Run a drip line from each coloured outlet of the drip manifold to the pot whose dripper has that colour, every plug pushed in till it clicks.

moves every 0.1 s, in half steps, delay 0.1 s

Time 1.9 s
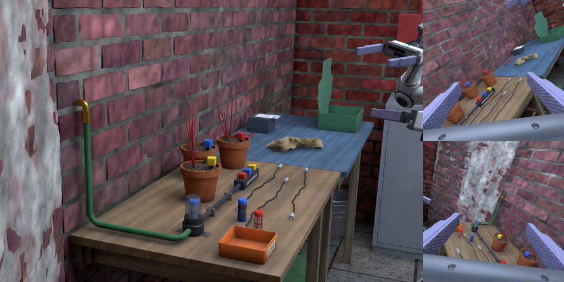C514 R630540707415508449448481583128e697585798 L623575625460509591588530536128e697627556

hold
B503500502
B512500506
B524500511
B536501517
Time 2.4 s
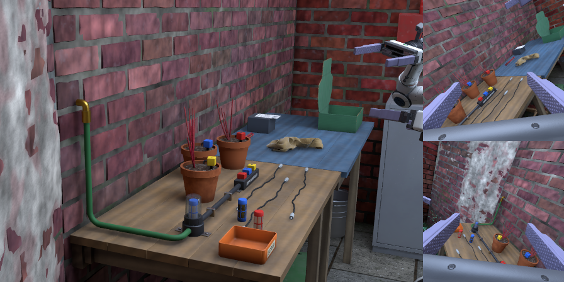C514 R625540707415507447447481583128e690585799 L620574625458509590587530538128e695627557

B546501522
B554501526
B560501529
B564502530
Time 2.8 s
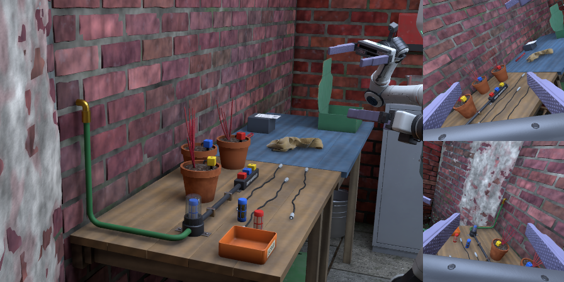C514 R600540705420508441441481578128e658585801 L601575622451509587584530544128e681627560

R498500498 B565502531
L500500498 B564502531
B560502529
B554501526
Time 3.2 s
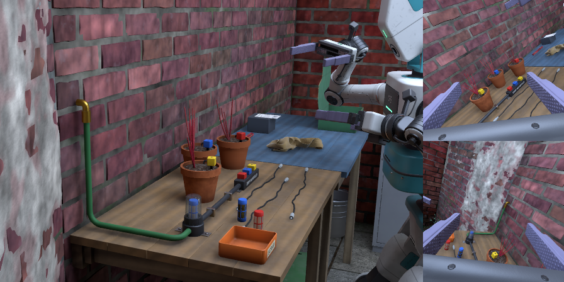C514 R569540699426508434434481572128e618585801 L578575617443509582580530552128e664627563

B546501522
B537501518
L502500502 B526501513
B514500507
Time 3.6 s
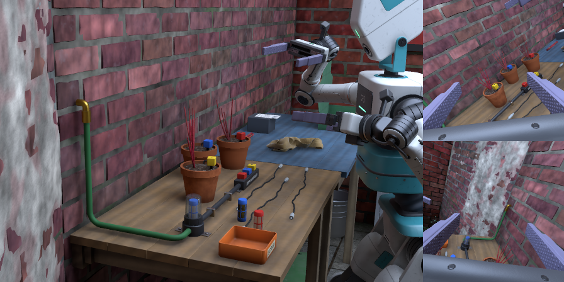C514 R551540695430508429429481568128e594585798 L564575613439509579577530556128e653627564

hold
hold
hold
hold
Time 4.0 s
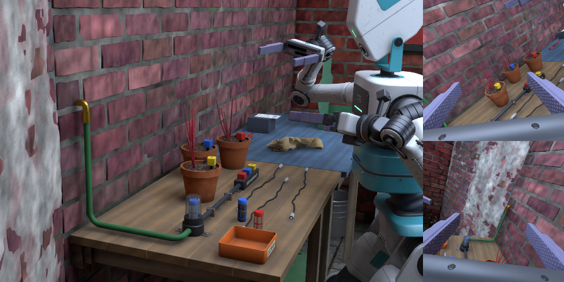C514 R551540694430508429429481568128e593585798 L564575613439509578577530557128e653627564

hold
hold
R503516512509502495460
R505532524519506492460
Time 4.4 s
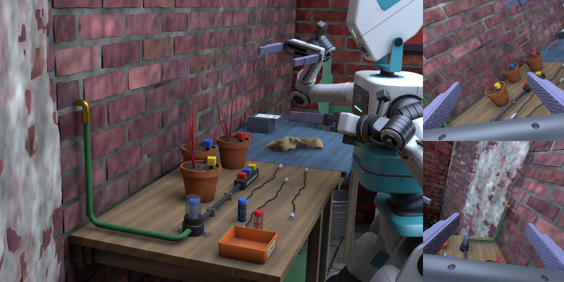C514 R551542695429511430429480568128e593584799 L564575613439509578577530557128e653627564

R506536530527508487460
R506540530534508484500
R507544535540510479460
R509548541543510476460
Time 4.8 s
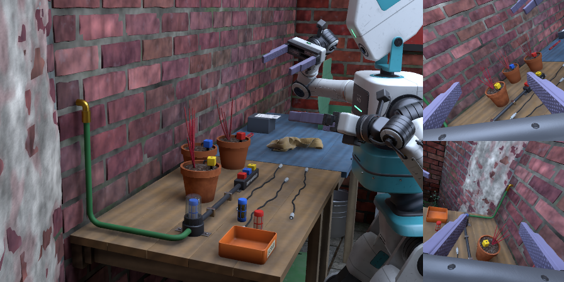C514 R552550702428535440431472567084e594575800 L564575613439509578577530557128e653627564

R510548547545510476460
R510548549545508474467
R512546551545508474500e490450485
R513544553545506474500e503444492
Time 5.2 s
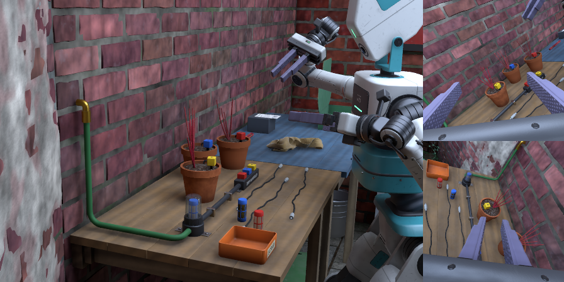C514 R555561713435565461429464561030e591564797 L564575613439509578577530557128e653627564

R513542555545506472500e512442498
R513540557543506470500e514444496
R513542557543504470500e511452493
R513546557543502470500e509458491
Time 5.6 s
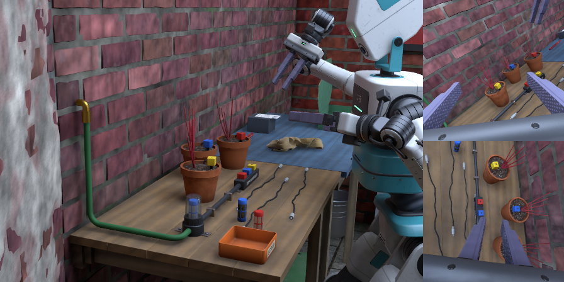C514 R558570725451586488423463551030e594552796 L564575613439509578577530557128e653627564

R513552557540502469500e507466491
R513560555540502467500e502470488
R513570555540502467500e503474490
R513580553538502467500e502474488
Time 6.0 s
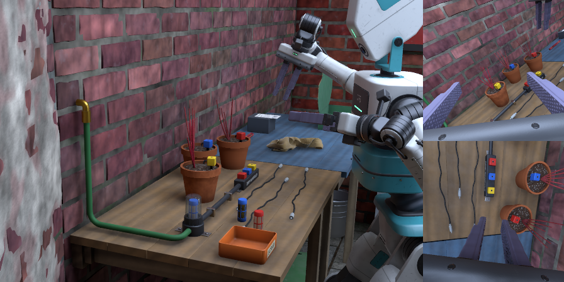C514 R561583737474595517414469541030e595545794 L564575613439509578577530557128e653627564

R512592551538502465500e496474482
R512602549536502463500e488472471
R512608547534502463500e479472460
R512610545534502465500e467474446
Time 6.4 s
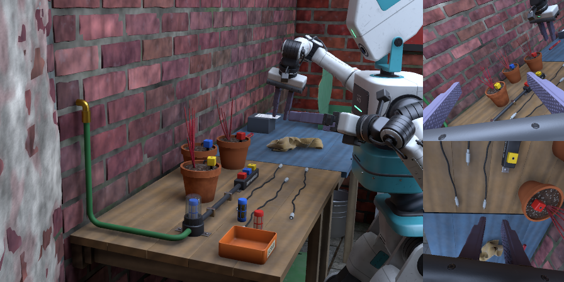C514 R564605748501591542408484536030e593539788 L564575613439509578577530557128e653627564

R511610543530502468500e455498443
R509606539526504468500e445532450
R508598533519504475500e452548470
R507586527512500486500
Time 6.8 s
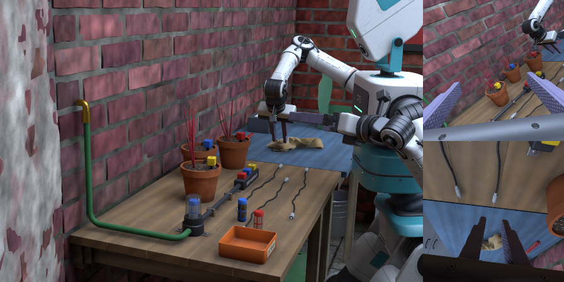C514 R566628756522578559407498537030e581544778 L564575613439509578577530557128e653627564

R509568521505500493500
R506550515
R503526508
R500508502
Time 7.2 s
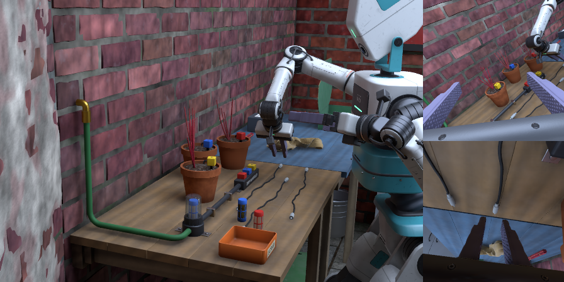C514 R567639760525575561407501537030e578551777 L564575613439509578577530557128e653627564

hold
hold
R501516506500498500500
R501530510500496500500
R502538512
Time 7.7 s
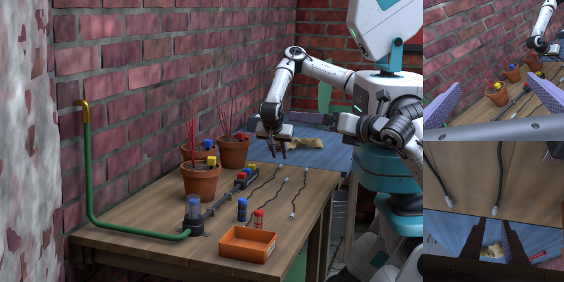C514 R567642761524575561407500536030e578552778 L564575613439509578577530557128e653627564

R502536512500498502500
R502532512
R503524508
R502516504
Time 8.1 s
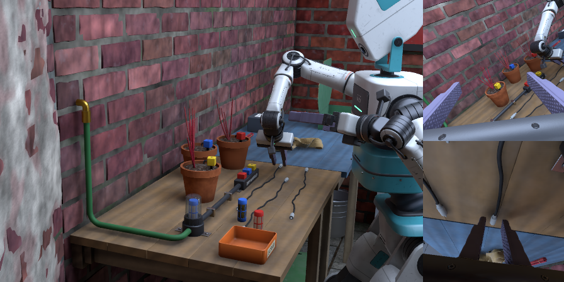C514 R568649763523575562406500535030e577556778 L564575613439509578577530557128e653627564

R500510502
hold
hold
R498502502498500500470
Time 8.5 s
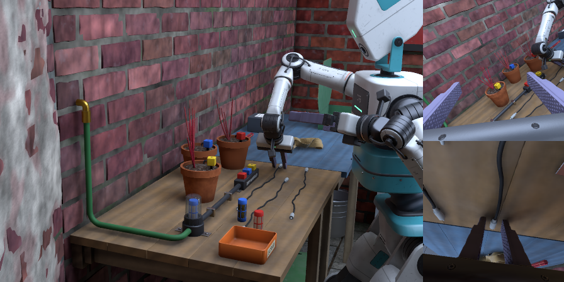C514 R568650763523575562406500535030e577557778 L564575613439509578577530557128e653627564

hold
hold
hold
hold
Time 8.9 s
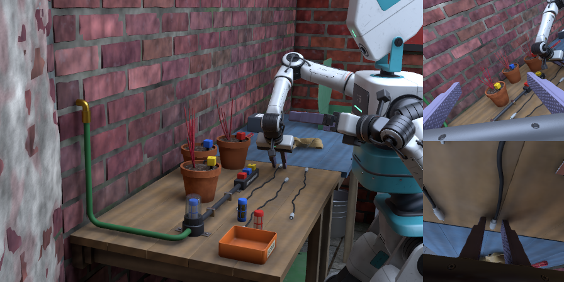C514 R568651763523576561406500535026e577557779 L564575613439509578577530557128e653627564

hold
hold
hold
R500504500
hold
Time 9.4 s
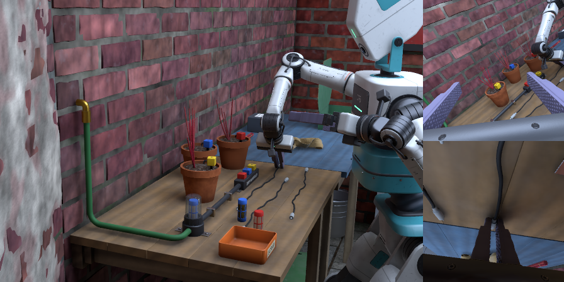C514 R568651764523576561406500535010e577557779 L564575613439509578577530557128e653627564

hold
R498478500
R496450499498500502500
R489426493495504507500e527454519
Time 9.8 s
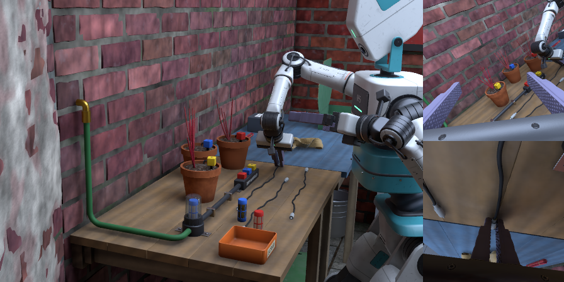C514 R567645763522576561406499535010e579554780 L564575613439509578577530557128e653627564

R481412490490510513500e538446525
R470406488481516523500e553446540
R464406484474520530500
R457412481470524534500
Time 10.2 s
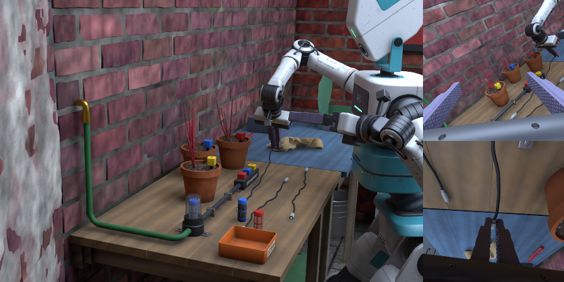C514 R561626761514587547412490545010e591543788 L564575613439509579577530557128e653627564

R451422480470524536500
R447434479472524536500
R445446477472524534500
R444458475470524534500
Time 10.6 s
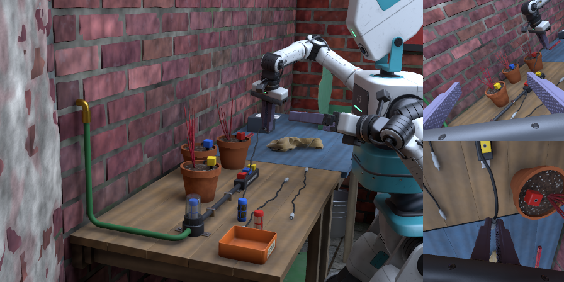C514 R550610756496596526426480564010e601540796 L564575613439509579577530557128e653627564

R442470475470522536500
R440478475471522538500e529510525
R442482475470522536500
R442486475468524536500
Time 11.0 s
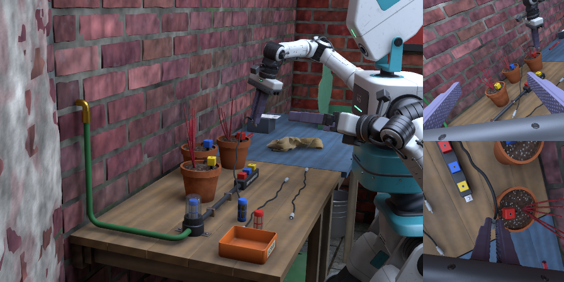C514 R537605751472596507445478580010e607543801 L564575613439509578577530557128e653627564

R442488475468524536500
R444488475470522536500
R447486477470522536500
R449488478470524536500
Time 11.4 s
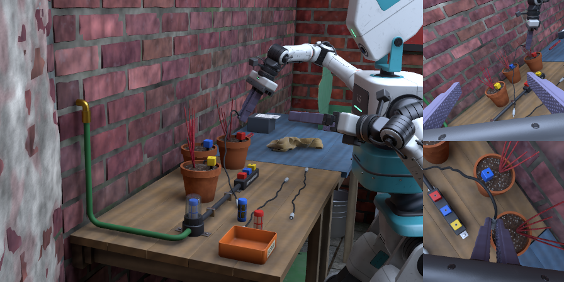C514 R525602746447585494465485593010e611548806 L564575613439509578577530557128e653627564

R451490478470524536500
R450498474474520534500
R454510472477516527500e485512496
R460520473486510516500
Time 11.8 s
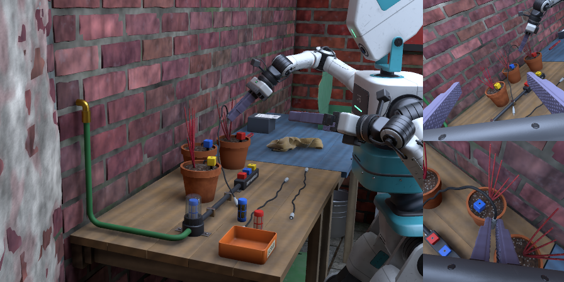C514 R514602740427568489482498598010e610552807 L564575613439509578577530557128e653627564

R471524477493504507500
R484518488
R496506497
hold
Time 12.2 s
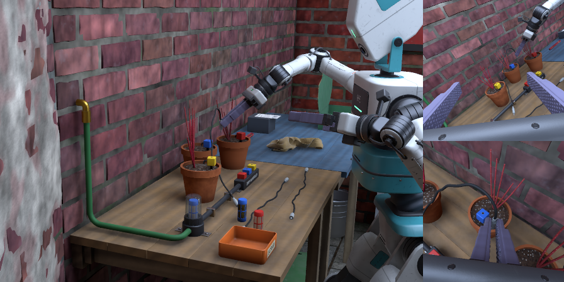C514 R510605737425565488484500599010e606553805 L564575613439509578577530557128e653627564

hold
hold
R489500493
R478502483
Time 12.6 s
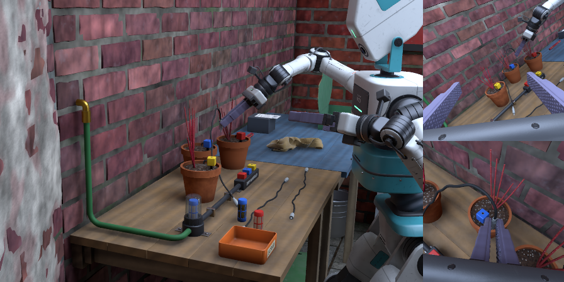C514 R509605737425565488484500599010e605553804 L564575613439509578577530557128e653627564

R469504476
R464506472500502500500
R466508474
R471510477
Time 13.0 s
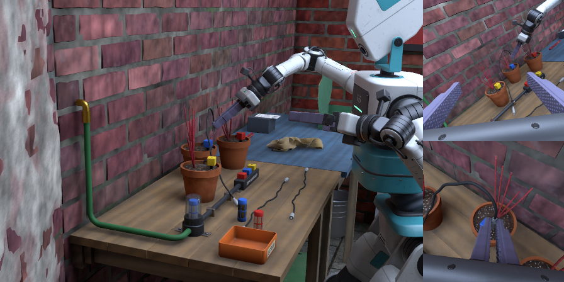C514 R502607731425566489485500599010e597551798 L564575613439509578577530557128e653627564

R480510482e479494480
R489512489
R494512497
R498514500
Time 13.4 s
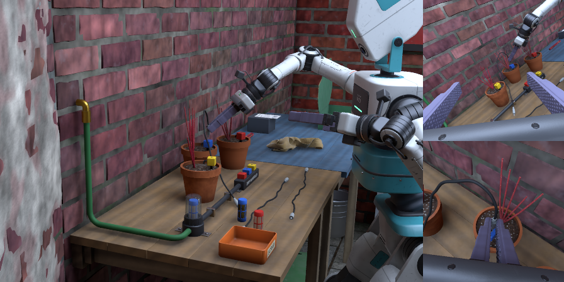C514 R499609729425565489485500599010e594551796 L564575613439509578577530557128e653627564

R500514500502500500500
R502516500502500498500
R502516502501500496500
R502520504
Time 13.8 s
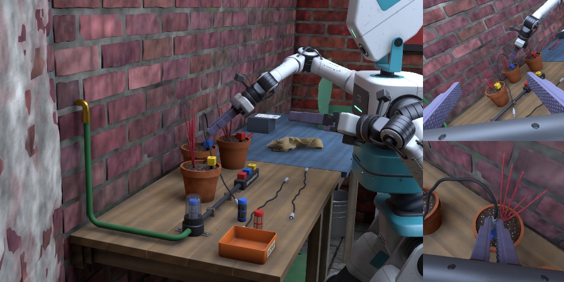C514 R499611729425566489485499599010e593552795 L564575613439509578577530557128e653627564

R502520504501502496500
hold
hold
hold
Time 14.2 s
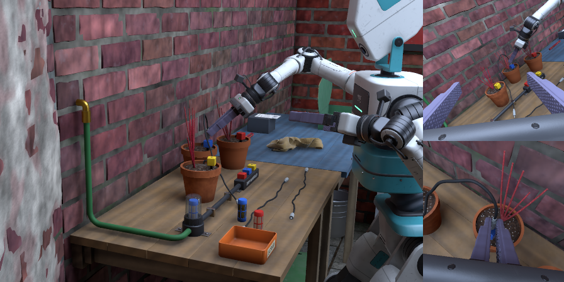C514 R499612729425566489485499599010e593552795 L564575613439509578577530557128e653627564

hold
hold
hold
R503526506501502494500
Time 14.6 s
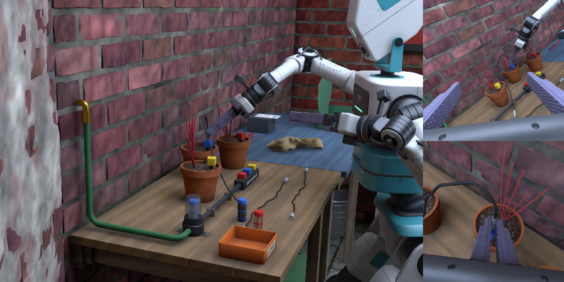C514 R499612729425566489485499599010e593552795 L564575613439509578577530557128e653627564

R503534506501502492500
R503544508503502490500
R503552510502502488500
R503556512502502486500
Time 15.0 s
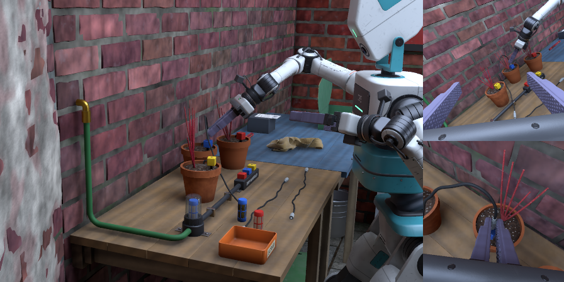C514 R499612729425565489486500599009e592553795 L565575613439509578577530557128e653627564

R505560511
R505560511
R505554511504504485500
hold
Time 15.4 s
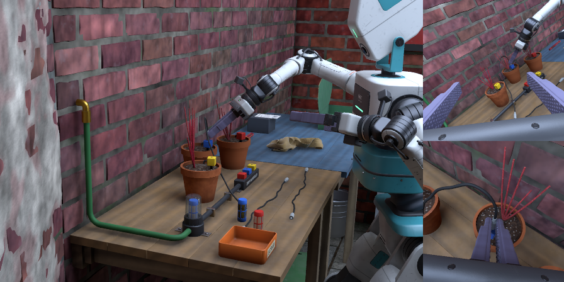C514 R499613729425565489486500599009e592554795 L565575613439509578577530557128e653627564

hold
hold
R503536508503502490500
R501518504501502496500e498494496
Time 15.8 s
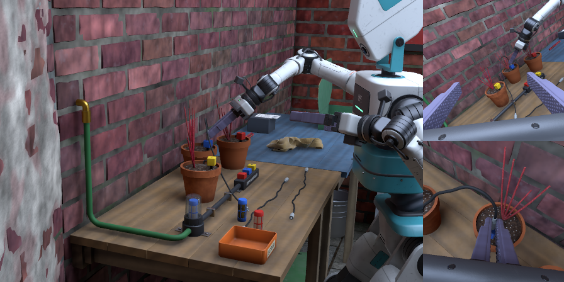C514 R499613729425565489486500599009e592554795 L565575613439509578577530557128e653627564

R500506502502500498500
R498496500500500500500
R498494500
R498494500500500502500
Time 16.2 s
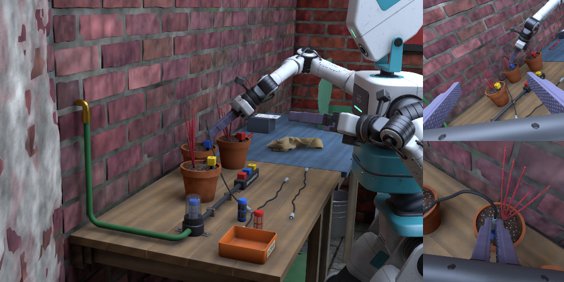C514 R499613729425566489486500599009e592553795 L564575613439509578577530557128e653627564

hold
hold
R500500500500500500500
hold
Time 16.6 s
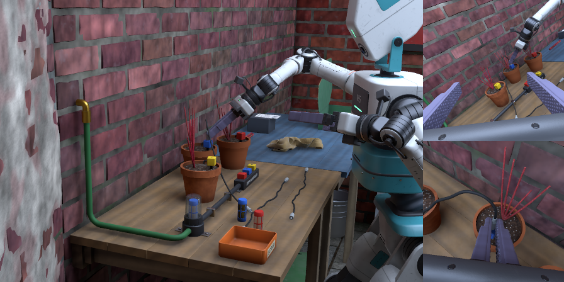C514 R499613729425566489486500599009e592553795 L564575613439509578577530557128e653627564

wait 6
R500500500500500500515
hold
hold
hold
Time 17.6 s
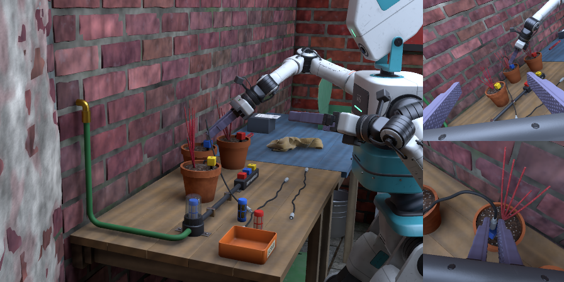C514 R499613729425566490486500599024e592553795 L564575613439509578577530557128e653627564

hold
R506494501
R516482502500500502500
R529466504
R541456507500500500504
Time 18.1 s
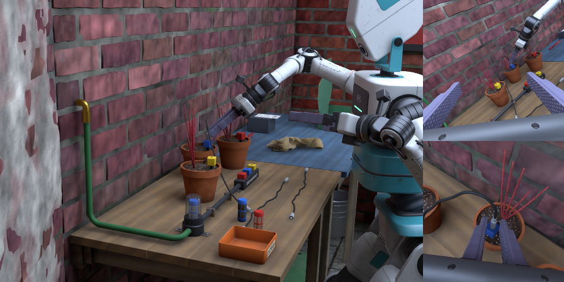C514 R501610729425565490486499599024e595552797 L564575613439509578577530557128e653627564

R552452499496502497500
R561454484491504491500e525474509
R554472465481510480500e507472493
R538494449472516469500e485480480
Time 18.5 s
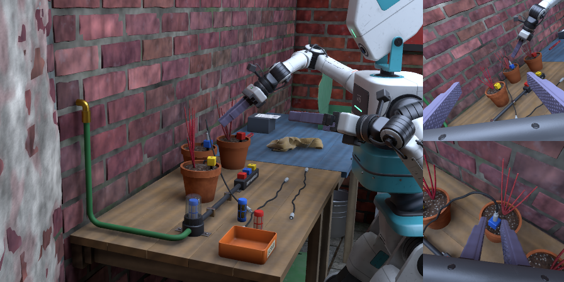C514 R513600727427567488488505599028e600547799 L564575613439509579577530557128e653627564

R522516439467518464500e468488468
R515526430467520464500e459492461
R515532424469522464500e452498454
R514536420471524461500e449502448
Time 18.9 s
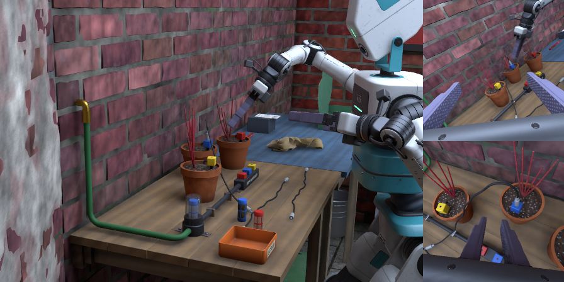C514 R517604713444580479507530595028e591545791 L564575613439509578577530557128e653627564

R514538416473524461500
R513538414475524461500
R513538414479526460500
R513538414481526458500
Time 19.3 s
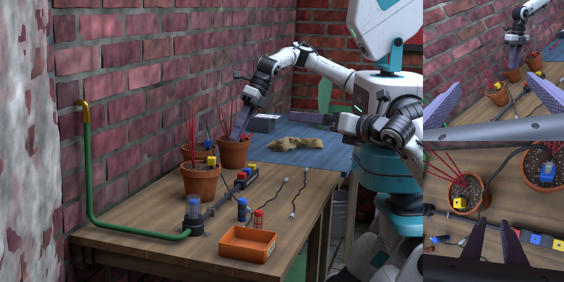C514 R520612694465589471536542584028e580548777 L564575613439509578577530557128e653627564

R513538414483526458500
R514538416485528460500
R514536418489528459500
R514534420491526457500
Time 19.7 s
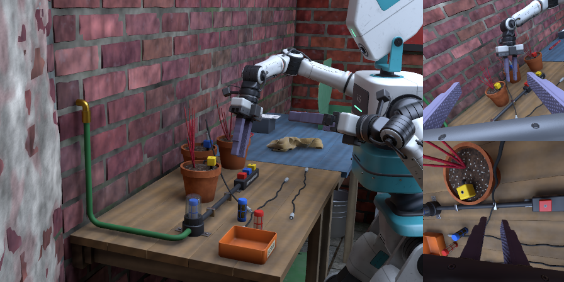C514 R523620675488593464564535568028e570554761 L564575613439509578577530557128e653627564

R511536426492526457500
R510538432494528456500
R510542438497526460500
R511550442500522466500
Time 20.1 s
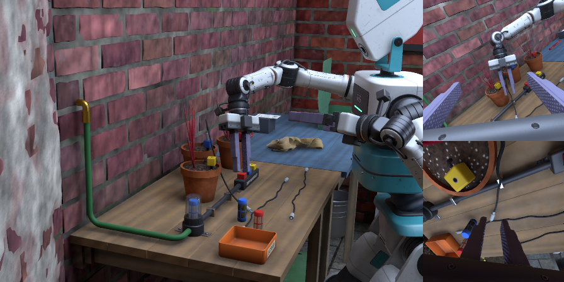C514 R525628659511591460585512551028e565565743 L564575613439509578577530557128e653627564

R509552457499514478500
R507550473499506490500
R502534488
hold
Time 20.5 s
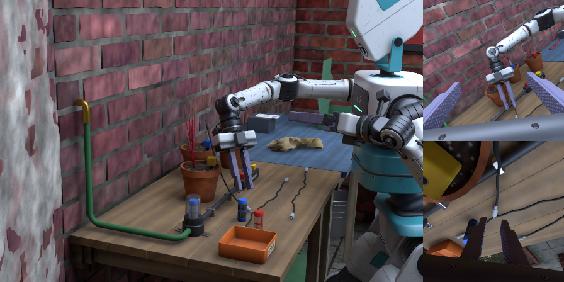C514 R527639651521588458590499544028e565572733 L564575613439509578577530557128e653627564

R498502500
hold
R500500500500502500492
R502508498504500501500
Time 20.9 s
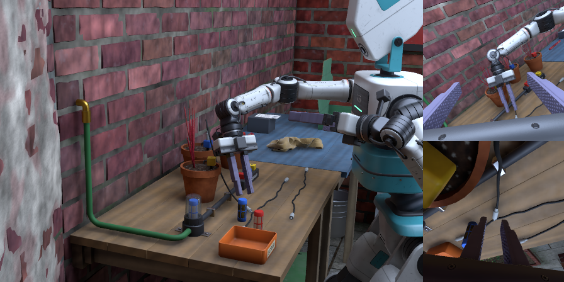C514 R527640651521588458590500543028e565572734 L564575613439509578577530557128e653627564

R505522495506500503500
R507532491507500505500
R507536491507500505500
R507532493
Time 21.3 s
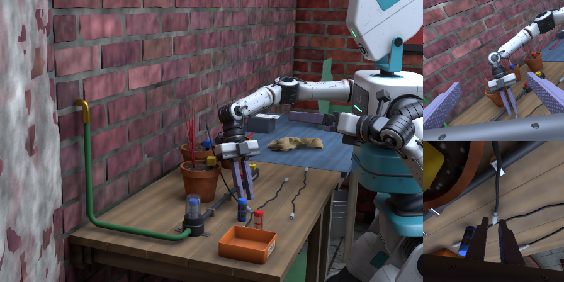C514 R529646649518591462590500544020e565574731 L564575613439509578577530557128e653627564

R503526496504500501500
R502518498
R502512498
hold
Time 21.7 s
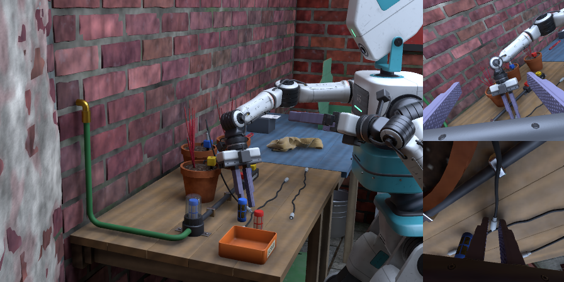C514 R529650648518592464590500544020e565575729 L564575613439509578577530557128e653627564

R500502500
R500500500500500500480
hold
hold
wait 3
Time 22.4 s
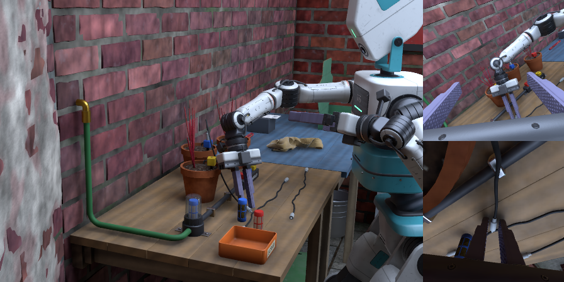C514 R529651648518592464590500544011e565576729 L564575613439509578577530557128e653627564

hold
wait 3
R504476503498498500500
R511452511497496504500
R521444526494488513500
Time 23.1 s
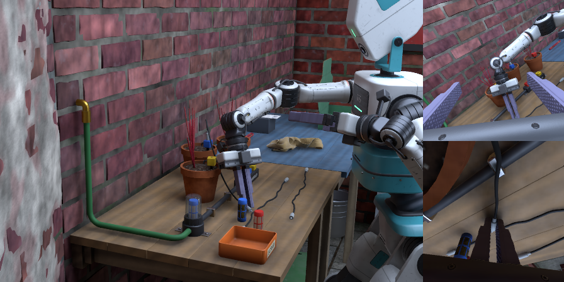C514 R530647649517591463590501544011e565572733 L564575613439509578577530557128e653627564

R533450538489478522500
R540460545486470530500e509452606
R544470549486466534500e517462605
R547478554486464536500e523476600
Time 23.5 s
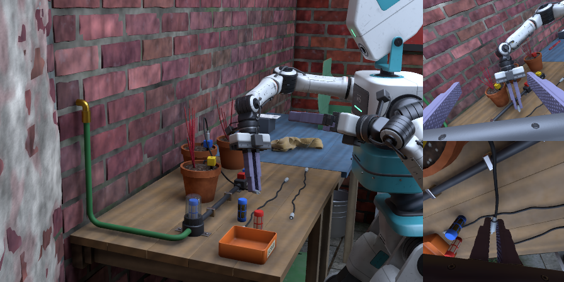C514 R537637657506590458578522558011e567562755 L564575613439509579577530557128e653627564

R546482559488464536500e531482599
R545486565491464537500e539484598
R543488567493466539500e547488597
R537486570493466539500e554492594
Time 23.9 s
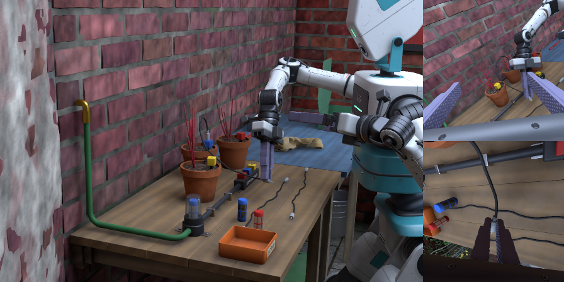C514 R547633671491586450550547573011e576558777 L564575613439509579577530557128e653627564

R534486574495468539500e564500595
R528484575497468541500
R522484578499470542500
R516484579502470544500
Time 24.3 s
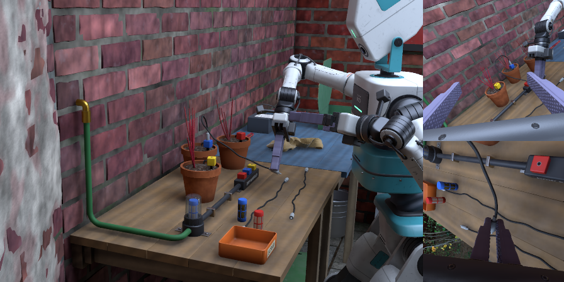C514 R553630687478580444514560579011e592560797 L564575613439509579577530556128e653627564

R510486579504472544500
R504486580506474544500
R502486580506474546500e620530559
R496484579508474545500
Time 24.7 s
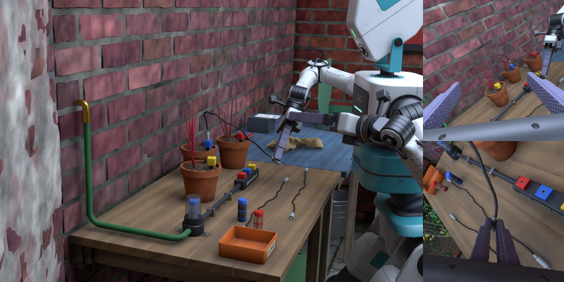C514 R556626704464571440478556580011e617567813 L564575613439509579577530556128e653627564

R490484578508476547500
R485488574510478547500
R481490573512480547500
R476492566514480549500
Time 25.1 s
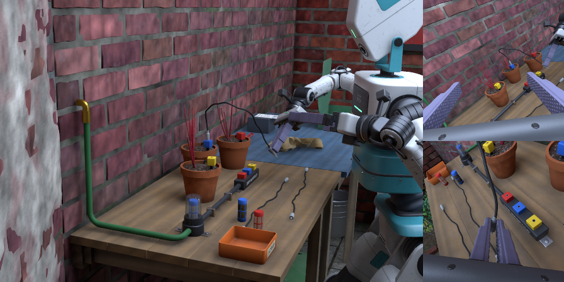C514 R554623721451560437447537577011e641575817 L564575613439509579577530556128e653627564

R473496556516482548500
R469506544516484544500
R468514532513488537500
R467522510509492523500
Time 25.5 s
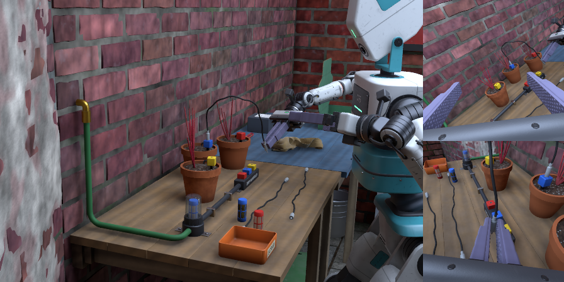C514 R548623732440549436430508571011e650578817 L564575613439509578577530557128e653627564

R473528491505496511500
R485520490
R496508497
hold
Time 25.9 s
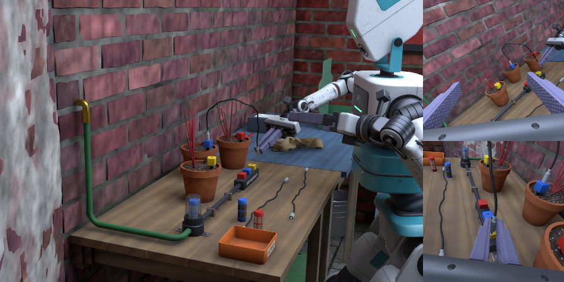C514 R543628732438546436428500570011e644576817 L564575613439509578577530557128e653627564

hold
R490500485496500502500
R480500472493500507500
R480502470493500507500
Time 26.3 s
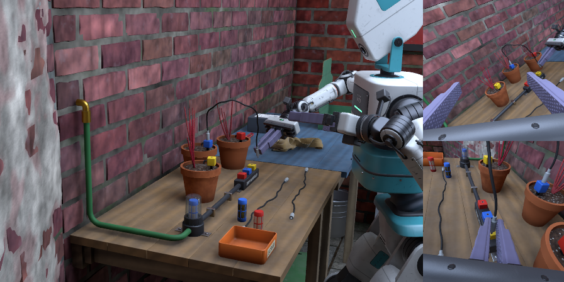C514 R542628730437544436428500570011e639576817 L564575613439509578577530557128e653627564

R485502478495500505500
R488502481495500505500
R488502481495500505500e479512497 Le500500500
R489502479497500504500e486524498 Le500500500
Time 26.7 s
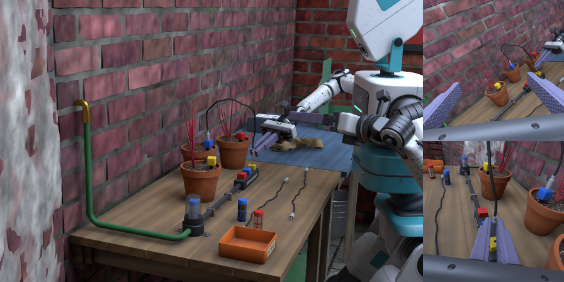C514 R538628725436538433428500569011e633576817 L564575613439509578577530557128e653627564

R489504477497500504500e487534496 Le502500500
R487504477495502505500e489540495 Le504500499
R487504477495504505500
R485504480495504507500e491544493 Le498500502
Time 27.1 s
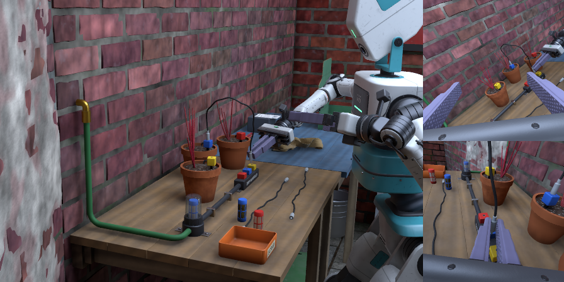C514 R535629720436534431427501568011e630585816 L564575613439509578577530557128e653627563

R485506480495504507500e489534491
R488508485495502505500e491526491
R491514489
R495514495
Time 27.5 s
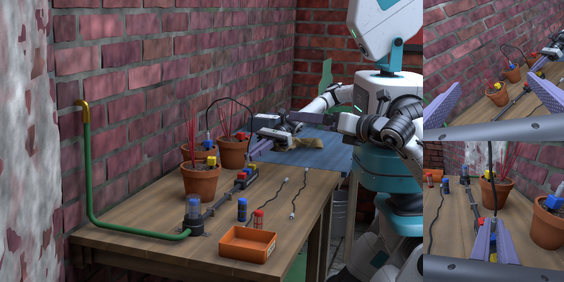C514 R533631716434529430427501569011e628591814 L564575613439509578577530557128e653627564

R500514500
R502514500502500500500
R502516500
R502520502503500496500
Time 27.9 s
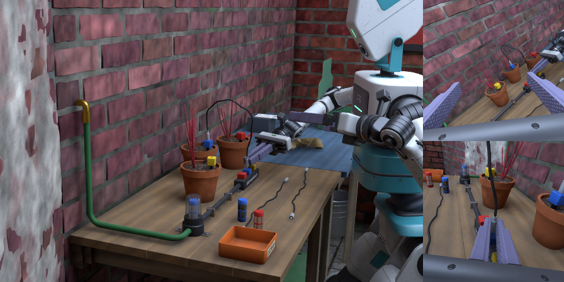C514 R533633716434529431427500569011e629593813 L564575613439509578577530557128e653627564

R502518502
R502516502
hold
hold
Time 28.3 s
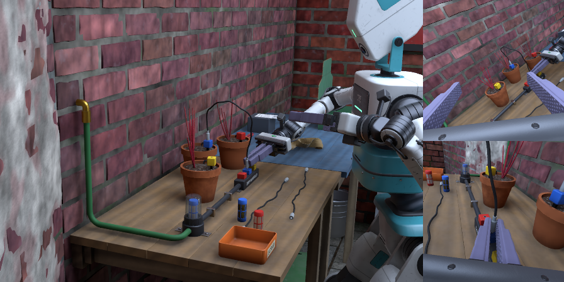C514 R533634716434529430427500569011e628593813 L564575613439509578577530557128e653627564

hold
R501524504505502493500
R499532508
R499540510507504491500
R499548510509504489500
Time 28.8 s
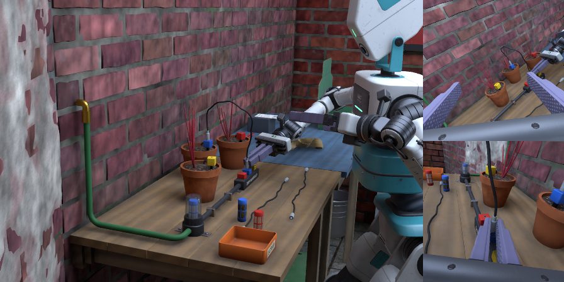C514 R533634716435529430427500568011e628593813 L564575613439509578577530557128e653627564

R498548512509504489500
R498548512511504489500
hold
hold
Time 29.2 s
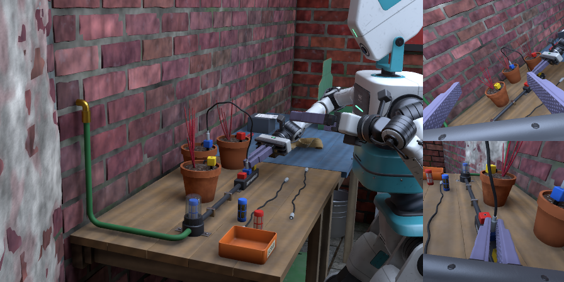C514 R533635716435529430427501568011e628593813 L565575613439509578577530557128e653627564

R499532508507504491500
R501516504503502496500
R500506502502500498500
R500496500502498500500
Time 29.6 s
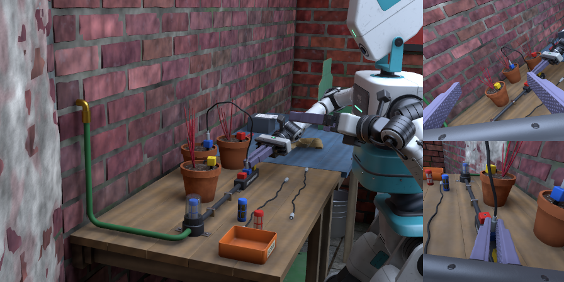C514 R533635716435529430427501568011e628594813 L564575613439509578577530557128e653627564

R500494500
R500494500500500500500
hold
R502494500498500502500
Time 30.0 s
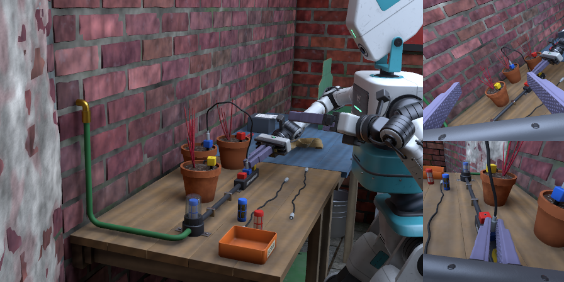C514 R533635716435530430427501568011e628592813 L564575613439509578577530557128e653627564

hold
hold
R500500500500500500500
hold
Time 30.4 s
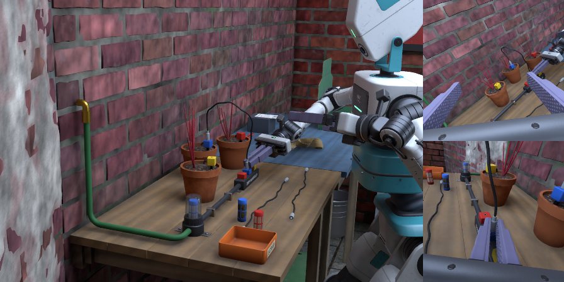C514 R533635716435530430427500568011e628593813 L564575613439509578577530557128e653627564

hold
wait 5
R500500500500500500513 L498502502498500500460
L488508514493504505460
L477514527485508512460
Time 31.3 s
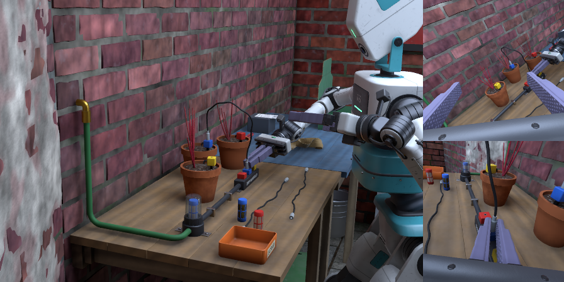C514 R533635716435530430427500568011e628593813 L564575614439510579577531556128e652626564

L472518532476510519500
L470520534469512524460
L470522536465516529460
L469522540464520533460
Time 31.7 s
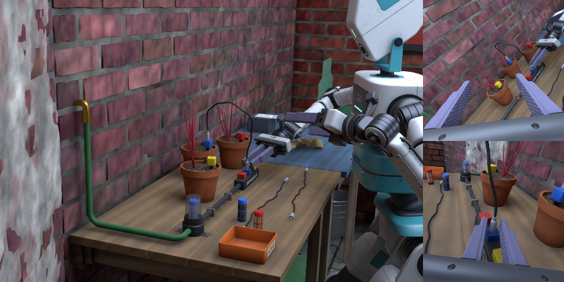C514 R533635716435530430427500568024e628593813 L557579621444516582574553541069e645623559

L469524542464522533471
R502500502 L470526546464522533500
R509492509498500500500 L470528548466522535500
R518484518 L470528552466524535500
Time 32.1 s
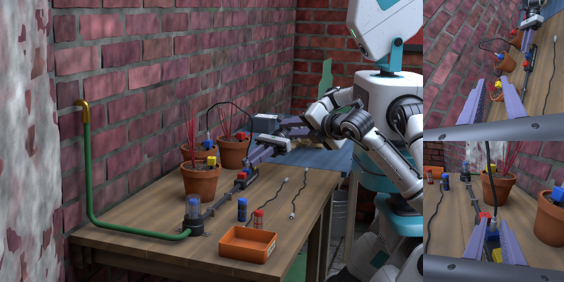C514 R533635716435530430427500568024e629592814 L551585631453525585562578511030e634616554

R528478531 L473530554468526534500
R538474544500500500506 L475530554468528536500
R543466553 L477530555470528536500
R543460555 L481530557472528534500
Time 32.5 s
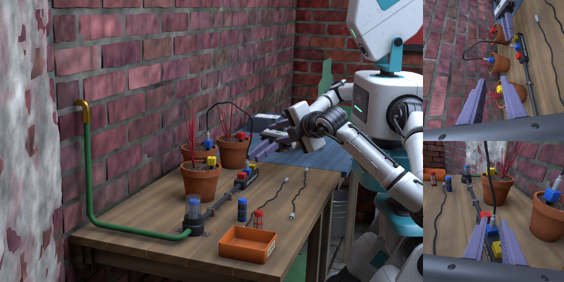C514 R540630724435530430427501569024e639579817 L545591643463534586537591480030e621609551

R535460552504498498500 L486526550477526529500
R526462545505498495500 L491520539483522524500
R521464542507498493500 L494518535486518520500
R521460552509500493500e530402480 L495522539485522522500
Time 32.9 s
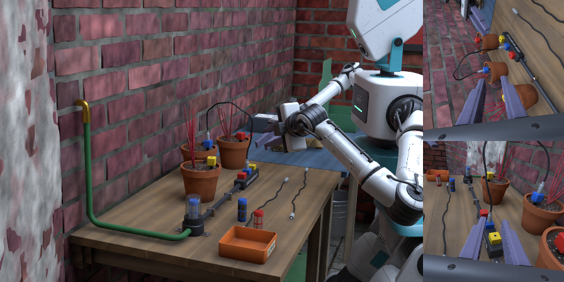C514 R547621735436533431427500568030e649562816 L542597653471541586512591461030e610610556

R523454572513500490500e527368462 L494528551481528529500
R525454586514498486500e517350441 L495532559480532535500
R526464595516498484500e501358427 L500532561478536535500
R527474599516498486500e484380423 L502534560480536535500
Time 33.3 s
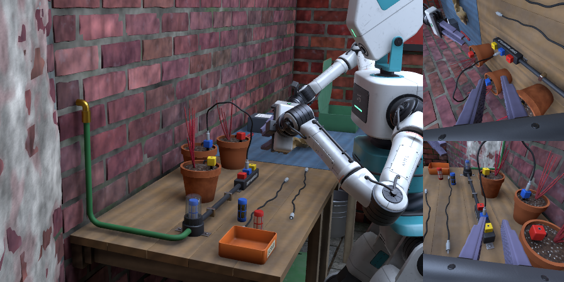C514 R553612751440546434426500568030e652532804 L542603665480547586482584449030e598613565

R527478603516498486500e481410432 L506532560482538535500
R524478598516500486500 L512532559484538534500
R523476586516500486500 L513532559484538534500
R519476568513500490500 L515532559486540534500
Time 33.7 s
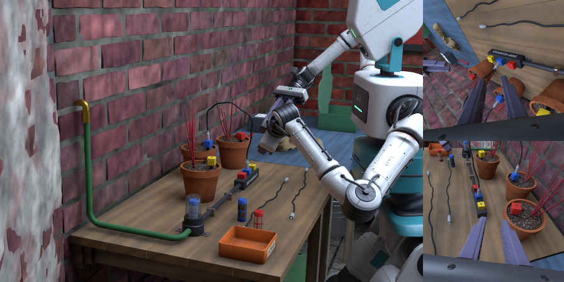C514 R559607772446560441426500567030e648516791 L543610678491555583447568450030e589615575

R513480553505500495500 L517532558488542534500
R508488533502500498500 L523532558490542534500
R504496514 L527530555490542532500
R500498502 L529530553492542531500
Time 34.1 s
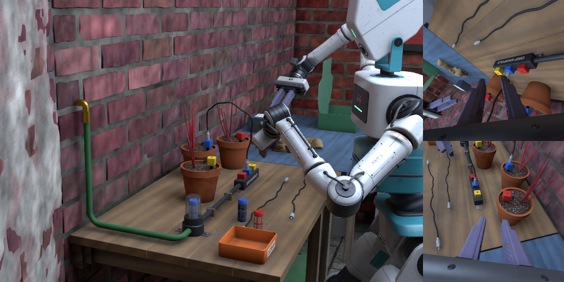C514 R562603782449565443426500567030e648514789 L548618691503561579418547467030e581616586

L531530553494544531500
L531530551496544531500
L530528547498546529500
L532530546498546529500
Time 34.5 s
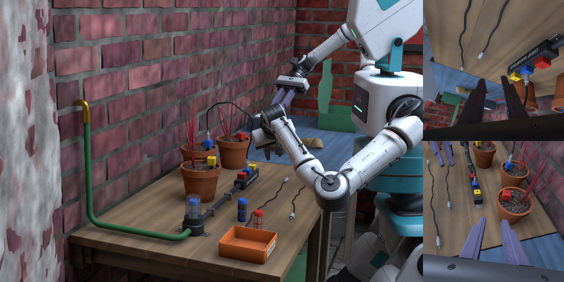C514 R562603782449565443426500567030e648514789 L555624702514566574403525496030e577616596

L534532546500546528500
L536538546501544526500
L536542546501538522500
L531546540502528516500
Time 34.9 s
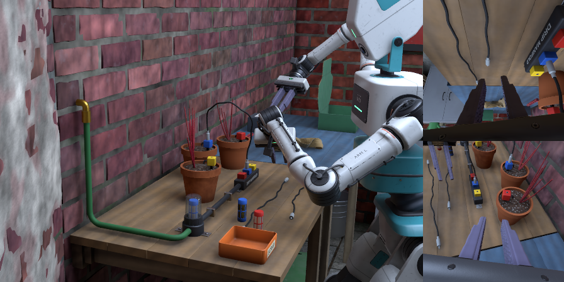C514 R562603782449565443426500567030e648514789 L563632712525570567405505530030e574617606

L522544531501514508500
L512534519
hold
L500504500
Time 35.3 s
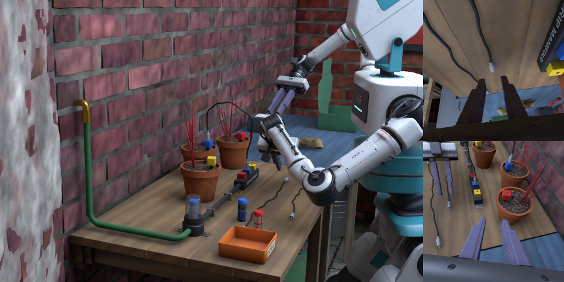C514 R562603782449565443426500567030e648514789 L567640718528571565408500539030e576619609

hold
L500500500
L501506504
L503520508
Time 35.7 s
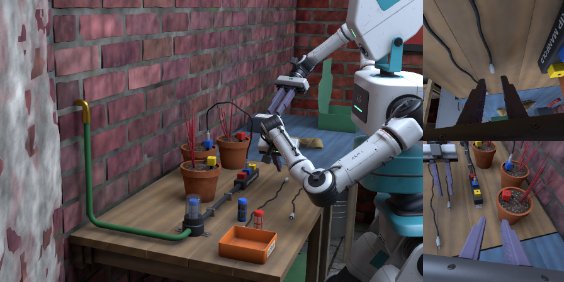C514 R562603782449565443426500567030e648514789 L567640718527571565408500538030e576620610

L505532511500498500500
L505536511
L503532512502498500500
L503526510
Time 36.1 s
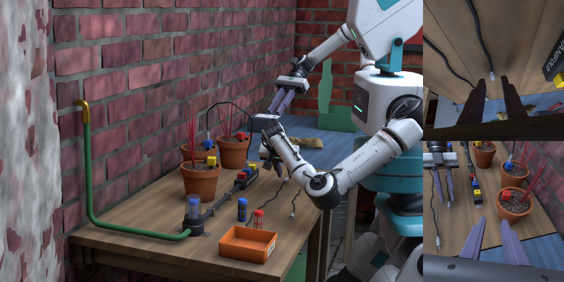C514 R562603782449565443426500567030e648514789 L568648721527571566407500537030e578623610

L503518508
L501510504
L500506502
hold
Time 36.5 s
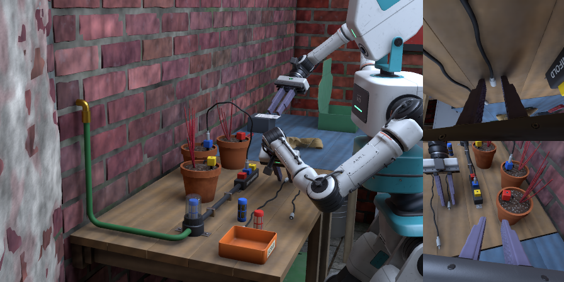C514 R562603782449565443426500567030e648514789 L568650722526570566407500537030e579624611

L500502500500500500470
hold
hold
hold
hold
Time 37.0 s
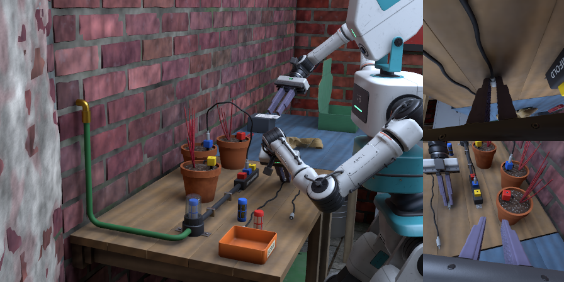C514 R562603782449565443426500567030e648514789 L568650722527570566407500537010e579624611

hold
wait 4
L507488505
L512470513
L516452518
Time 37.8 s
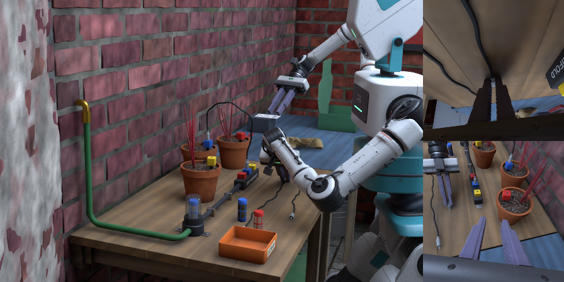C514 R562603782449565443426500567030e648514789 L569649722527570566407500537009e578623612

L523446523
L535448534505504493500
L544452545510508487500
L551458552512508486500
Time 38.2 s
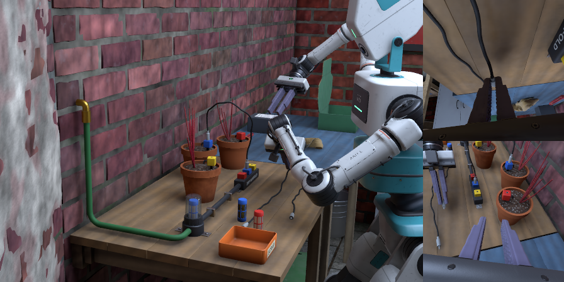C514 R562603782449565443426500567030e648514789 L576638728530568567408502539009e576621618

L553462554513506488500
L544466543507504491500
L528462531
L508436517497494494500
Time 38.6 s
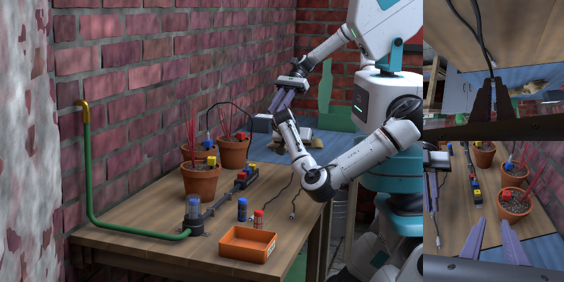C514 R562603782449565443426500567030e648514789 L586629738538561570410507543009e576620627

L493410507492484487500
L486412502487474477500
L482432502484468468500
L482446504481464464500
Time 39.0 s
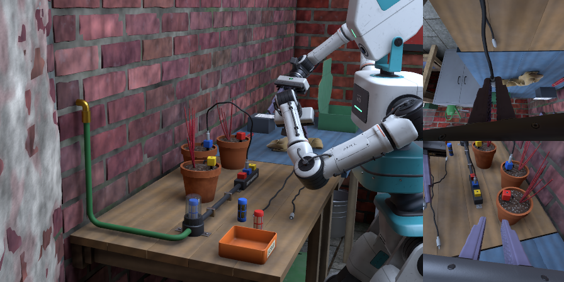C514 R562603782449565443426500567030e648514789 L584612740535562570406521528009e571611632

L480456503482462466500
L480460504482462466500
L478462505482460466500
L478466505482460466500
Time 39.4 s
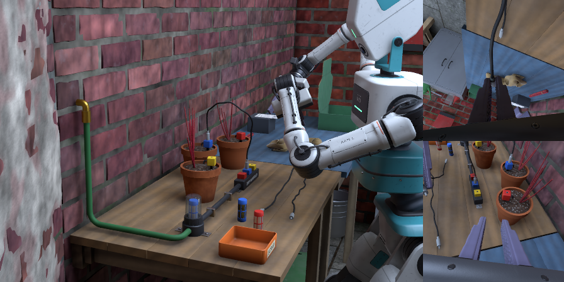C514 R562603782449565443426500567030e648514789 L580602741532563571412547497009e568605635

L478470503484460466500
L476472503485460464500
L474476505485460464500
L474480505486462466500
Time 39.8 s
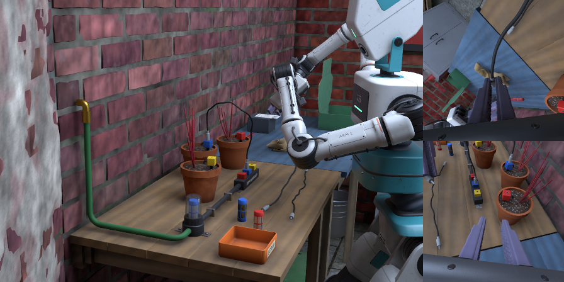C514 R562603782449565443426500567030e648514789 L575596742527565571433566466009e567600637

L476484505486460466500
L474486505486460466500
L474488505488460465500
L474490505488460465500
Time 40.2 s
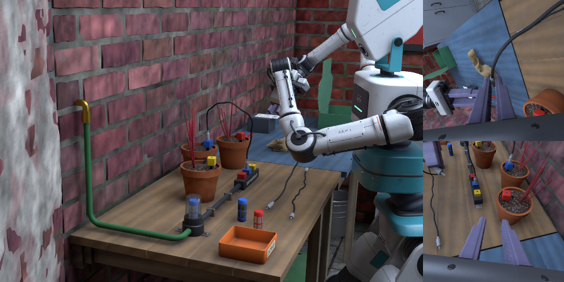C514 R562603782449565443426500567030e648514789 L569592743523566571465574442009e566596639

L474494505488458465500
L474498505490458465500
L474498505490458467500
L472500506490460467500
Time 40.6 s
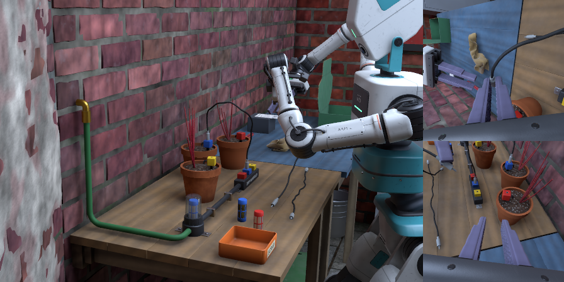C514 R562603782449565443426500567030e648514789 L564591744518567572505572431009e566594641

L474502505492460465500
L474506503492458465500
L476506503492458467500
L476508505492458467500
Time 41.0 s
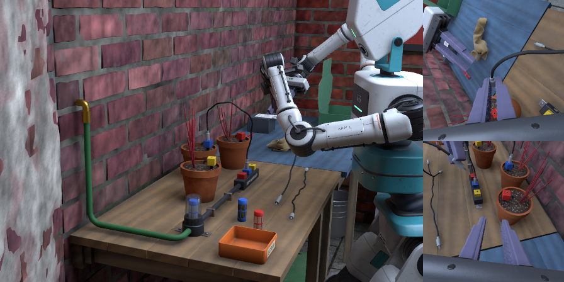C514 R562603782449565443426500567030e648514789 L558592745514569571544560433009e566594642

L476508505493458465500
L474510505493458465500
L476512505496458466500
L478512505496456466500
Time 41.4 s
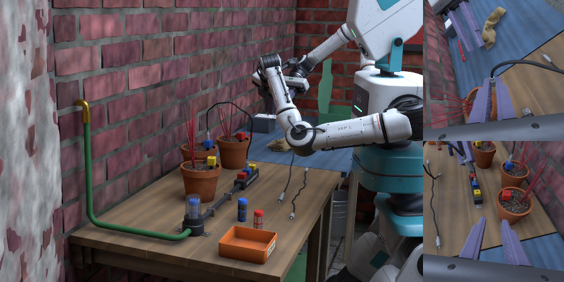C514 R562603782449565443426500567030e648514789 L553594746510570571576541450009e567595644

L479514507496456466500
L477518507496458466500
L475520507496458466500
L473524509498462470500
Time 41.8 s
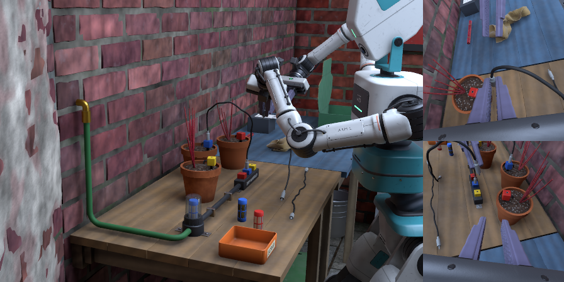C514 R562603782449565443426500567030e648514789 L548598748505571571596517477009e569596646

L471532514499468476500
L471538514498480484500e502504504
L473536513499490492500e498496498
L483520508e498496496
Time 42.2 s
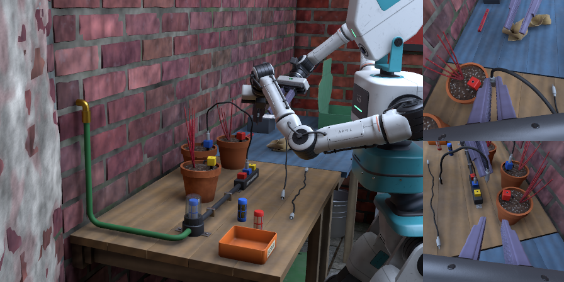C514 R562603782449565443426500567030e648514789 L542605751502571570600500497009e569597647

L494506503
hold
L500500500
hold
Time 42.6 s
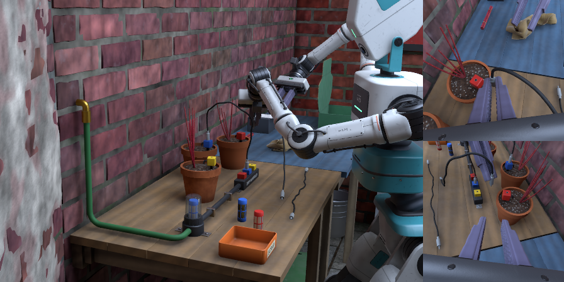C514 R562603782449565443426500567030e648514789 L540606752502571570600500498009e569597647

hold
hold
hold
hold
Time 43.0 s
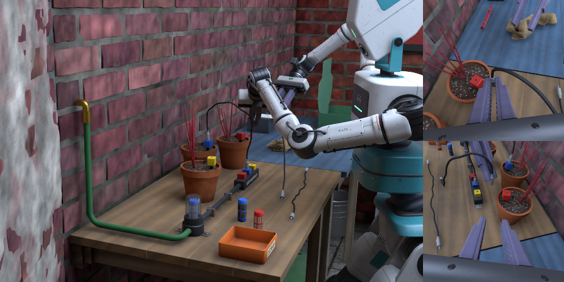C514 R562603782449565443426500567030e648514789 L541606752502571570600500498009e569597647

Le497496494
Le485478478
Le475458463
Le475450463
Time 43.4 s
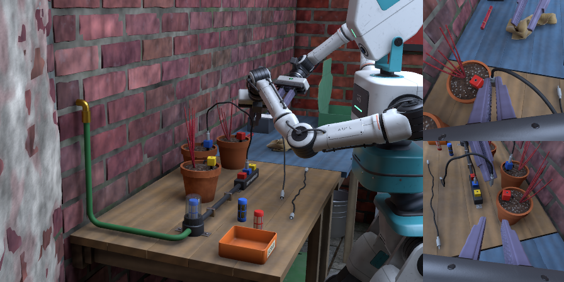C514 R562603782449565443426500567030e648514789 L541606752501571570600500498009e566592643

Le480450466
Le484450470
Le487444473
Le489438479
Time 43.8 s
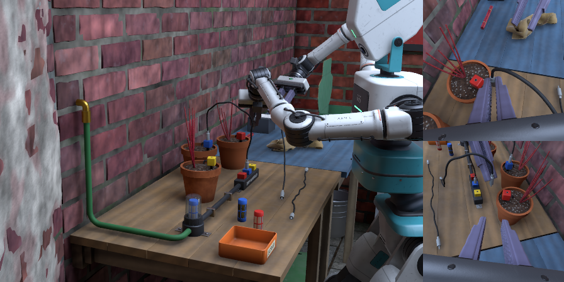C514 R562603782449565443426500567030e648514789 L541606752501571570600500498009e562581636

Re498500500 Le494438481
L496500502e499452490
L485500510e503480510
L476502519e506498531
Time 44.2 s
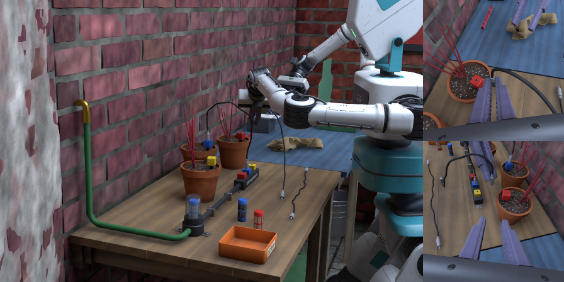C514 R562602782449565443426500567030e648514789 L540606752501571570600500498009e562571635

L467504524e509500541
L465504525
L469508522
L476510519
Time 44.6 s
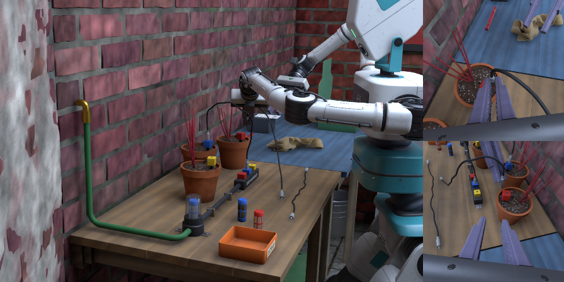C514 R562603782449565443426500567030e648514789 L533607757502571570600500497009e564572644

L481510512
L489512507
L496514502
L500514500
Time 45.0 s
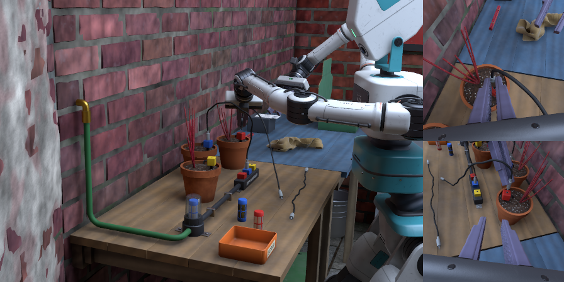C514 R562603782449565443426500567030e648514789 L530610760502571570600500497009e566573648

L500514498
L500516500498500498500
L500516500496500497500
L502514500
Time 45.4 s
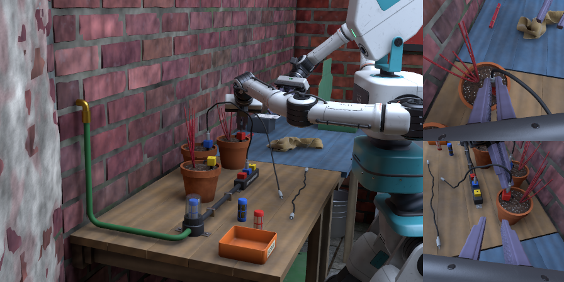C514 R562603782449565443426500567030e648514789 L529613760502572570600499498009e566574649

L502512500
hold
hold
L500520498494500499500
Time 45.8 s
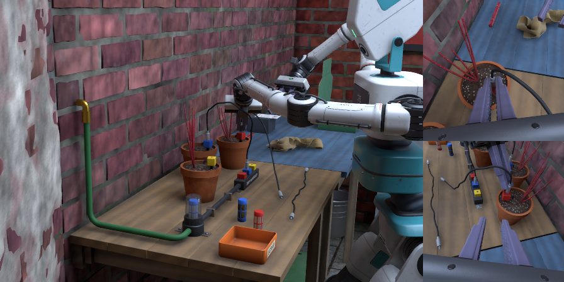C514 R562603782449565443426500567030e648514789 L529613760502572570600499498009e566574649

L500528498
L499526496494500499500
L499522496
hold
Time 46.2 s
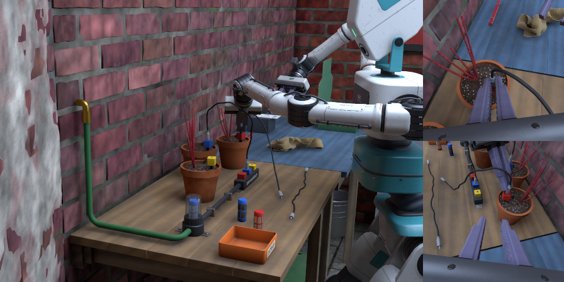C514 R562602782449565443426500567030e648514789 L529614760502572569600499498009e566575649

hold
hold
Le501490506
Le501480508
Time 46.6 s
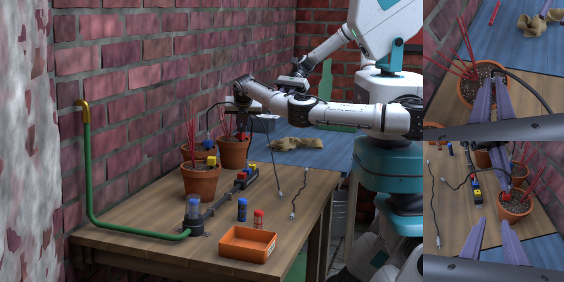C514 R562602782449565443426500567030e648514789 L529614760502572569600499498009e566574649

Le503486508
L499526496492500499500
hold
L500520498
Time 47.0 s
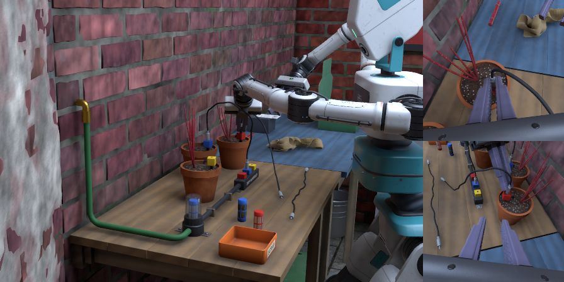C514 R562602782449565443426500567030e648514789 L530614760502572569600499498009e566572649

L500518498494500499500
L500516498
hold
hold
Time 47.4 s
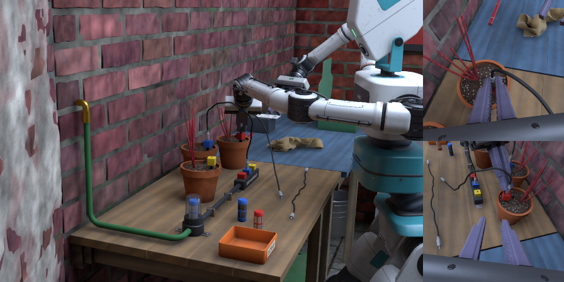C514 R562602782449565443426500567030e648514789 L529614760502572569600499498009e566572649

L498502500500500500500
hold
hold
hold
L500500500500500500500
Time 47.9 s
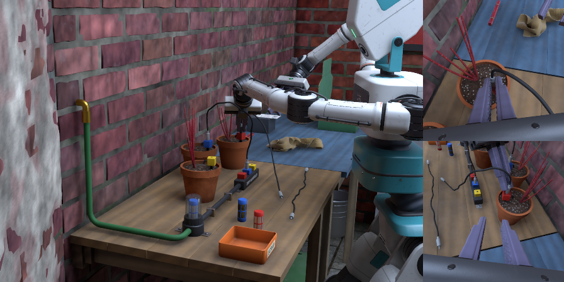C514 R562603782449565443426500567030e648514789 L529614760502572569600499497009e566572649

hold
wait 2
L500500500500500500515
hold
hold
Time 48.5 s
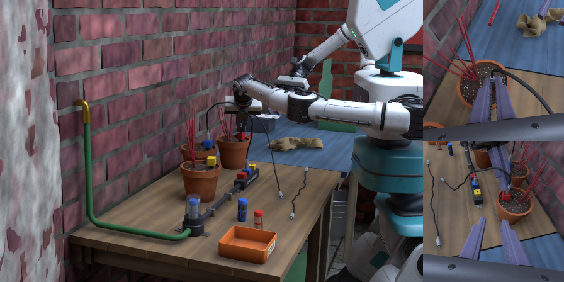C514 R562603782449565443426500567030e648514789 L529614760502572569600499497009e566572649

hold
hold
L499498492496500501500
L500492482
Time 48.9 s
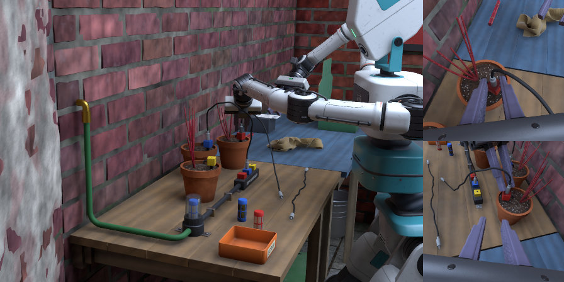C514 R562603782449565443426500567030e648514789 L530614759502572569600499497024e566571648

L500474470498500500500
L501454458498500500515
L503440443498502500500
L512438432494504501500
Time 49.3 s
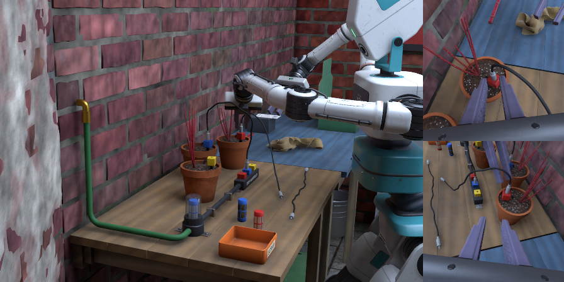C514 R562603782449565443426500567030e648514789 L529607752502574567600500498026e563566639

L522462423478508505500
L532492417463512509500e505442477
L538514417453514510500
L542522414451516508500
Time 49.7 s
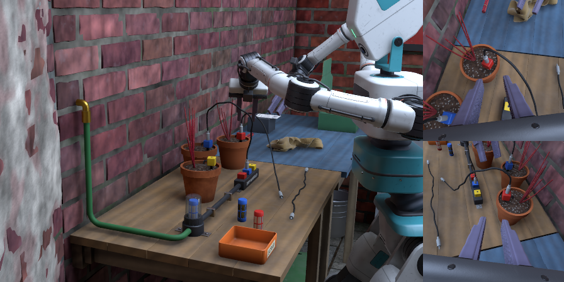C514 R562603782449565443426500567030e648514789 L534601735501585552600504491039e563555632

L545524412451516508500
L547524409451514510500
L547526409451514510500e512462500
L547532409451516510500e512466502
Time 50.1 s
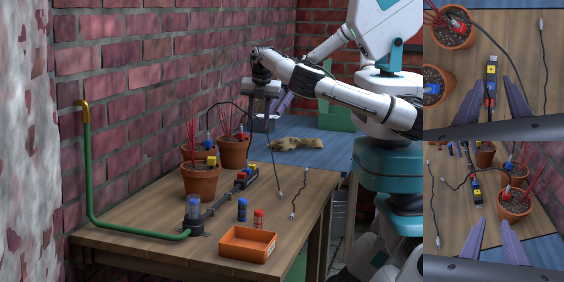C514 R562603782449565443426500567030e648514789 L544606715497598519597507478039e566547630

L547544409451516508500e511476507
L545556412451514508500
L540572420451514508500
L535582429453514510500
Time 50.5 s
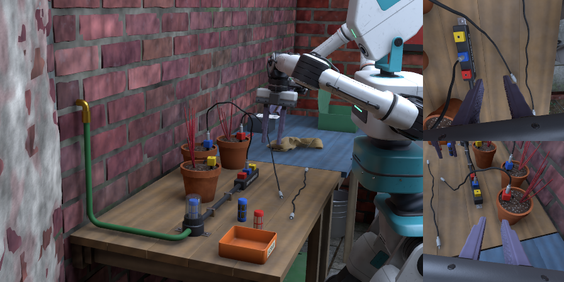C514 R562603782449565443426500567030e648514789 L553616696490598484594504465039e567545633

L527584442463512507500
L517578456476508505500
L508566471488504502500
L504550483
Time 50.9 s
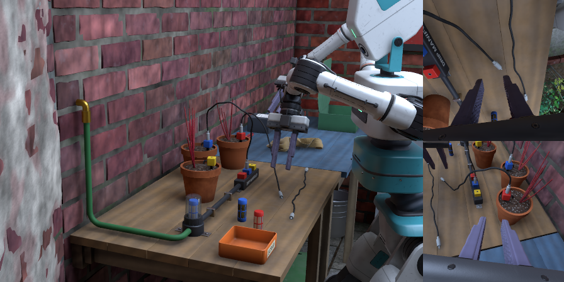C514 R562603782449565443426500567030e648514789 L558634684482591462591500458039e566551638

L501528494
hold
hold
hold
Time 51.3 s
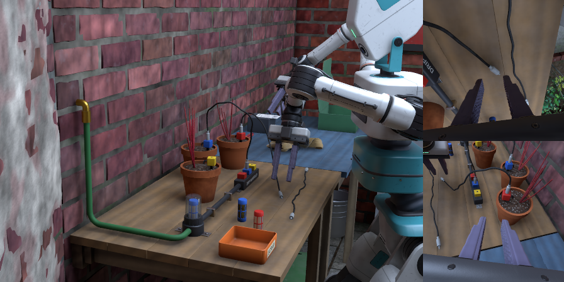C514 R562603782449565443426500567030e648514789 L558639683482591461591500458039e565553638

hold
L498516496496500502500
L495532493494498503500e502508518
L497538492494498503500e500516516
L497536490496500502500e497520508
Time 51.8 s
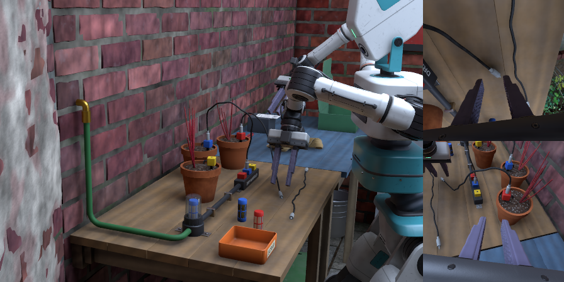C514 R562603782449565443426500567030e648514789 L557644681481589458591500459039e566555641

L497532492498500502500e497518504
L498524496498500502500e499512506
L500516498e501506506
L500510498
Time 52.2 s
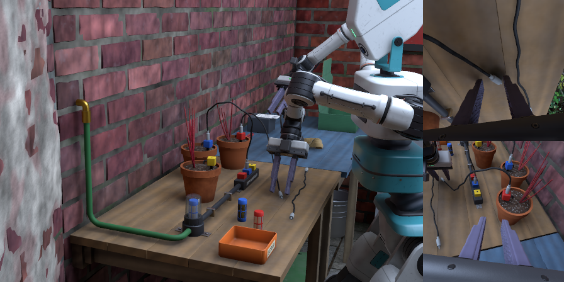C514 R562603782449565443426500567030e648514789 L557650680480588457591500458039e565558642

hold
hold
L500500500500500500461
hold
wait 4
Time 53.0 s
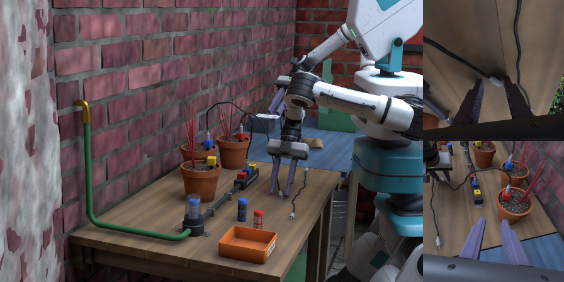C514 R562603782449565443426500567030e648514789 L557650680480588457591500458039e565558642

hold
hold
hold
hold
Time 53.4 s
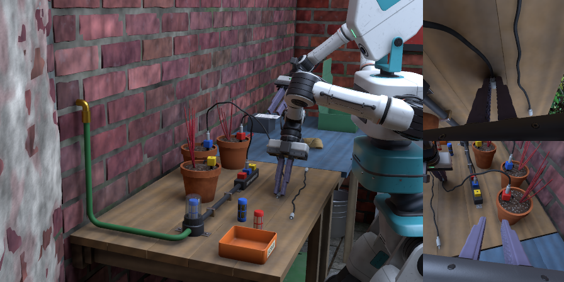C514 R562603782449565443426500567030e648514789 L557650680480588457591500458011e565558642

hold
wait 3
L498474500502500500500
L494448501506498499500
L488440500518494498500
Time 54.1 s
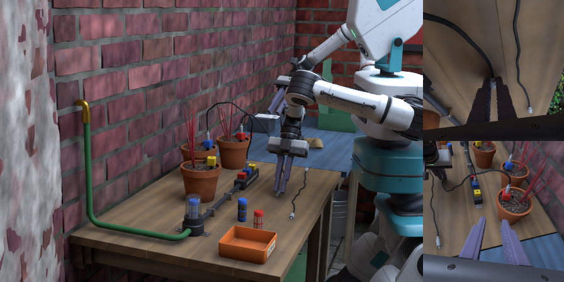C514 R562603782449565443426500567030e648514789 L556645680480589459591501459011e565555639

L480444499530488496500
L474454499542484495500
L470466500548484494500
L466476500550484496500
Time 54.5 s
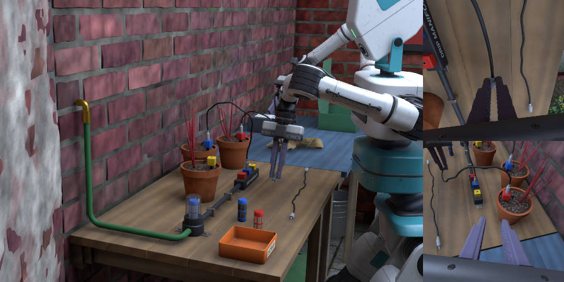C514 R562603782449565443426500567030e648514789 L551634680487598484595508470011e564550618

L462478501550482496500e508516390
L460478501550482494500e515522395
L460478501550482494500
L460478501550482494500
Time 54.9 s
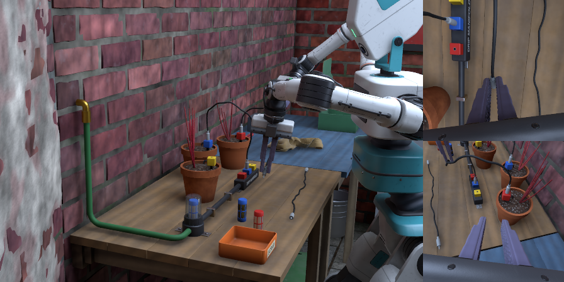C514 R562603782449565443426500567030e648514789 L543630681491598520598512487011e566556594

L460478501550482496500
L460478501550482496500
L462478501550484496500
L464480503550484496500
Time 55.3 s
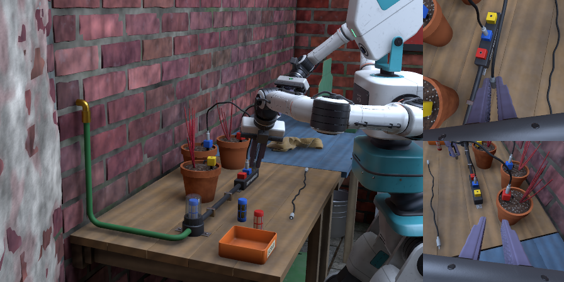C514 R562603782449565443426500567030e648514789 L534625681490584554600509504011e573567577

L467486506548482496500
L471498512544484496500
L476512521538486497500
L485524528524492499500e502536502
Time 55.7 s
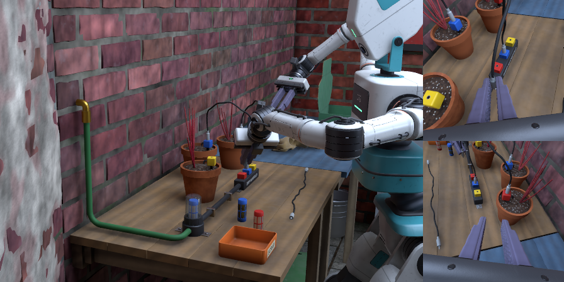C514 R562603782449565443426500567030e648514789 L528624684485563577598502518011e578579569

L494530529510496499500e492520513
L499520520e491510511
Le496498502
L500500500
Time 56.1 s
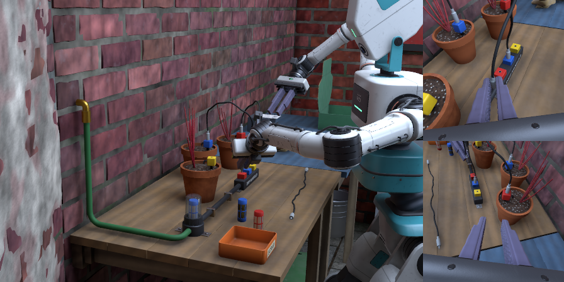C514 R562603782449565443426500567030e648514789 L527628688484559579598500520011e577582571

hold
hold
hold
L502502516
L502502532
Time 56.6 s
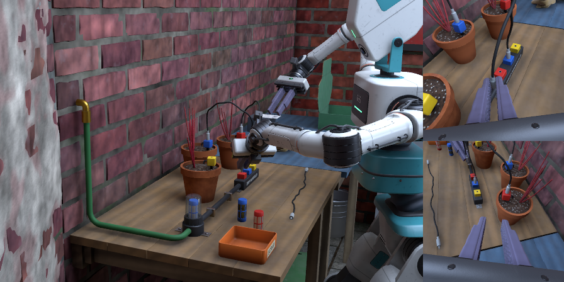C514 R562603782449565443426500567030e648514789 L527628688484559579598500520011e576581572

L503502542
L504504546
L504506546
L501508540502500502500
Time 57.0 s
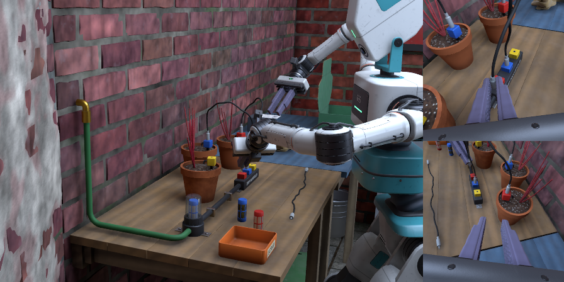C514 R562603782449565443426500567030e648514789 L528629697484559579598500519011e572581579

L502510528
L502512518
L501512508
L500514502
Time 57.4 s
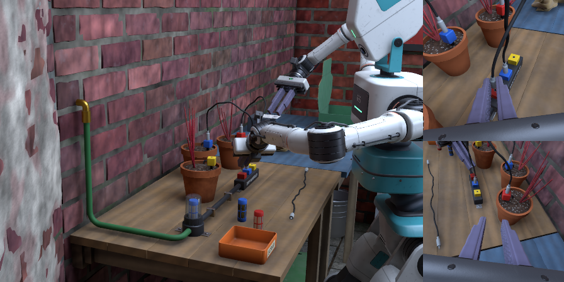C514 R562603782449565443426500567030e648514789 L528631703484559579598501519011e570582582

L500514500498500498500
L500516500
L502516498496502499500
L502518498
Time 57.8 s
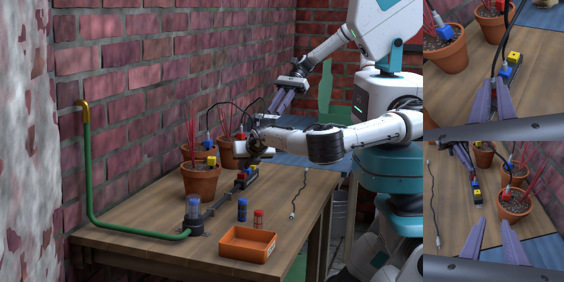C514 R562603782449565443426500567030e648514789 L528634703485559579598500519011e570583582

L502518498496500499500
hold
hold
L503524496494500497500
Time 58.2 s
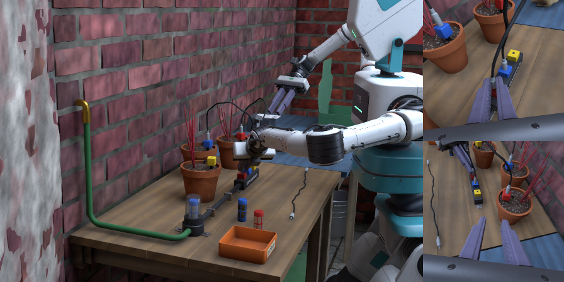C514 R562603782449565443426500567030e648514789 L528635703485560579598501519011e570584583

L505534495
L507542493491502495500
L509546493489502493500
L509548493487502494500
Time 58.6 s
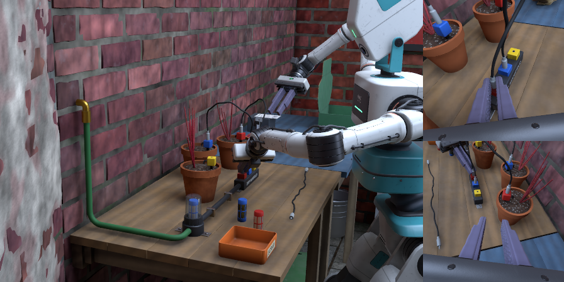C514 R562602782449565443426500567030e648514789 L528636703485560579598501519011e570584583

L511552491e494500513
L511552491487502492500e494500513
Le494502513
hold
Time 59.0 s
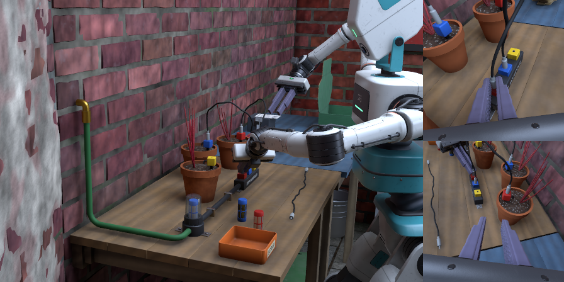C514 R562603782449565443426500567030e648514789 L528636703485560579598501519011e570584583

hold
L507536495491502495500
L504520498496502499500
L502506498498500498500
L500496500498500500500
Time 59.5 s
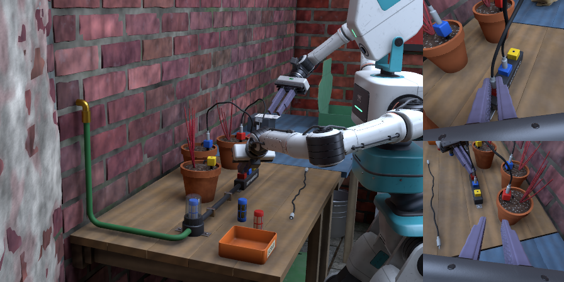C514 R562603782449565443426500567030e648514789 L528636703485559579598501519011e570584583

L500494500
hold
L500494500502500502500
hold
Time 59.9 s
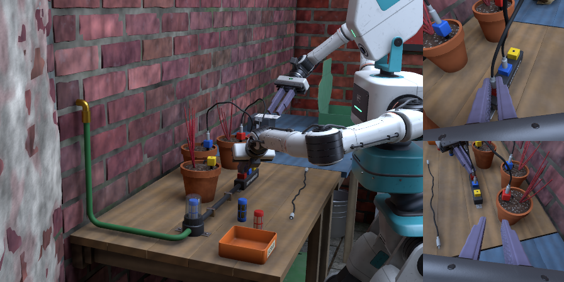C514 R562603782449565443426500567030e648514789 L528636703485560578598501518011e570584583

hold
L500500500500500500500
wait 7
L500500500500500500513
hold
hold
hold
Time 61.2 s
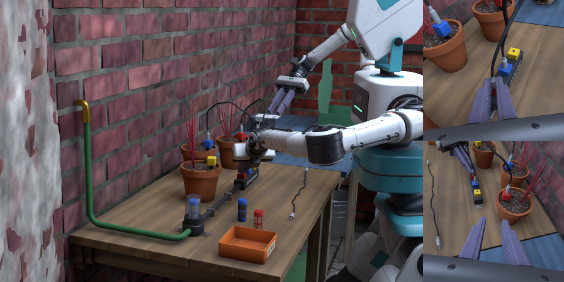C514 R562603782449565443426500567030e648514789 L528636703485560578598501518011e570584583

hold
hold
hold
L501494494
L504482483502500500500
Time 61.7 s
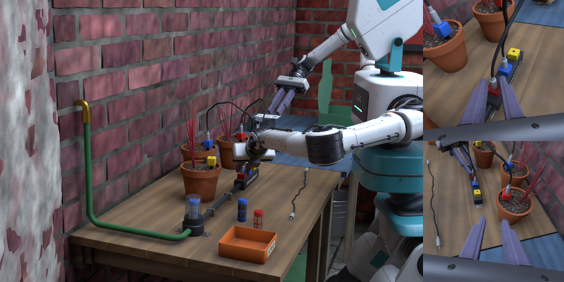C514 R562603782449565443426500567030e648514789 L528635703485560578598501518024e570584582

L506468471
L509458459500500500506
L516454454499504504500
L525454459498512512500
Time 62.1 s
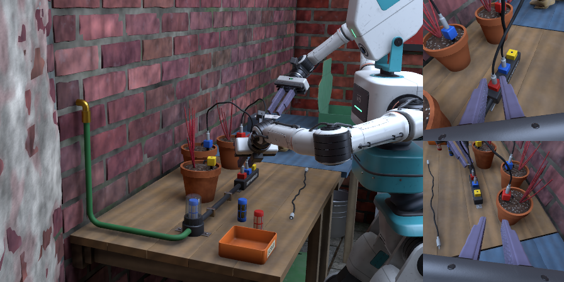C514 R562603782449565443426500567030e648514789 L530627694484559579598503518024e574580574

L529464476495522523500
L528478496492530531500
L528492513490534535500
L526498517490536535500
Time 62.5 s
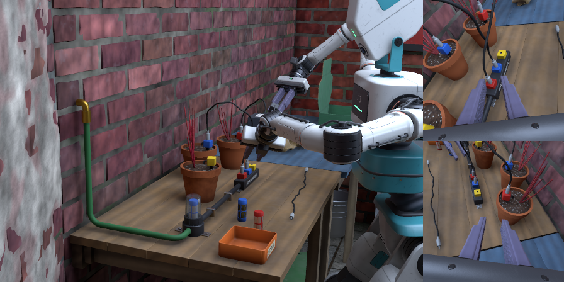C514 R562603782449565443426500567030e648514789 L536622692487560579597525497030e577579571

L527500521490536535500e488496516
L527502525493536537500e488494516
L528504529493536537500
L530504528493536537500
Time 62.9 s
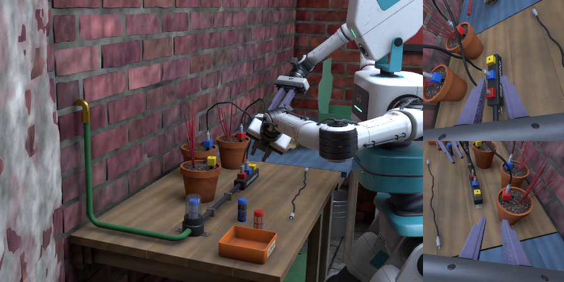C514 R562603782449565443426500567030e648514789 L542622697491562578582549470030e574578574

L532506530493536537500
L530506532495536537500
L531506534494538535500
L533506534494538535500
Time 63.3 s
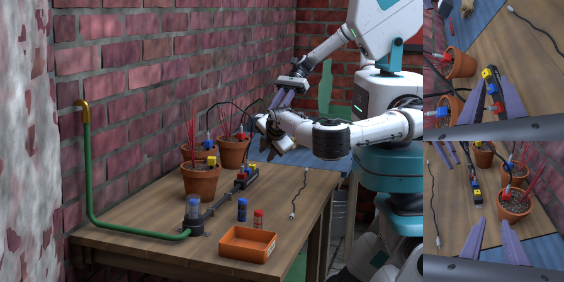C514 R562603782449565443426500567030e648514789 L549623704496564577553567448030e571579580

L533506534497536537500
L535506534497536537500
L535506536496538535500
L533506536496538535500e482492536
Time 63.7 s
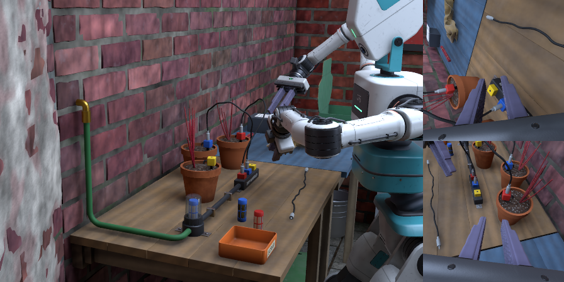C514 R562603782449565443426500567030e648514789 L557624712499565576517575436030e568580586

L533508534498536534500e484490534
L535506534499536536500
L535506536499538536500
L533504536498538534500
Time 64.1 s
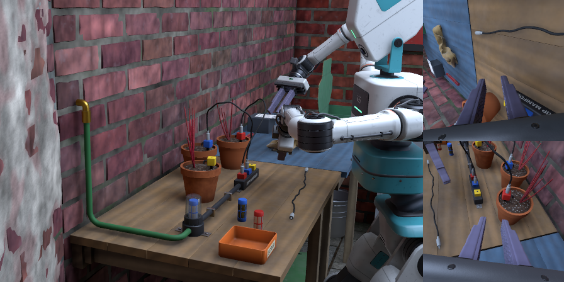C514 R562603782449565443426500567030e648514789 L564626720503566575477574436030e564578594

L533506534500538534500
L533506534500538534500
L535506534500538534500
L533506534500538534500
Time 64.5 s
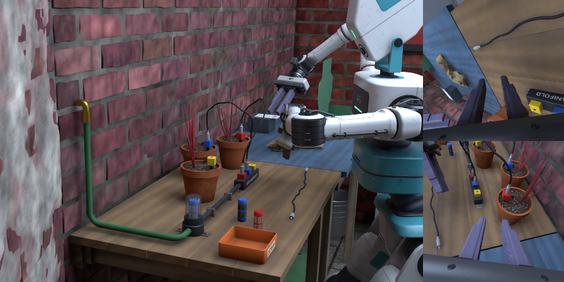C514 R562603782449565443426500567030e648514789 L572627727507567574442563448030e562578603

L530506532502538534500
L530506532502540534500e493488541
L530506532503540536500
L530506530505538536500
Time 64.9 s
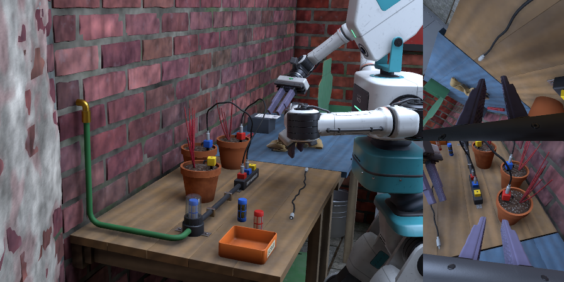C514 R562602782449565443426500567030e648514789 L579628734511568572415544471030e560576612

L528510529504538534500
L526508529504540532500
L526510529504540534500
L524514527506538533500
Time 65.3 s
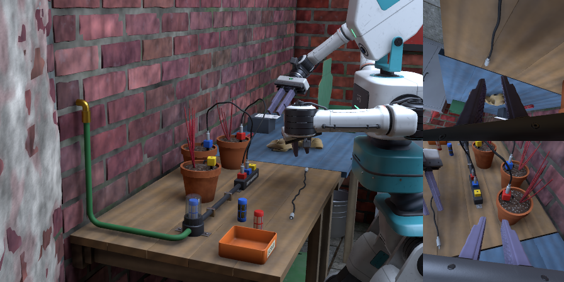C514 R562603782449565443426500567030e648514789 L585631741515569571402521500030e560575620

L524518529506536531500
L524526531506532528500
L520532530504524520500e503506536
L513538525501512510500e504514532
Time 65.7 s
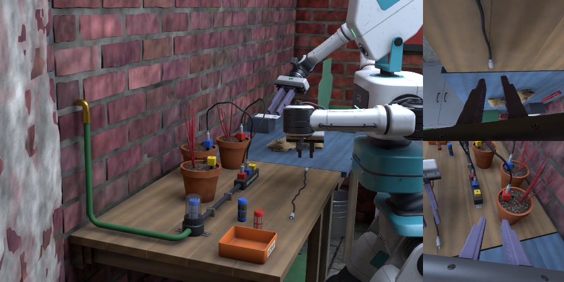C514 R562603782449565443426500567030e648514789 L590636747518569570403501524030e561577628

L508530515501504504500e502514518
Le501506506
hold
hold
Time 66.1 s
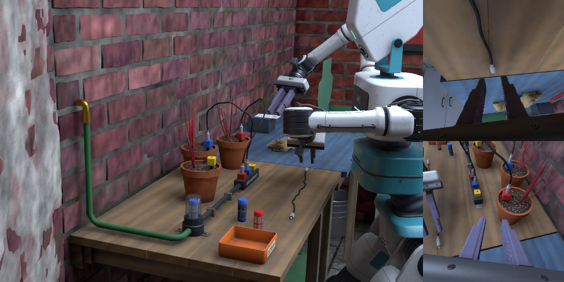C514 R562603782449565443426500567030e648515788 L591640749518569570403499526030e561579630

L500502502
L501514506500498498500
L502528512
L502534514500498500500
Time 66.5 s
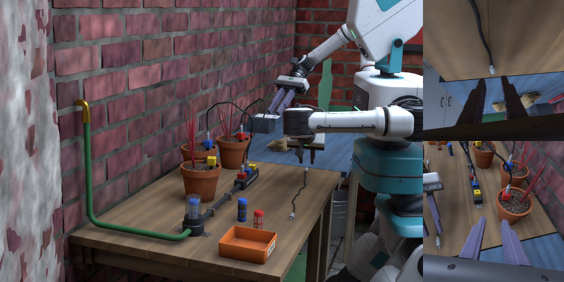C514 R562603782449565443426500567030e648515789 L591643750518569570403500525030e561581632

L504534514500498500500
L503530512
L501522508
L501516504
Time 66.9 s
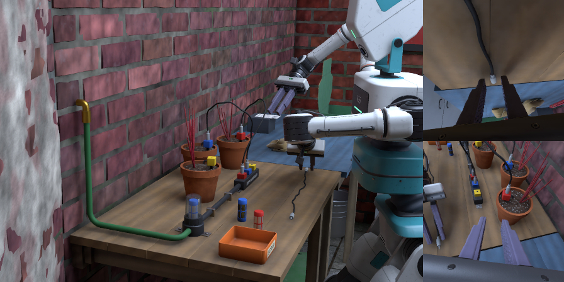C514 R562603782449565443426500567030e648515789 L592649753518569570403500524030e562585635

L500510502
L500504502
hold
hold
L500504502498500500470
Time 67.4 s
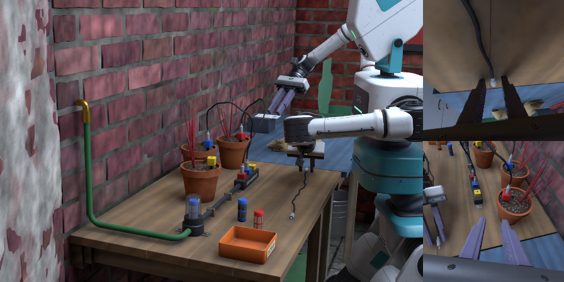C514 R562603782449565443426500567030e648515789 L592650753517569570403500524030e563586635

hold
hold
hold
hold
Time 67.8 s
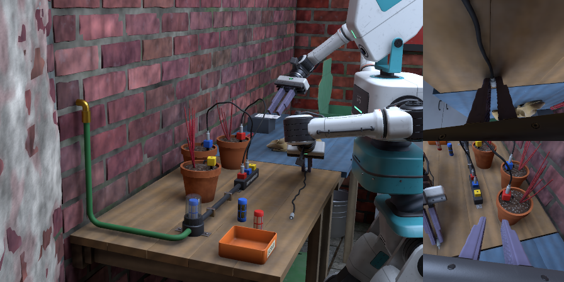C514 R562603782449565443426500567030e648515789 L592650753517570570403500524010e563586635

hold
hold
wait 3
L499478494
L498452488499504504500
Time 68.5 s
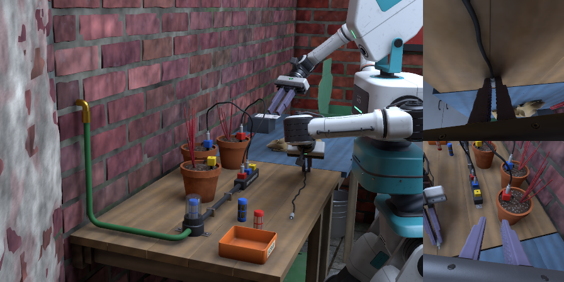C514 R562603782449565443426500567030e648515789 L592649753517570570403500524009e562585635

L499442478496514515500
L500450468491524525500
L499462462488530532500e498430496
Re499498504 L497472460486534536500
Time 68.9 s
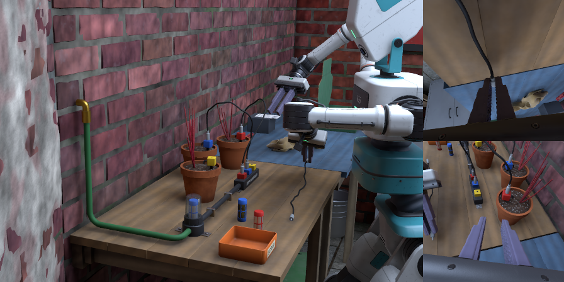C514 R562602782449565443426500567030e648514789 L591638747515576563409486539009e561572633

L495482458487534538500
L494486456487534538500e505446495
L489482459487536540500e508440499
L487486461487536540500e510448501
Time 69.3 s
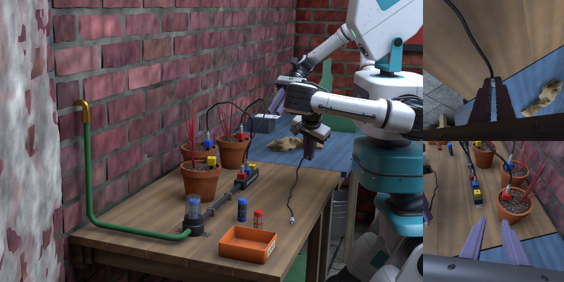C514 R562602782449565443426500567030e648514789 L590634737506585553431466563009e562560632

L484486466487534538500e510454501
L480486470487534538500e513454504
L477484475487534538500
L475486477487534538500
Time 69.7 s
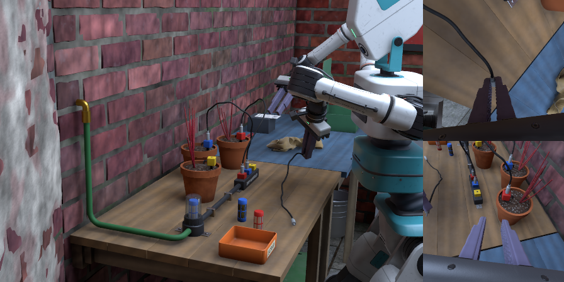C514 R562603782449565443426500567030e648514789 L585631731493589544461457581009e565550633

L471486481487536538500
L468486486487536538500
L467484492487534538500
L465484496487534540500
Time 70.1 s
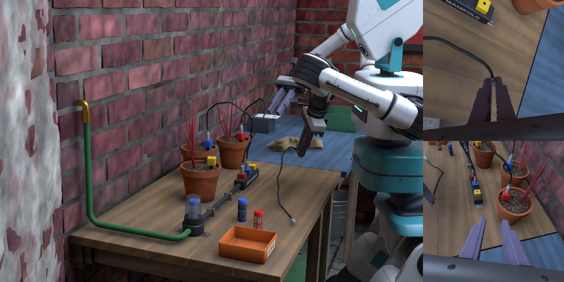C514 R562603782449565443426500567030e648514789 L579627728478589540498459591009e568543634

L462486499489534540500
L458486503489534538500
L459488507487534538500e518472514
L457490511487534540500e518474518
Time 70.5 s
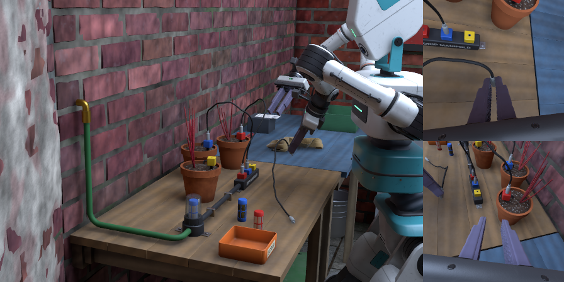C514 R562603782449565443426500567030e648514789 L570624728463584539532472590009e572537637

L457492513489534540500e514482514
L455496512489534538500e512488513
L451506510488532534500
L451514510490526530500
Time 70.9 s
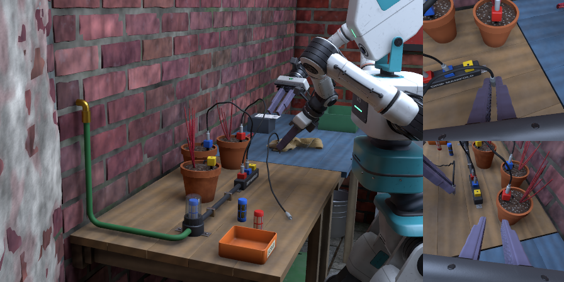C514 R562603782449565443426500567030e648514789 L560624731451575544560493580010e574534640

L456524506494516519500
L464528501
L478518499500502502500
hold
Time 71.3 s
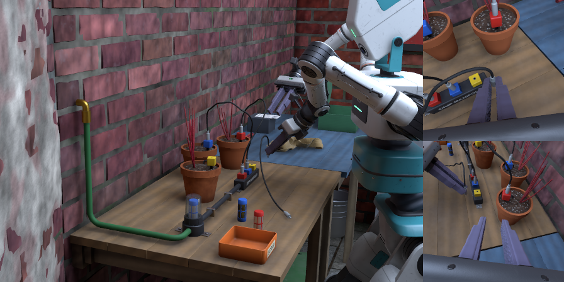C514 R562603782449565443426500567030e648514789 L552629732448572546566500575010e573538641

L500500500
hold
hold
hold
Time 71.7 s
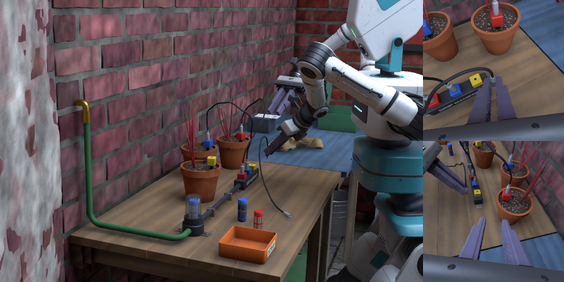C514 R562603782449565443426500567030e648514789 L552629732448572546566500575010e573538641

hold
hold
hold
L487500496
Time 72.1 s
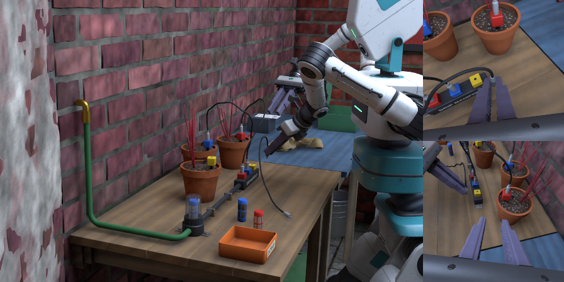C514 R562603782449565443426500567030e648514789 L552629732448572546566500575009e572538641

L473500491
L462502489
L458504489
L460504489
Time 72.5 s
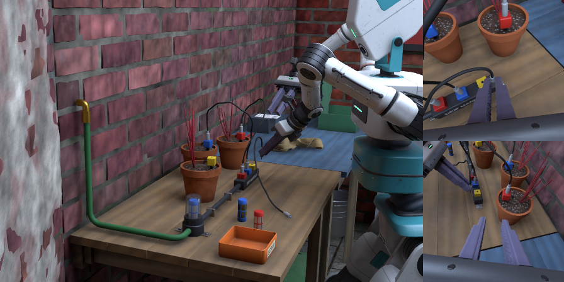C514 R562603782449565443426500567030e648514789 L545629730448572546566500575009e571539637

L466508490
L475510493
L483512496
L494512497
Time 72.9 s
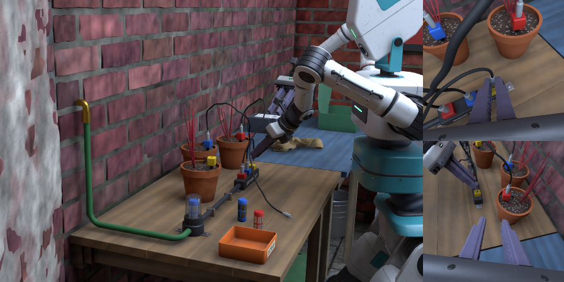C514 R562603782449565443426500567030e648514789 L539631728448572546566500575009e570541635

L498514500
L500514500502500498500
L502514500
L502514500500498498500
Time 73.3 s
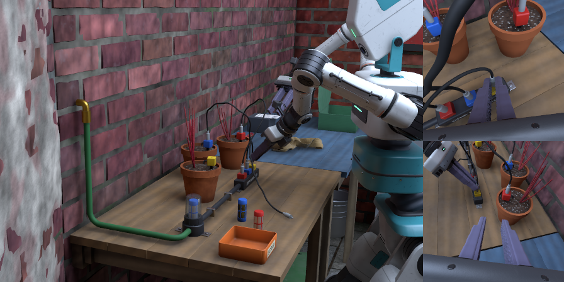C514 R562603782449565443426500567030e648514789 L539634728448572546566499575009e568543635

L502514500498498496500
L502514500
hold
hold
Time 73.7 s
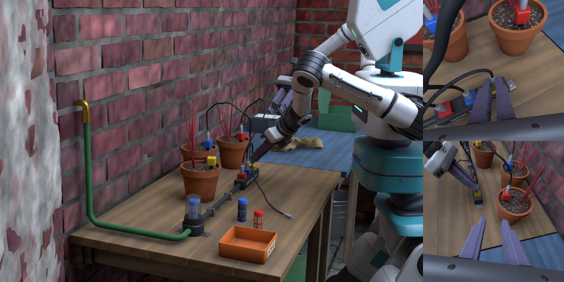C514 R562603782449565443426500567030e648514789 L539635728448572546565499576009e568543636

hold
hold
L502518498498500496500
L501526496497498494500
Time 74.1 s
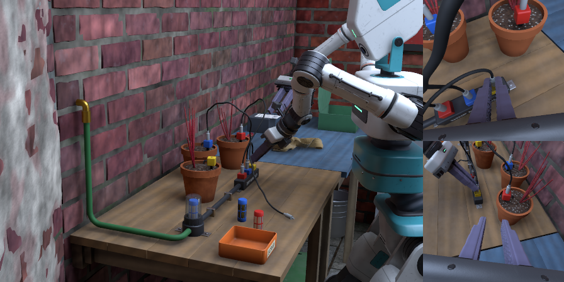C514 R562603782449565443426500567030e648514789 L539635728448572546565499576009e568543636

L503532494497498492500
L503536494495498493500
L503534494493498493500
L503538494
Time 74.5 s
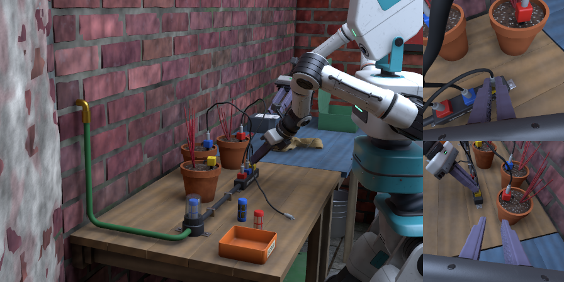C514 R562602782449565443426500567030e648514789 L539636728448573545564498576009e568545636

hold
L503538492495500491500
hold
hold
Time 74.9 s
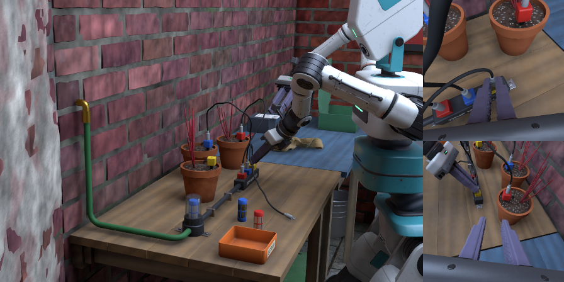C514 R562602782449565443426500567030e648514789 L539636728449573546565498576009e568545636

L503526496495498495500
L502512498498498496500
L502504498500500498500
L500498500
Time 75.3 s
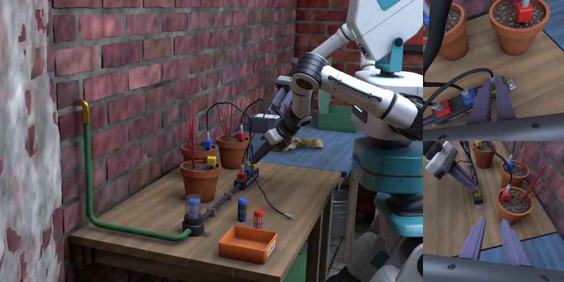C514 R562603782449565443426500567030e648514789 L539636728448572546564497577009e568545636

L500496500500500500500
hold
hold
L502496500500500500515
hold
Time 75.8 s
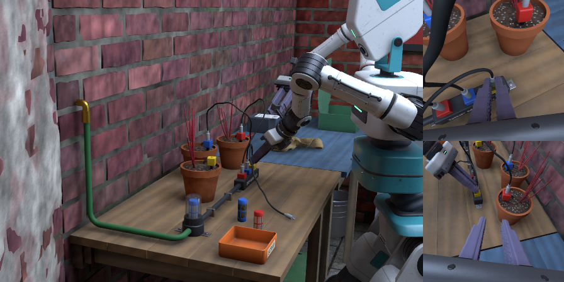C514 R562603782449565443426500567030e648514789 L539636728449573546564497577009e568544636

hold
hold
hold
R500502500
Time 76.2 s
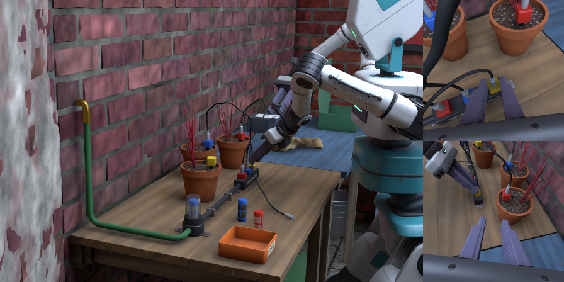C514 R562603782449565443426500567030e648514789 L539636728449573546564497577024e568544636

L500500498
L505490493
L513478488
L524462481
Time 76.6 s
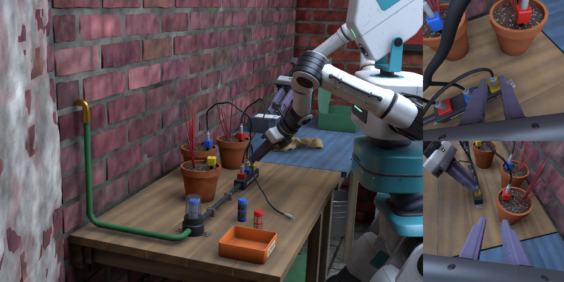C514 R562603782449565443426500567030e648514789 L540633727449573546564497576024e568542634

L533450472500500500506
L545446460498500496500
L558448446491502493500e535434457
L568464429478506483500
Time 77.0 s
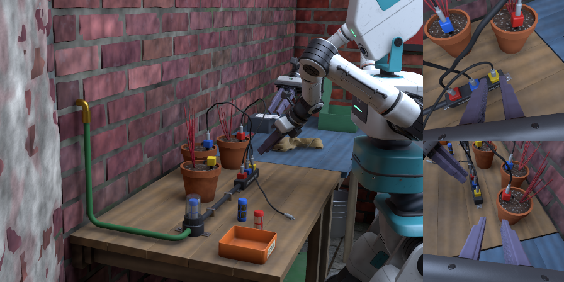C514 R562603782449565443426500567030e648514789 L550622718450575544565498576030e574530626

L572486414466508470500
L571502408461510465500
L564512401459510463500
L551518395459510461500
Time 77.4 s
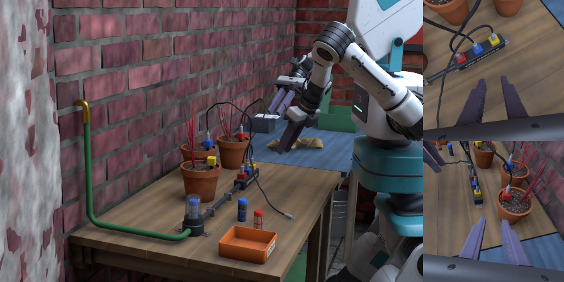C514 R562603782449565443426500567030e648514789 L564621698472593524570503572030e578524615

L538522388459512461500
L524522384457512461500e480532468
L511522382457510461500e483530478
L495520384457510463500e480534486
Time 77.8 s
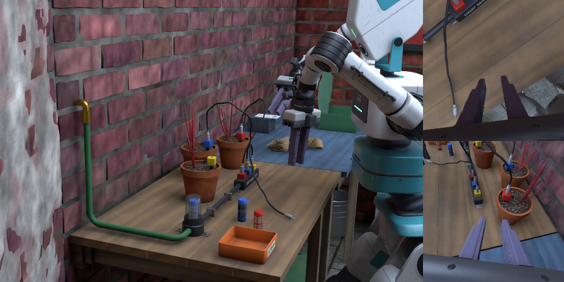C514 R562603782449565443426500567030e648514789 L569625673499600495576504564030e574530607

L479520384457510463500e475540497
L468522389457512463500e469548510
L461526398459512465500e462568515
L461536412464510470500e464570519
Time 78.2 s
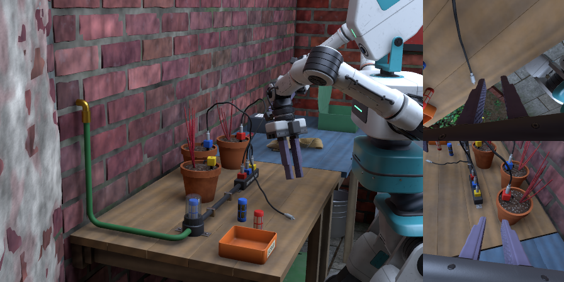C514 R562603782449565443426500567030e648514789 L563629650523590464582501557030e568541607

L466544426471506475500e473558524
L479546448482504486500
L494544469491502495500
L500528484
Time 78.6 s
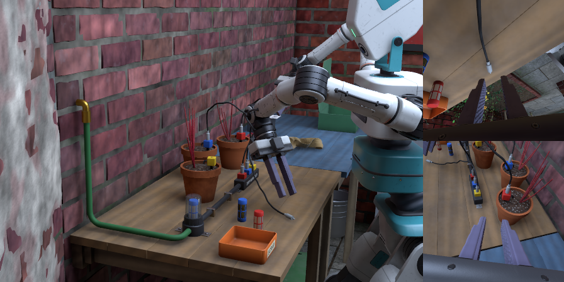C514 R562603782449565443426500567030e648514789 L558639638533581451584499554030e564551609

hold
hold
hold
L500514498502502502500
L499528496504502503500
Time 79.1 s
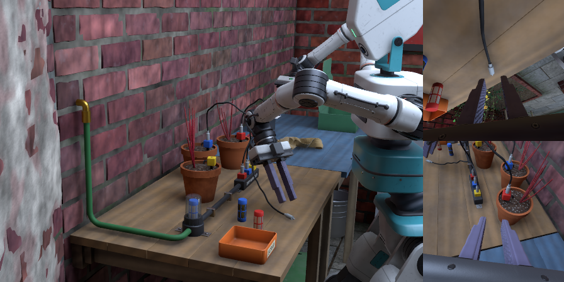C514 R562603782449565443426500567030e648514789 L558640638532581451584500554030e564552609

L501536494
L501534494502500504500e496530482
L503530496
L503522496
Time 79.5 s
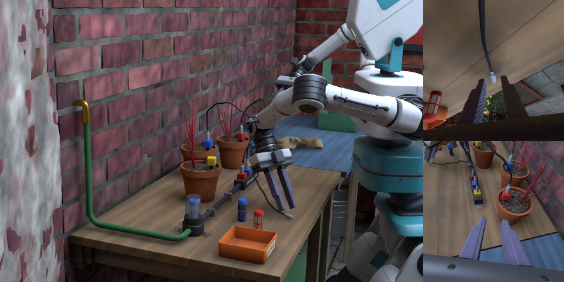C514 R562603782449565443426500567030e648514789 L558647636530583453584500554030e563558606

L501514496
L502508498
hold
L500502500
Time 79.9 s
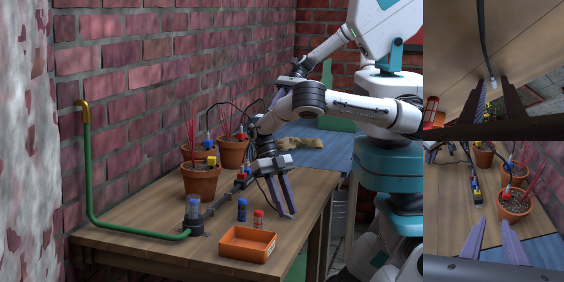C514 R562603782449565443426500567030e648514789 L559650636530583453584500554030e563559606

L500502500500500500470
hold
hold
hold
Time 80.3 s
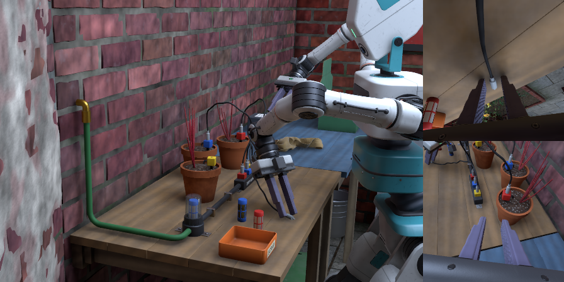C514 R562603782449565443426500567030e648514789 L559651636530583453584500554017e563559606

hold
hold
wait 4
L498476500
L494450503502498504500
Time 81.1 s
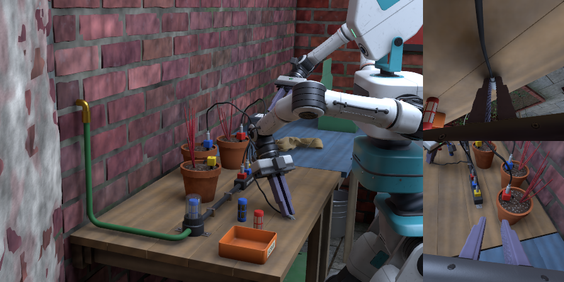C514 R562603782449565443426500567030e648514789 L559649636530583453584500553010e563558605

L487434508511496511500
L477432513519494520500e527446456
L470438516526490527500e533448445
L464446519530488532500e538460435
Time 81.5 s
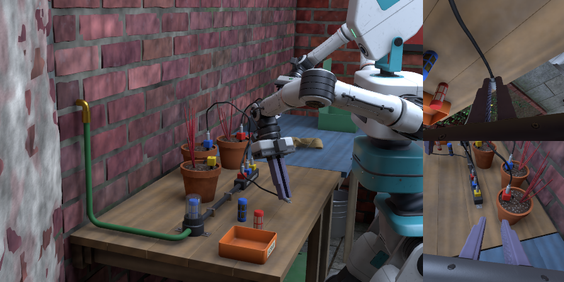C514 R562603782449565443426500567030e648514789 L554635638519592465581505558010e568548596

L458454521533488534500e540470434
L457456524533488534500
L453454524533488534500
L451454526533488536500
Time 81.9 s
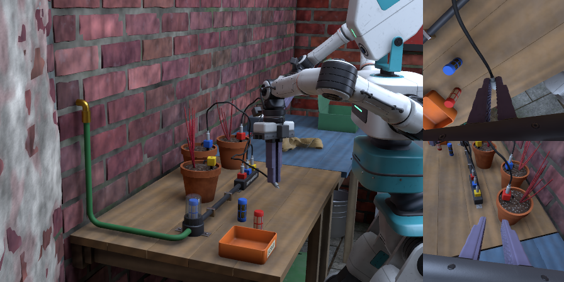C514 R562603782449565443426500567030e648514789 L545624643496599490574509567010e577543582

L451454526533488536500
L451452526533488536500
L451450526533488536500e537500457
L451454524533488534500
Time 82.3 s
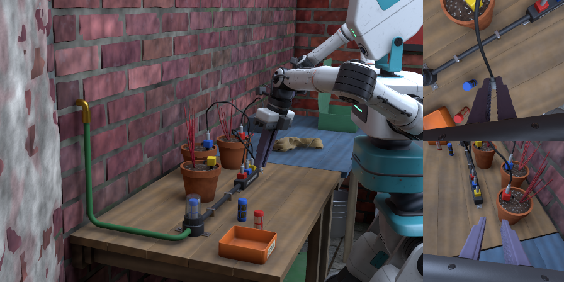C514 R562603782449565443426500567030e648514789 L534614649469594514565510576010e584543572

L451456524533488534500
L453458524533488536500
L455462524533486536500
L457470524533488536500
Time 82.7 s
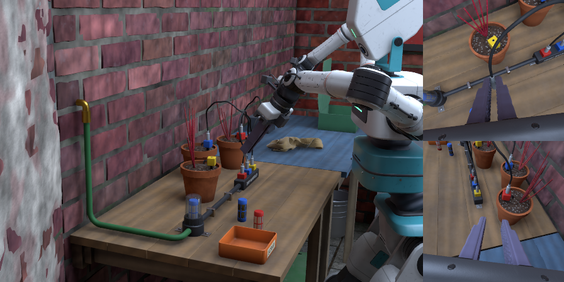C514 R562603782449565443426500567030e648514789 L524605655445577531554505584010e589547564

L455484528528490533500
L455498530523492525500
L464512531514496516500
L473522524507498507500
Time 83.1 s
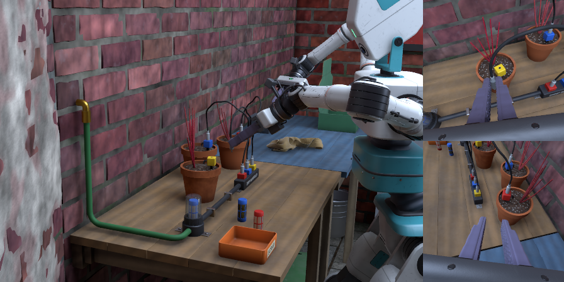C514 R562603782449565443426500567030e648514789 L515604661430559539549500587010e586553564

L484516514
hold
L500500500
hold
L498500500
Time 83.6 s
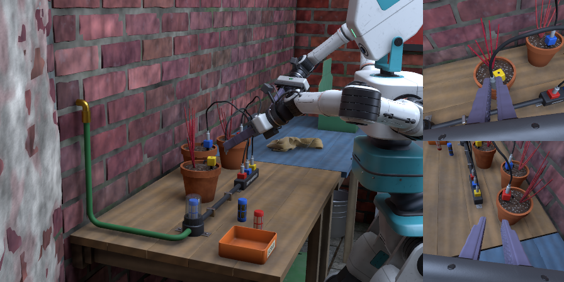C514 R562603782449565443426500567030e648514789 L513606663429558540549500587010e584555566

L489500509
L478502519e481490525
L469504526
L466504531
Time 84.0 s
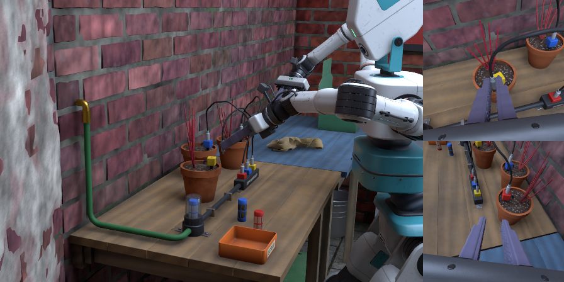C514 R562603782449565443426500567030e648514789 L508606667429558540549500587010e581553570

L468506530
L471508526498498502500
L480510519
L487512512500500500500
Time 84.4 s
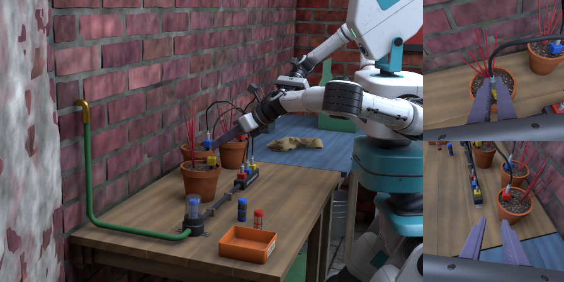C514 R562603782449565443426500567030e648514789 L502608672429558538548501588010e575554577

L495512505
L500512502
L500514500
L500516498500500498500
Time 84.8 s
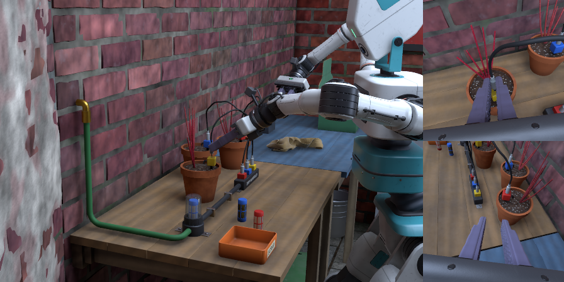C514 R562603782449565443426500567030e648514789 L502611673429559539548500588010e575555578

L500516498498500496500
L499522496
L501522496498498496500
hold
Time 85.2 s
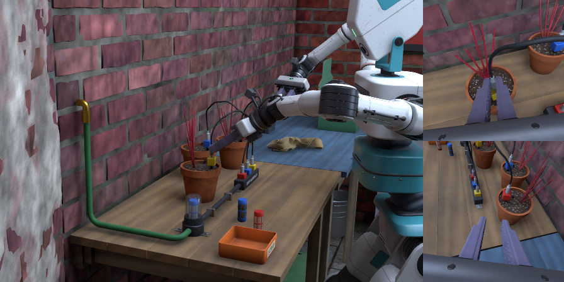C514 R562603782449565443426500567030e648514789 L502612673429558539548501588010e574556578

hold
hold
L501526496497498492500
L501534494
L501538492497498492500
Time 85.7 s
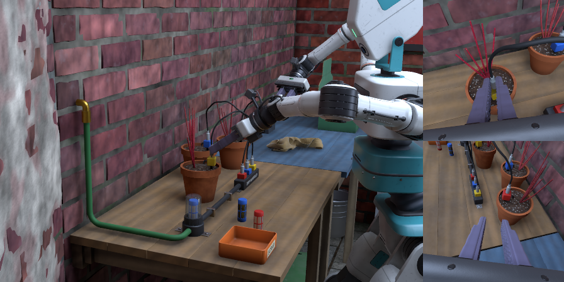C514 R562603782449565443426500567030e648514789 L502612673428558539548500588010e574556578

L501542492497498490500
L501542492495498489500
hold
hold
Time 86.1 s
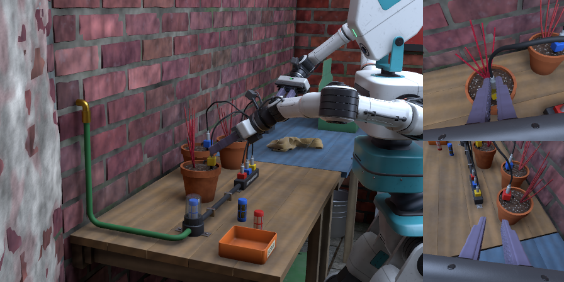C514 R562603782449564443426500567030e648514789 L502612673429558539548500588010e574557578

L501538492495498491500
L501536494497498492500
L501544492497498490500
L501552492494498487500
L503558490
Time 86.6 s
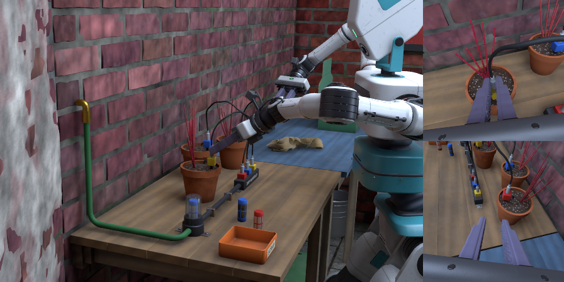C514 R562602782449564443426500567030e648514789 L502612673428557540548499588010e574557577

L503562490492496485500
L503564490
hold
hold
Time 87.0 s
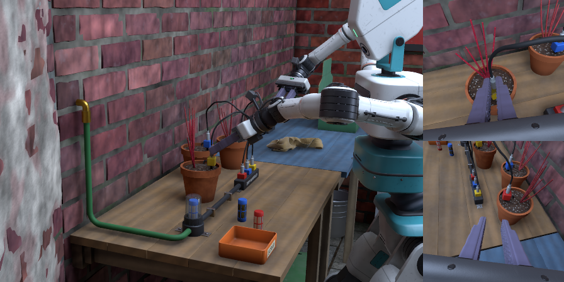C514 R563602782449564443426500567030e648514789 L502612673428557539547500588010e574558577

hold
L503568490
hold
L503566490
L505564489
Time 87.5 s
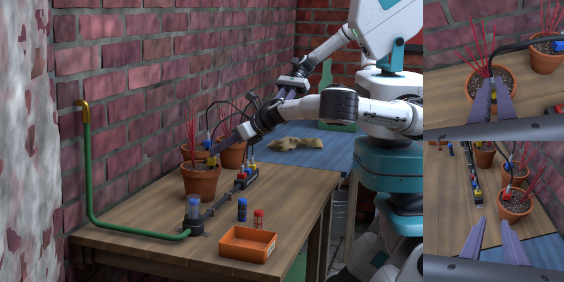C514 R562603782449564443426500567030e648514789 L502613673428557539547500588010e574558577

L505566489
hold
hold
L503548492494498487500
L503530494497500492500
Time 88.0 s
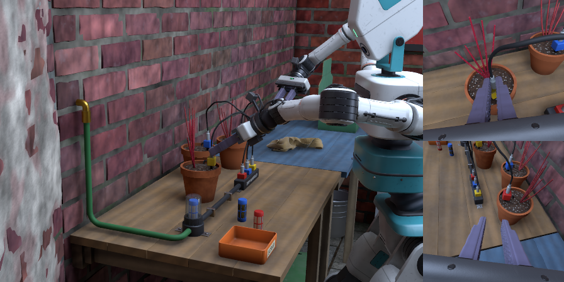C514 R562602782449564443426500567030e648514789 L502613673428557539547500588010e574558577

L502516498498500496500
L502506500498500498500
L502502500
hold
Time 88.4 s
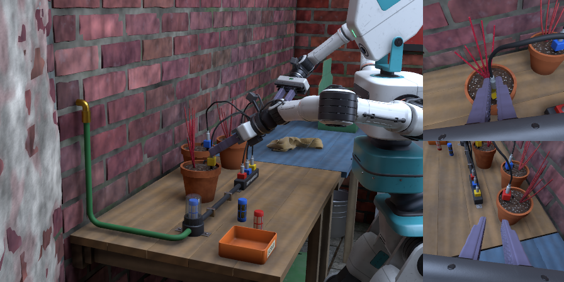C514 R562603782449565443426500567030e648514789 L502613673427557539548500588010e574558577

hold
L502502498500500500514
hold
hold
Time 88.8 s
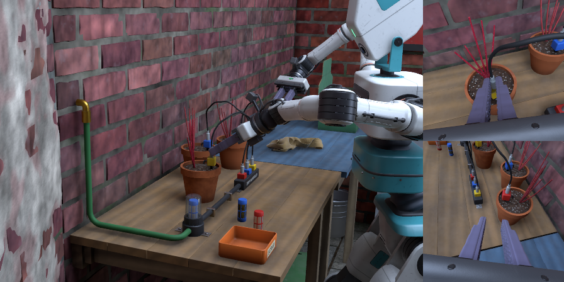C514 R562603782449565443426500567030e648514789 L502613673427557539548500588010e574558577

hold
hold
hold
L500498500
L510492497
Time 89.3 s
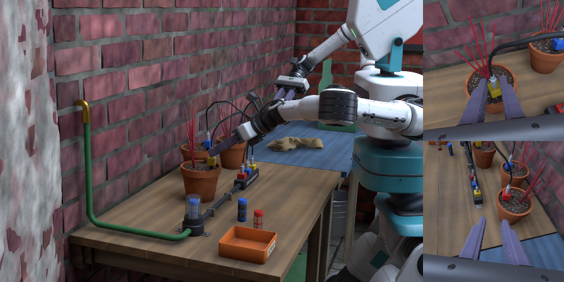C514 R562603782449565443426500567030e648514789 L502613673428557539548500588024e574558577

L519482492
L532468482
L542458479500500498506
L536446481
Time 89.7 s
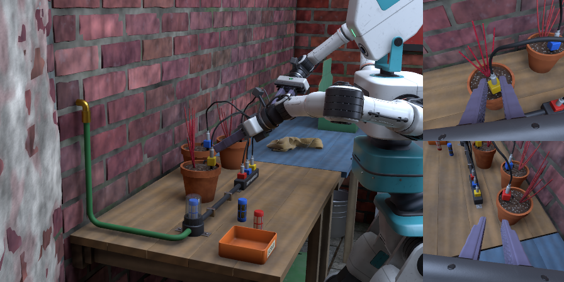C514 R562603782449565443426500567030e648514789 L509607669428557539548500588024e579555572

L527436489
L531432488
L542434483500500500540
L548444480500500500540
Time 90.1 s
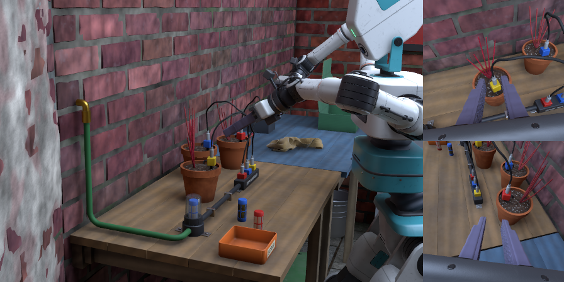C514 R562603782449565443426500567030e648514789 L516592666428557539548500588052e585548568

L546456482500500500528
L534466486e530482484
L523472491
L512484497
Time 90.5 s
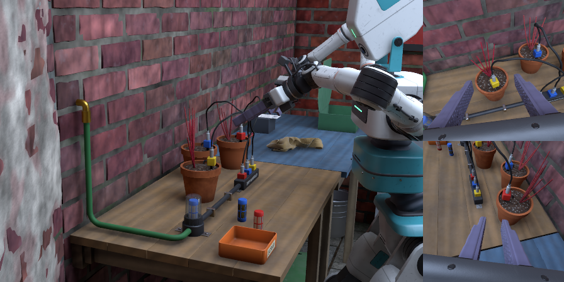C514 R562603782449565443426500567030e648514789 L524584663428557539548500588080e592544564

hold
hold
hold
hold
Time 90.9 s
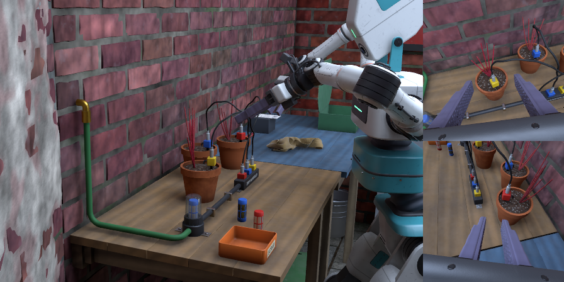C514 R562603782449565443426500567030e648514789 L524583663428557539548500588080e592544564

hold
hold
hold
hold
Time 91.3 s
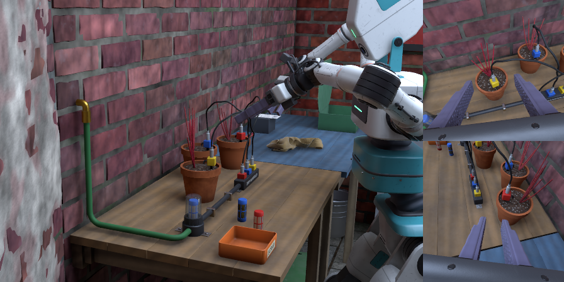C514 R562603782449565443426500567030e648514789 L524583663428557539548500588080e592544564

hold
hold
hold
hold
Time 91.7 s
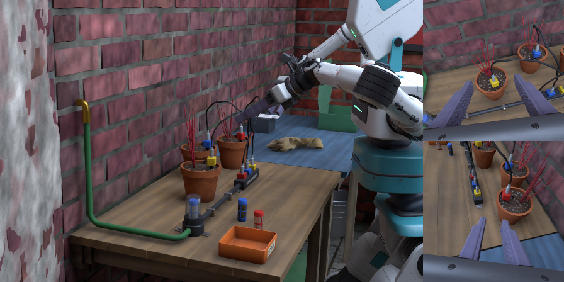C514 R562603782449565443426500567030e648514789 L524583663428557539548500588080e592544564

done
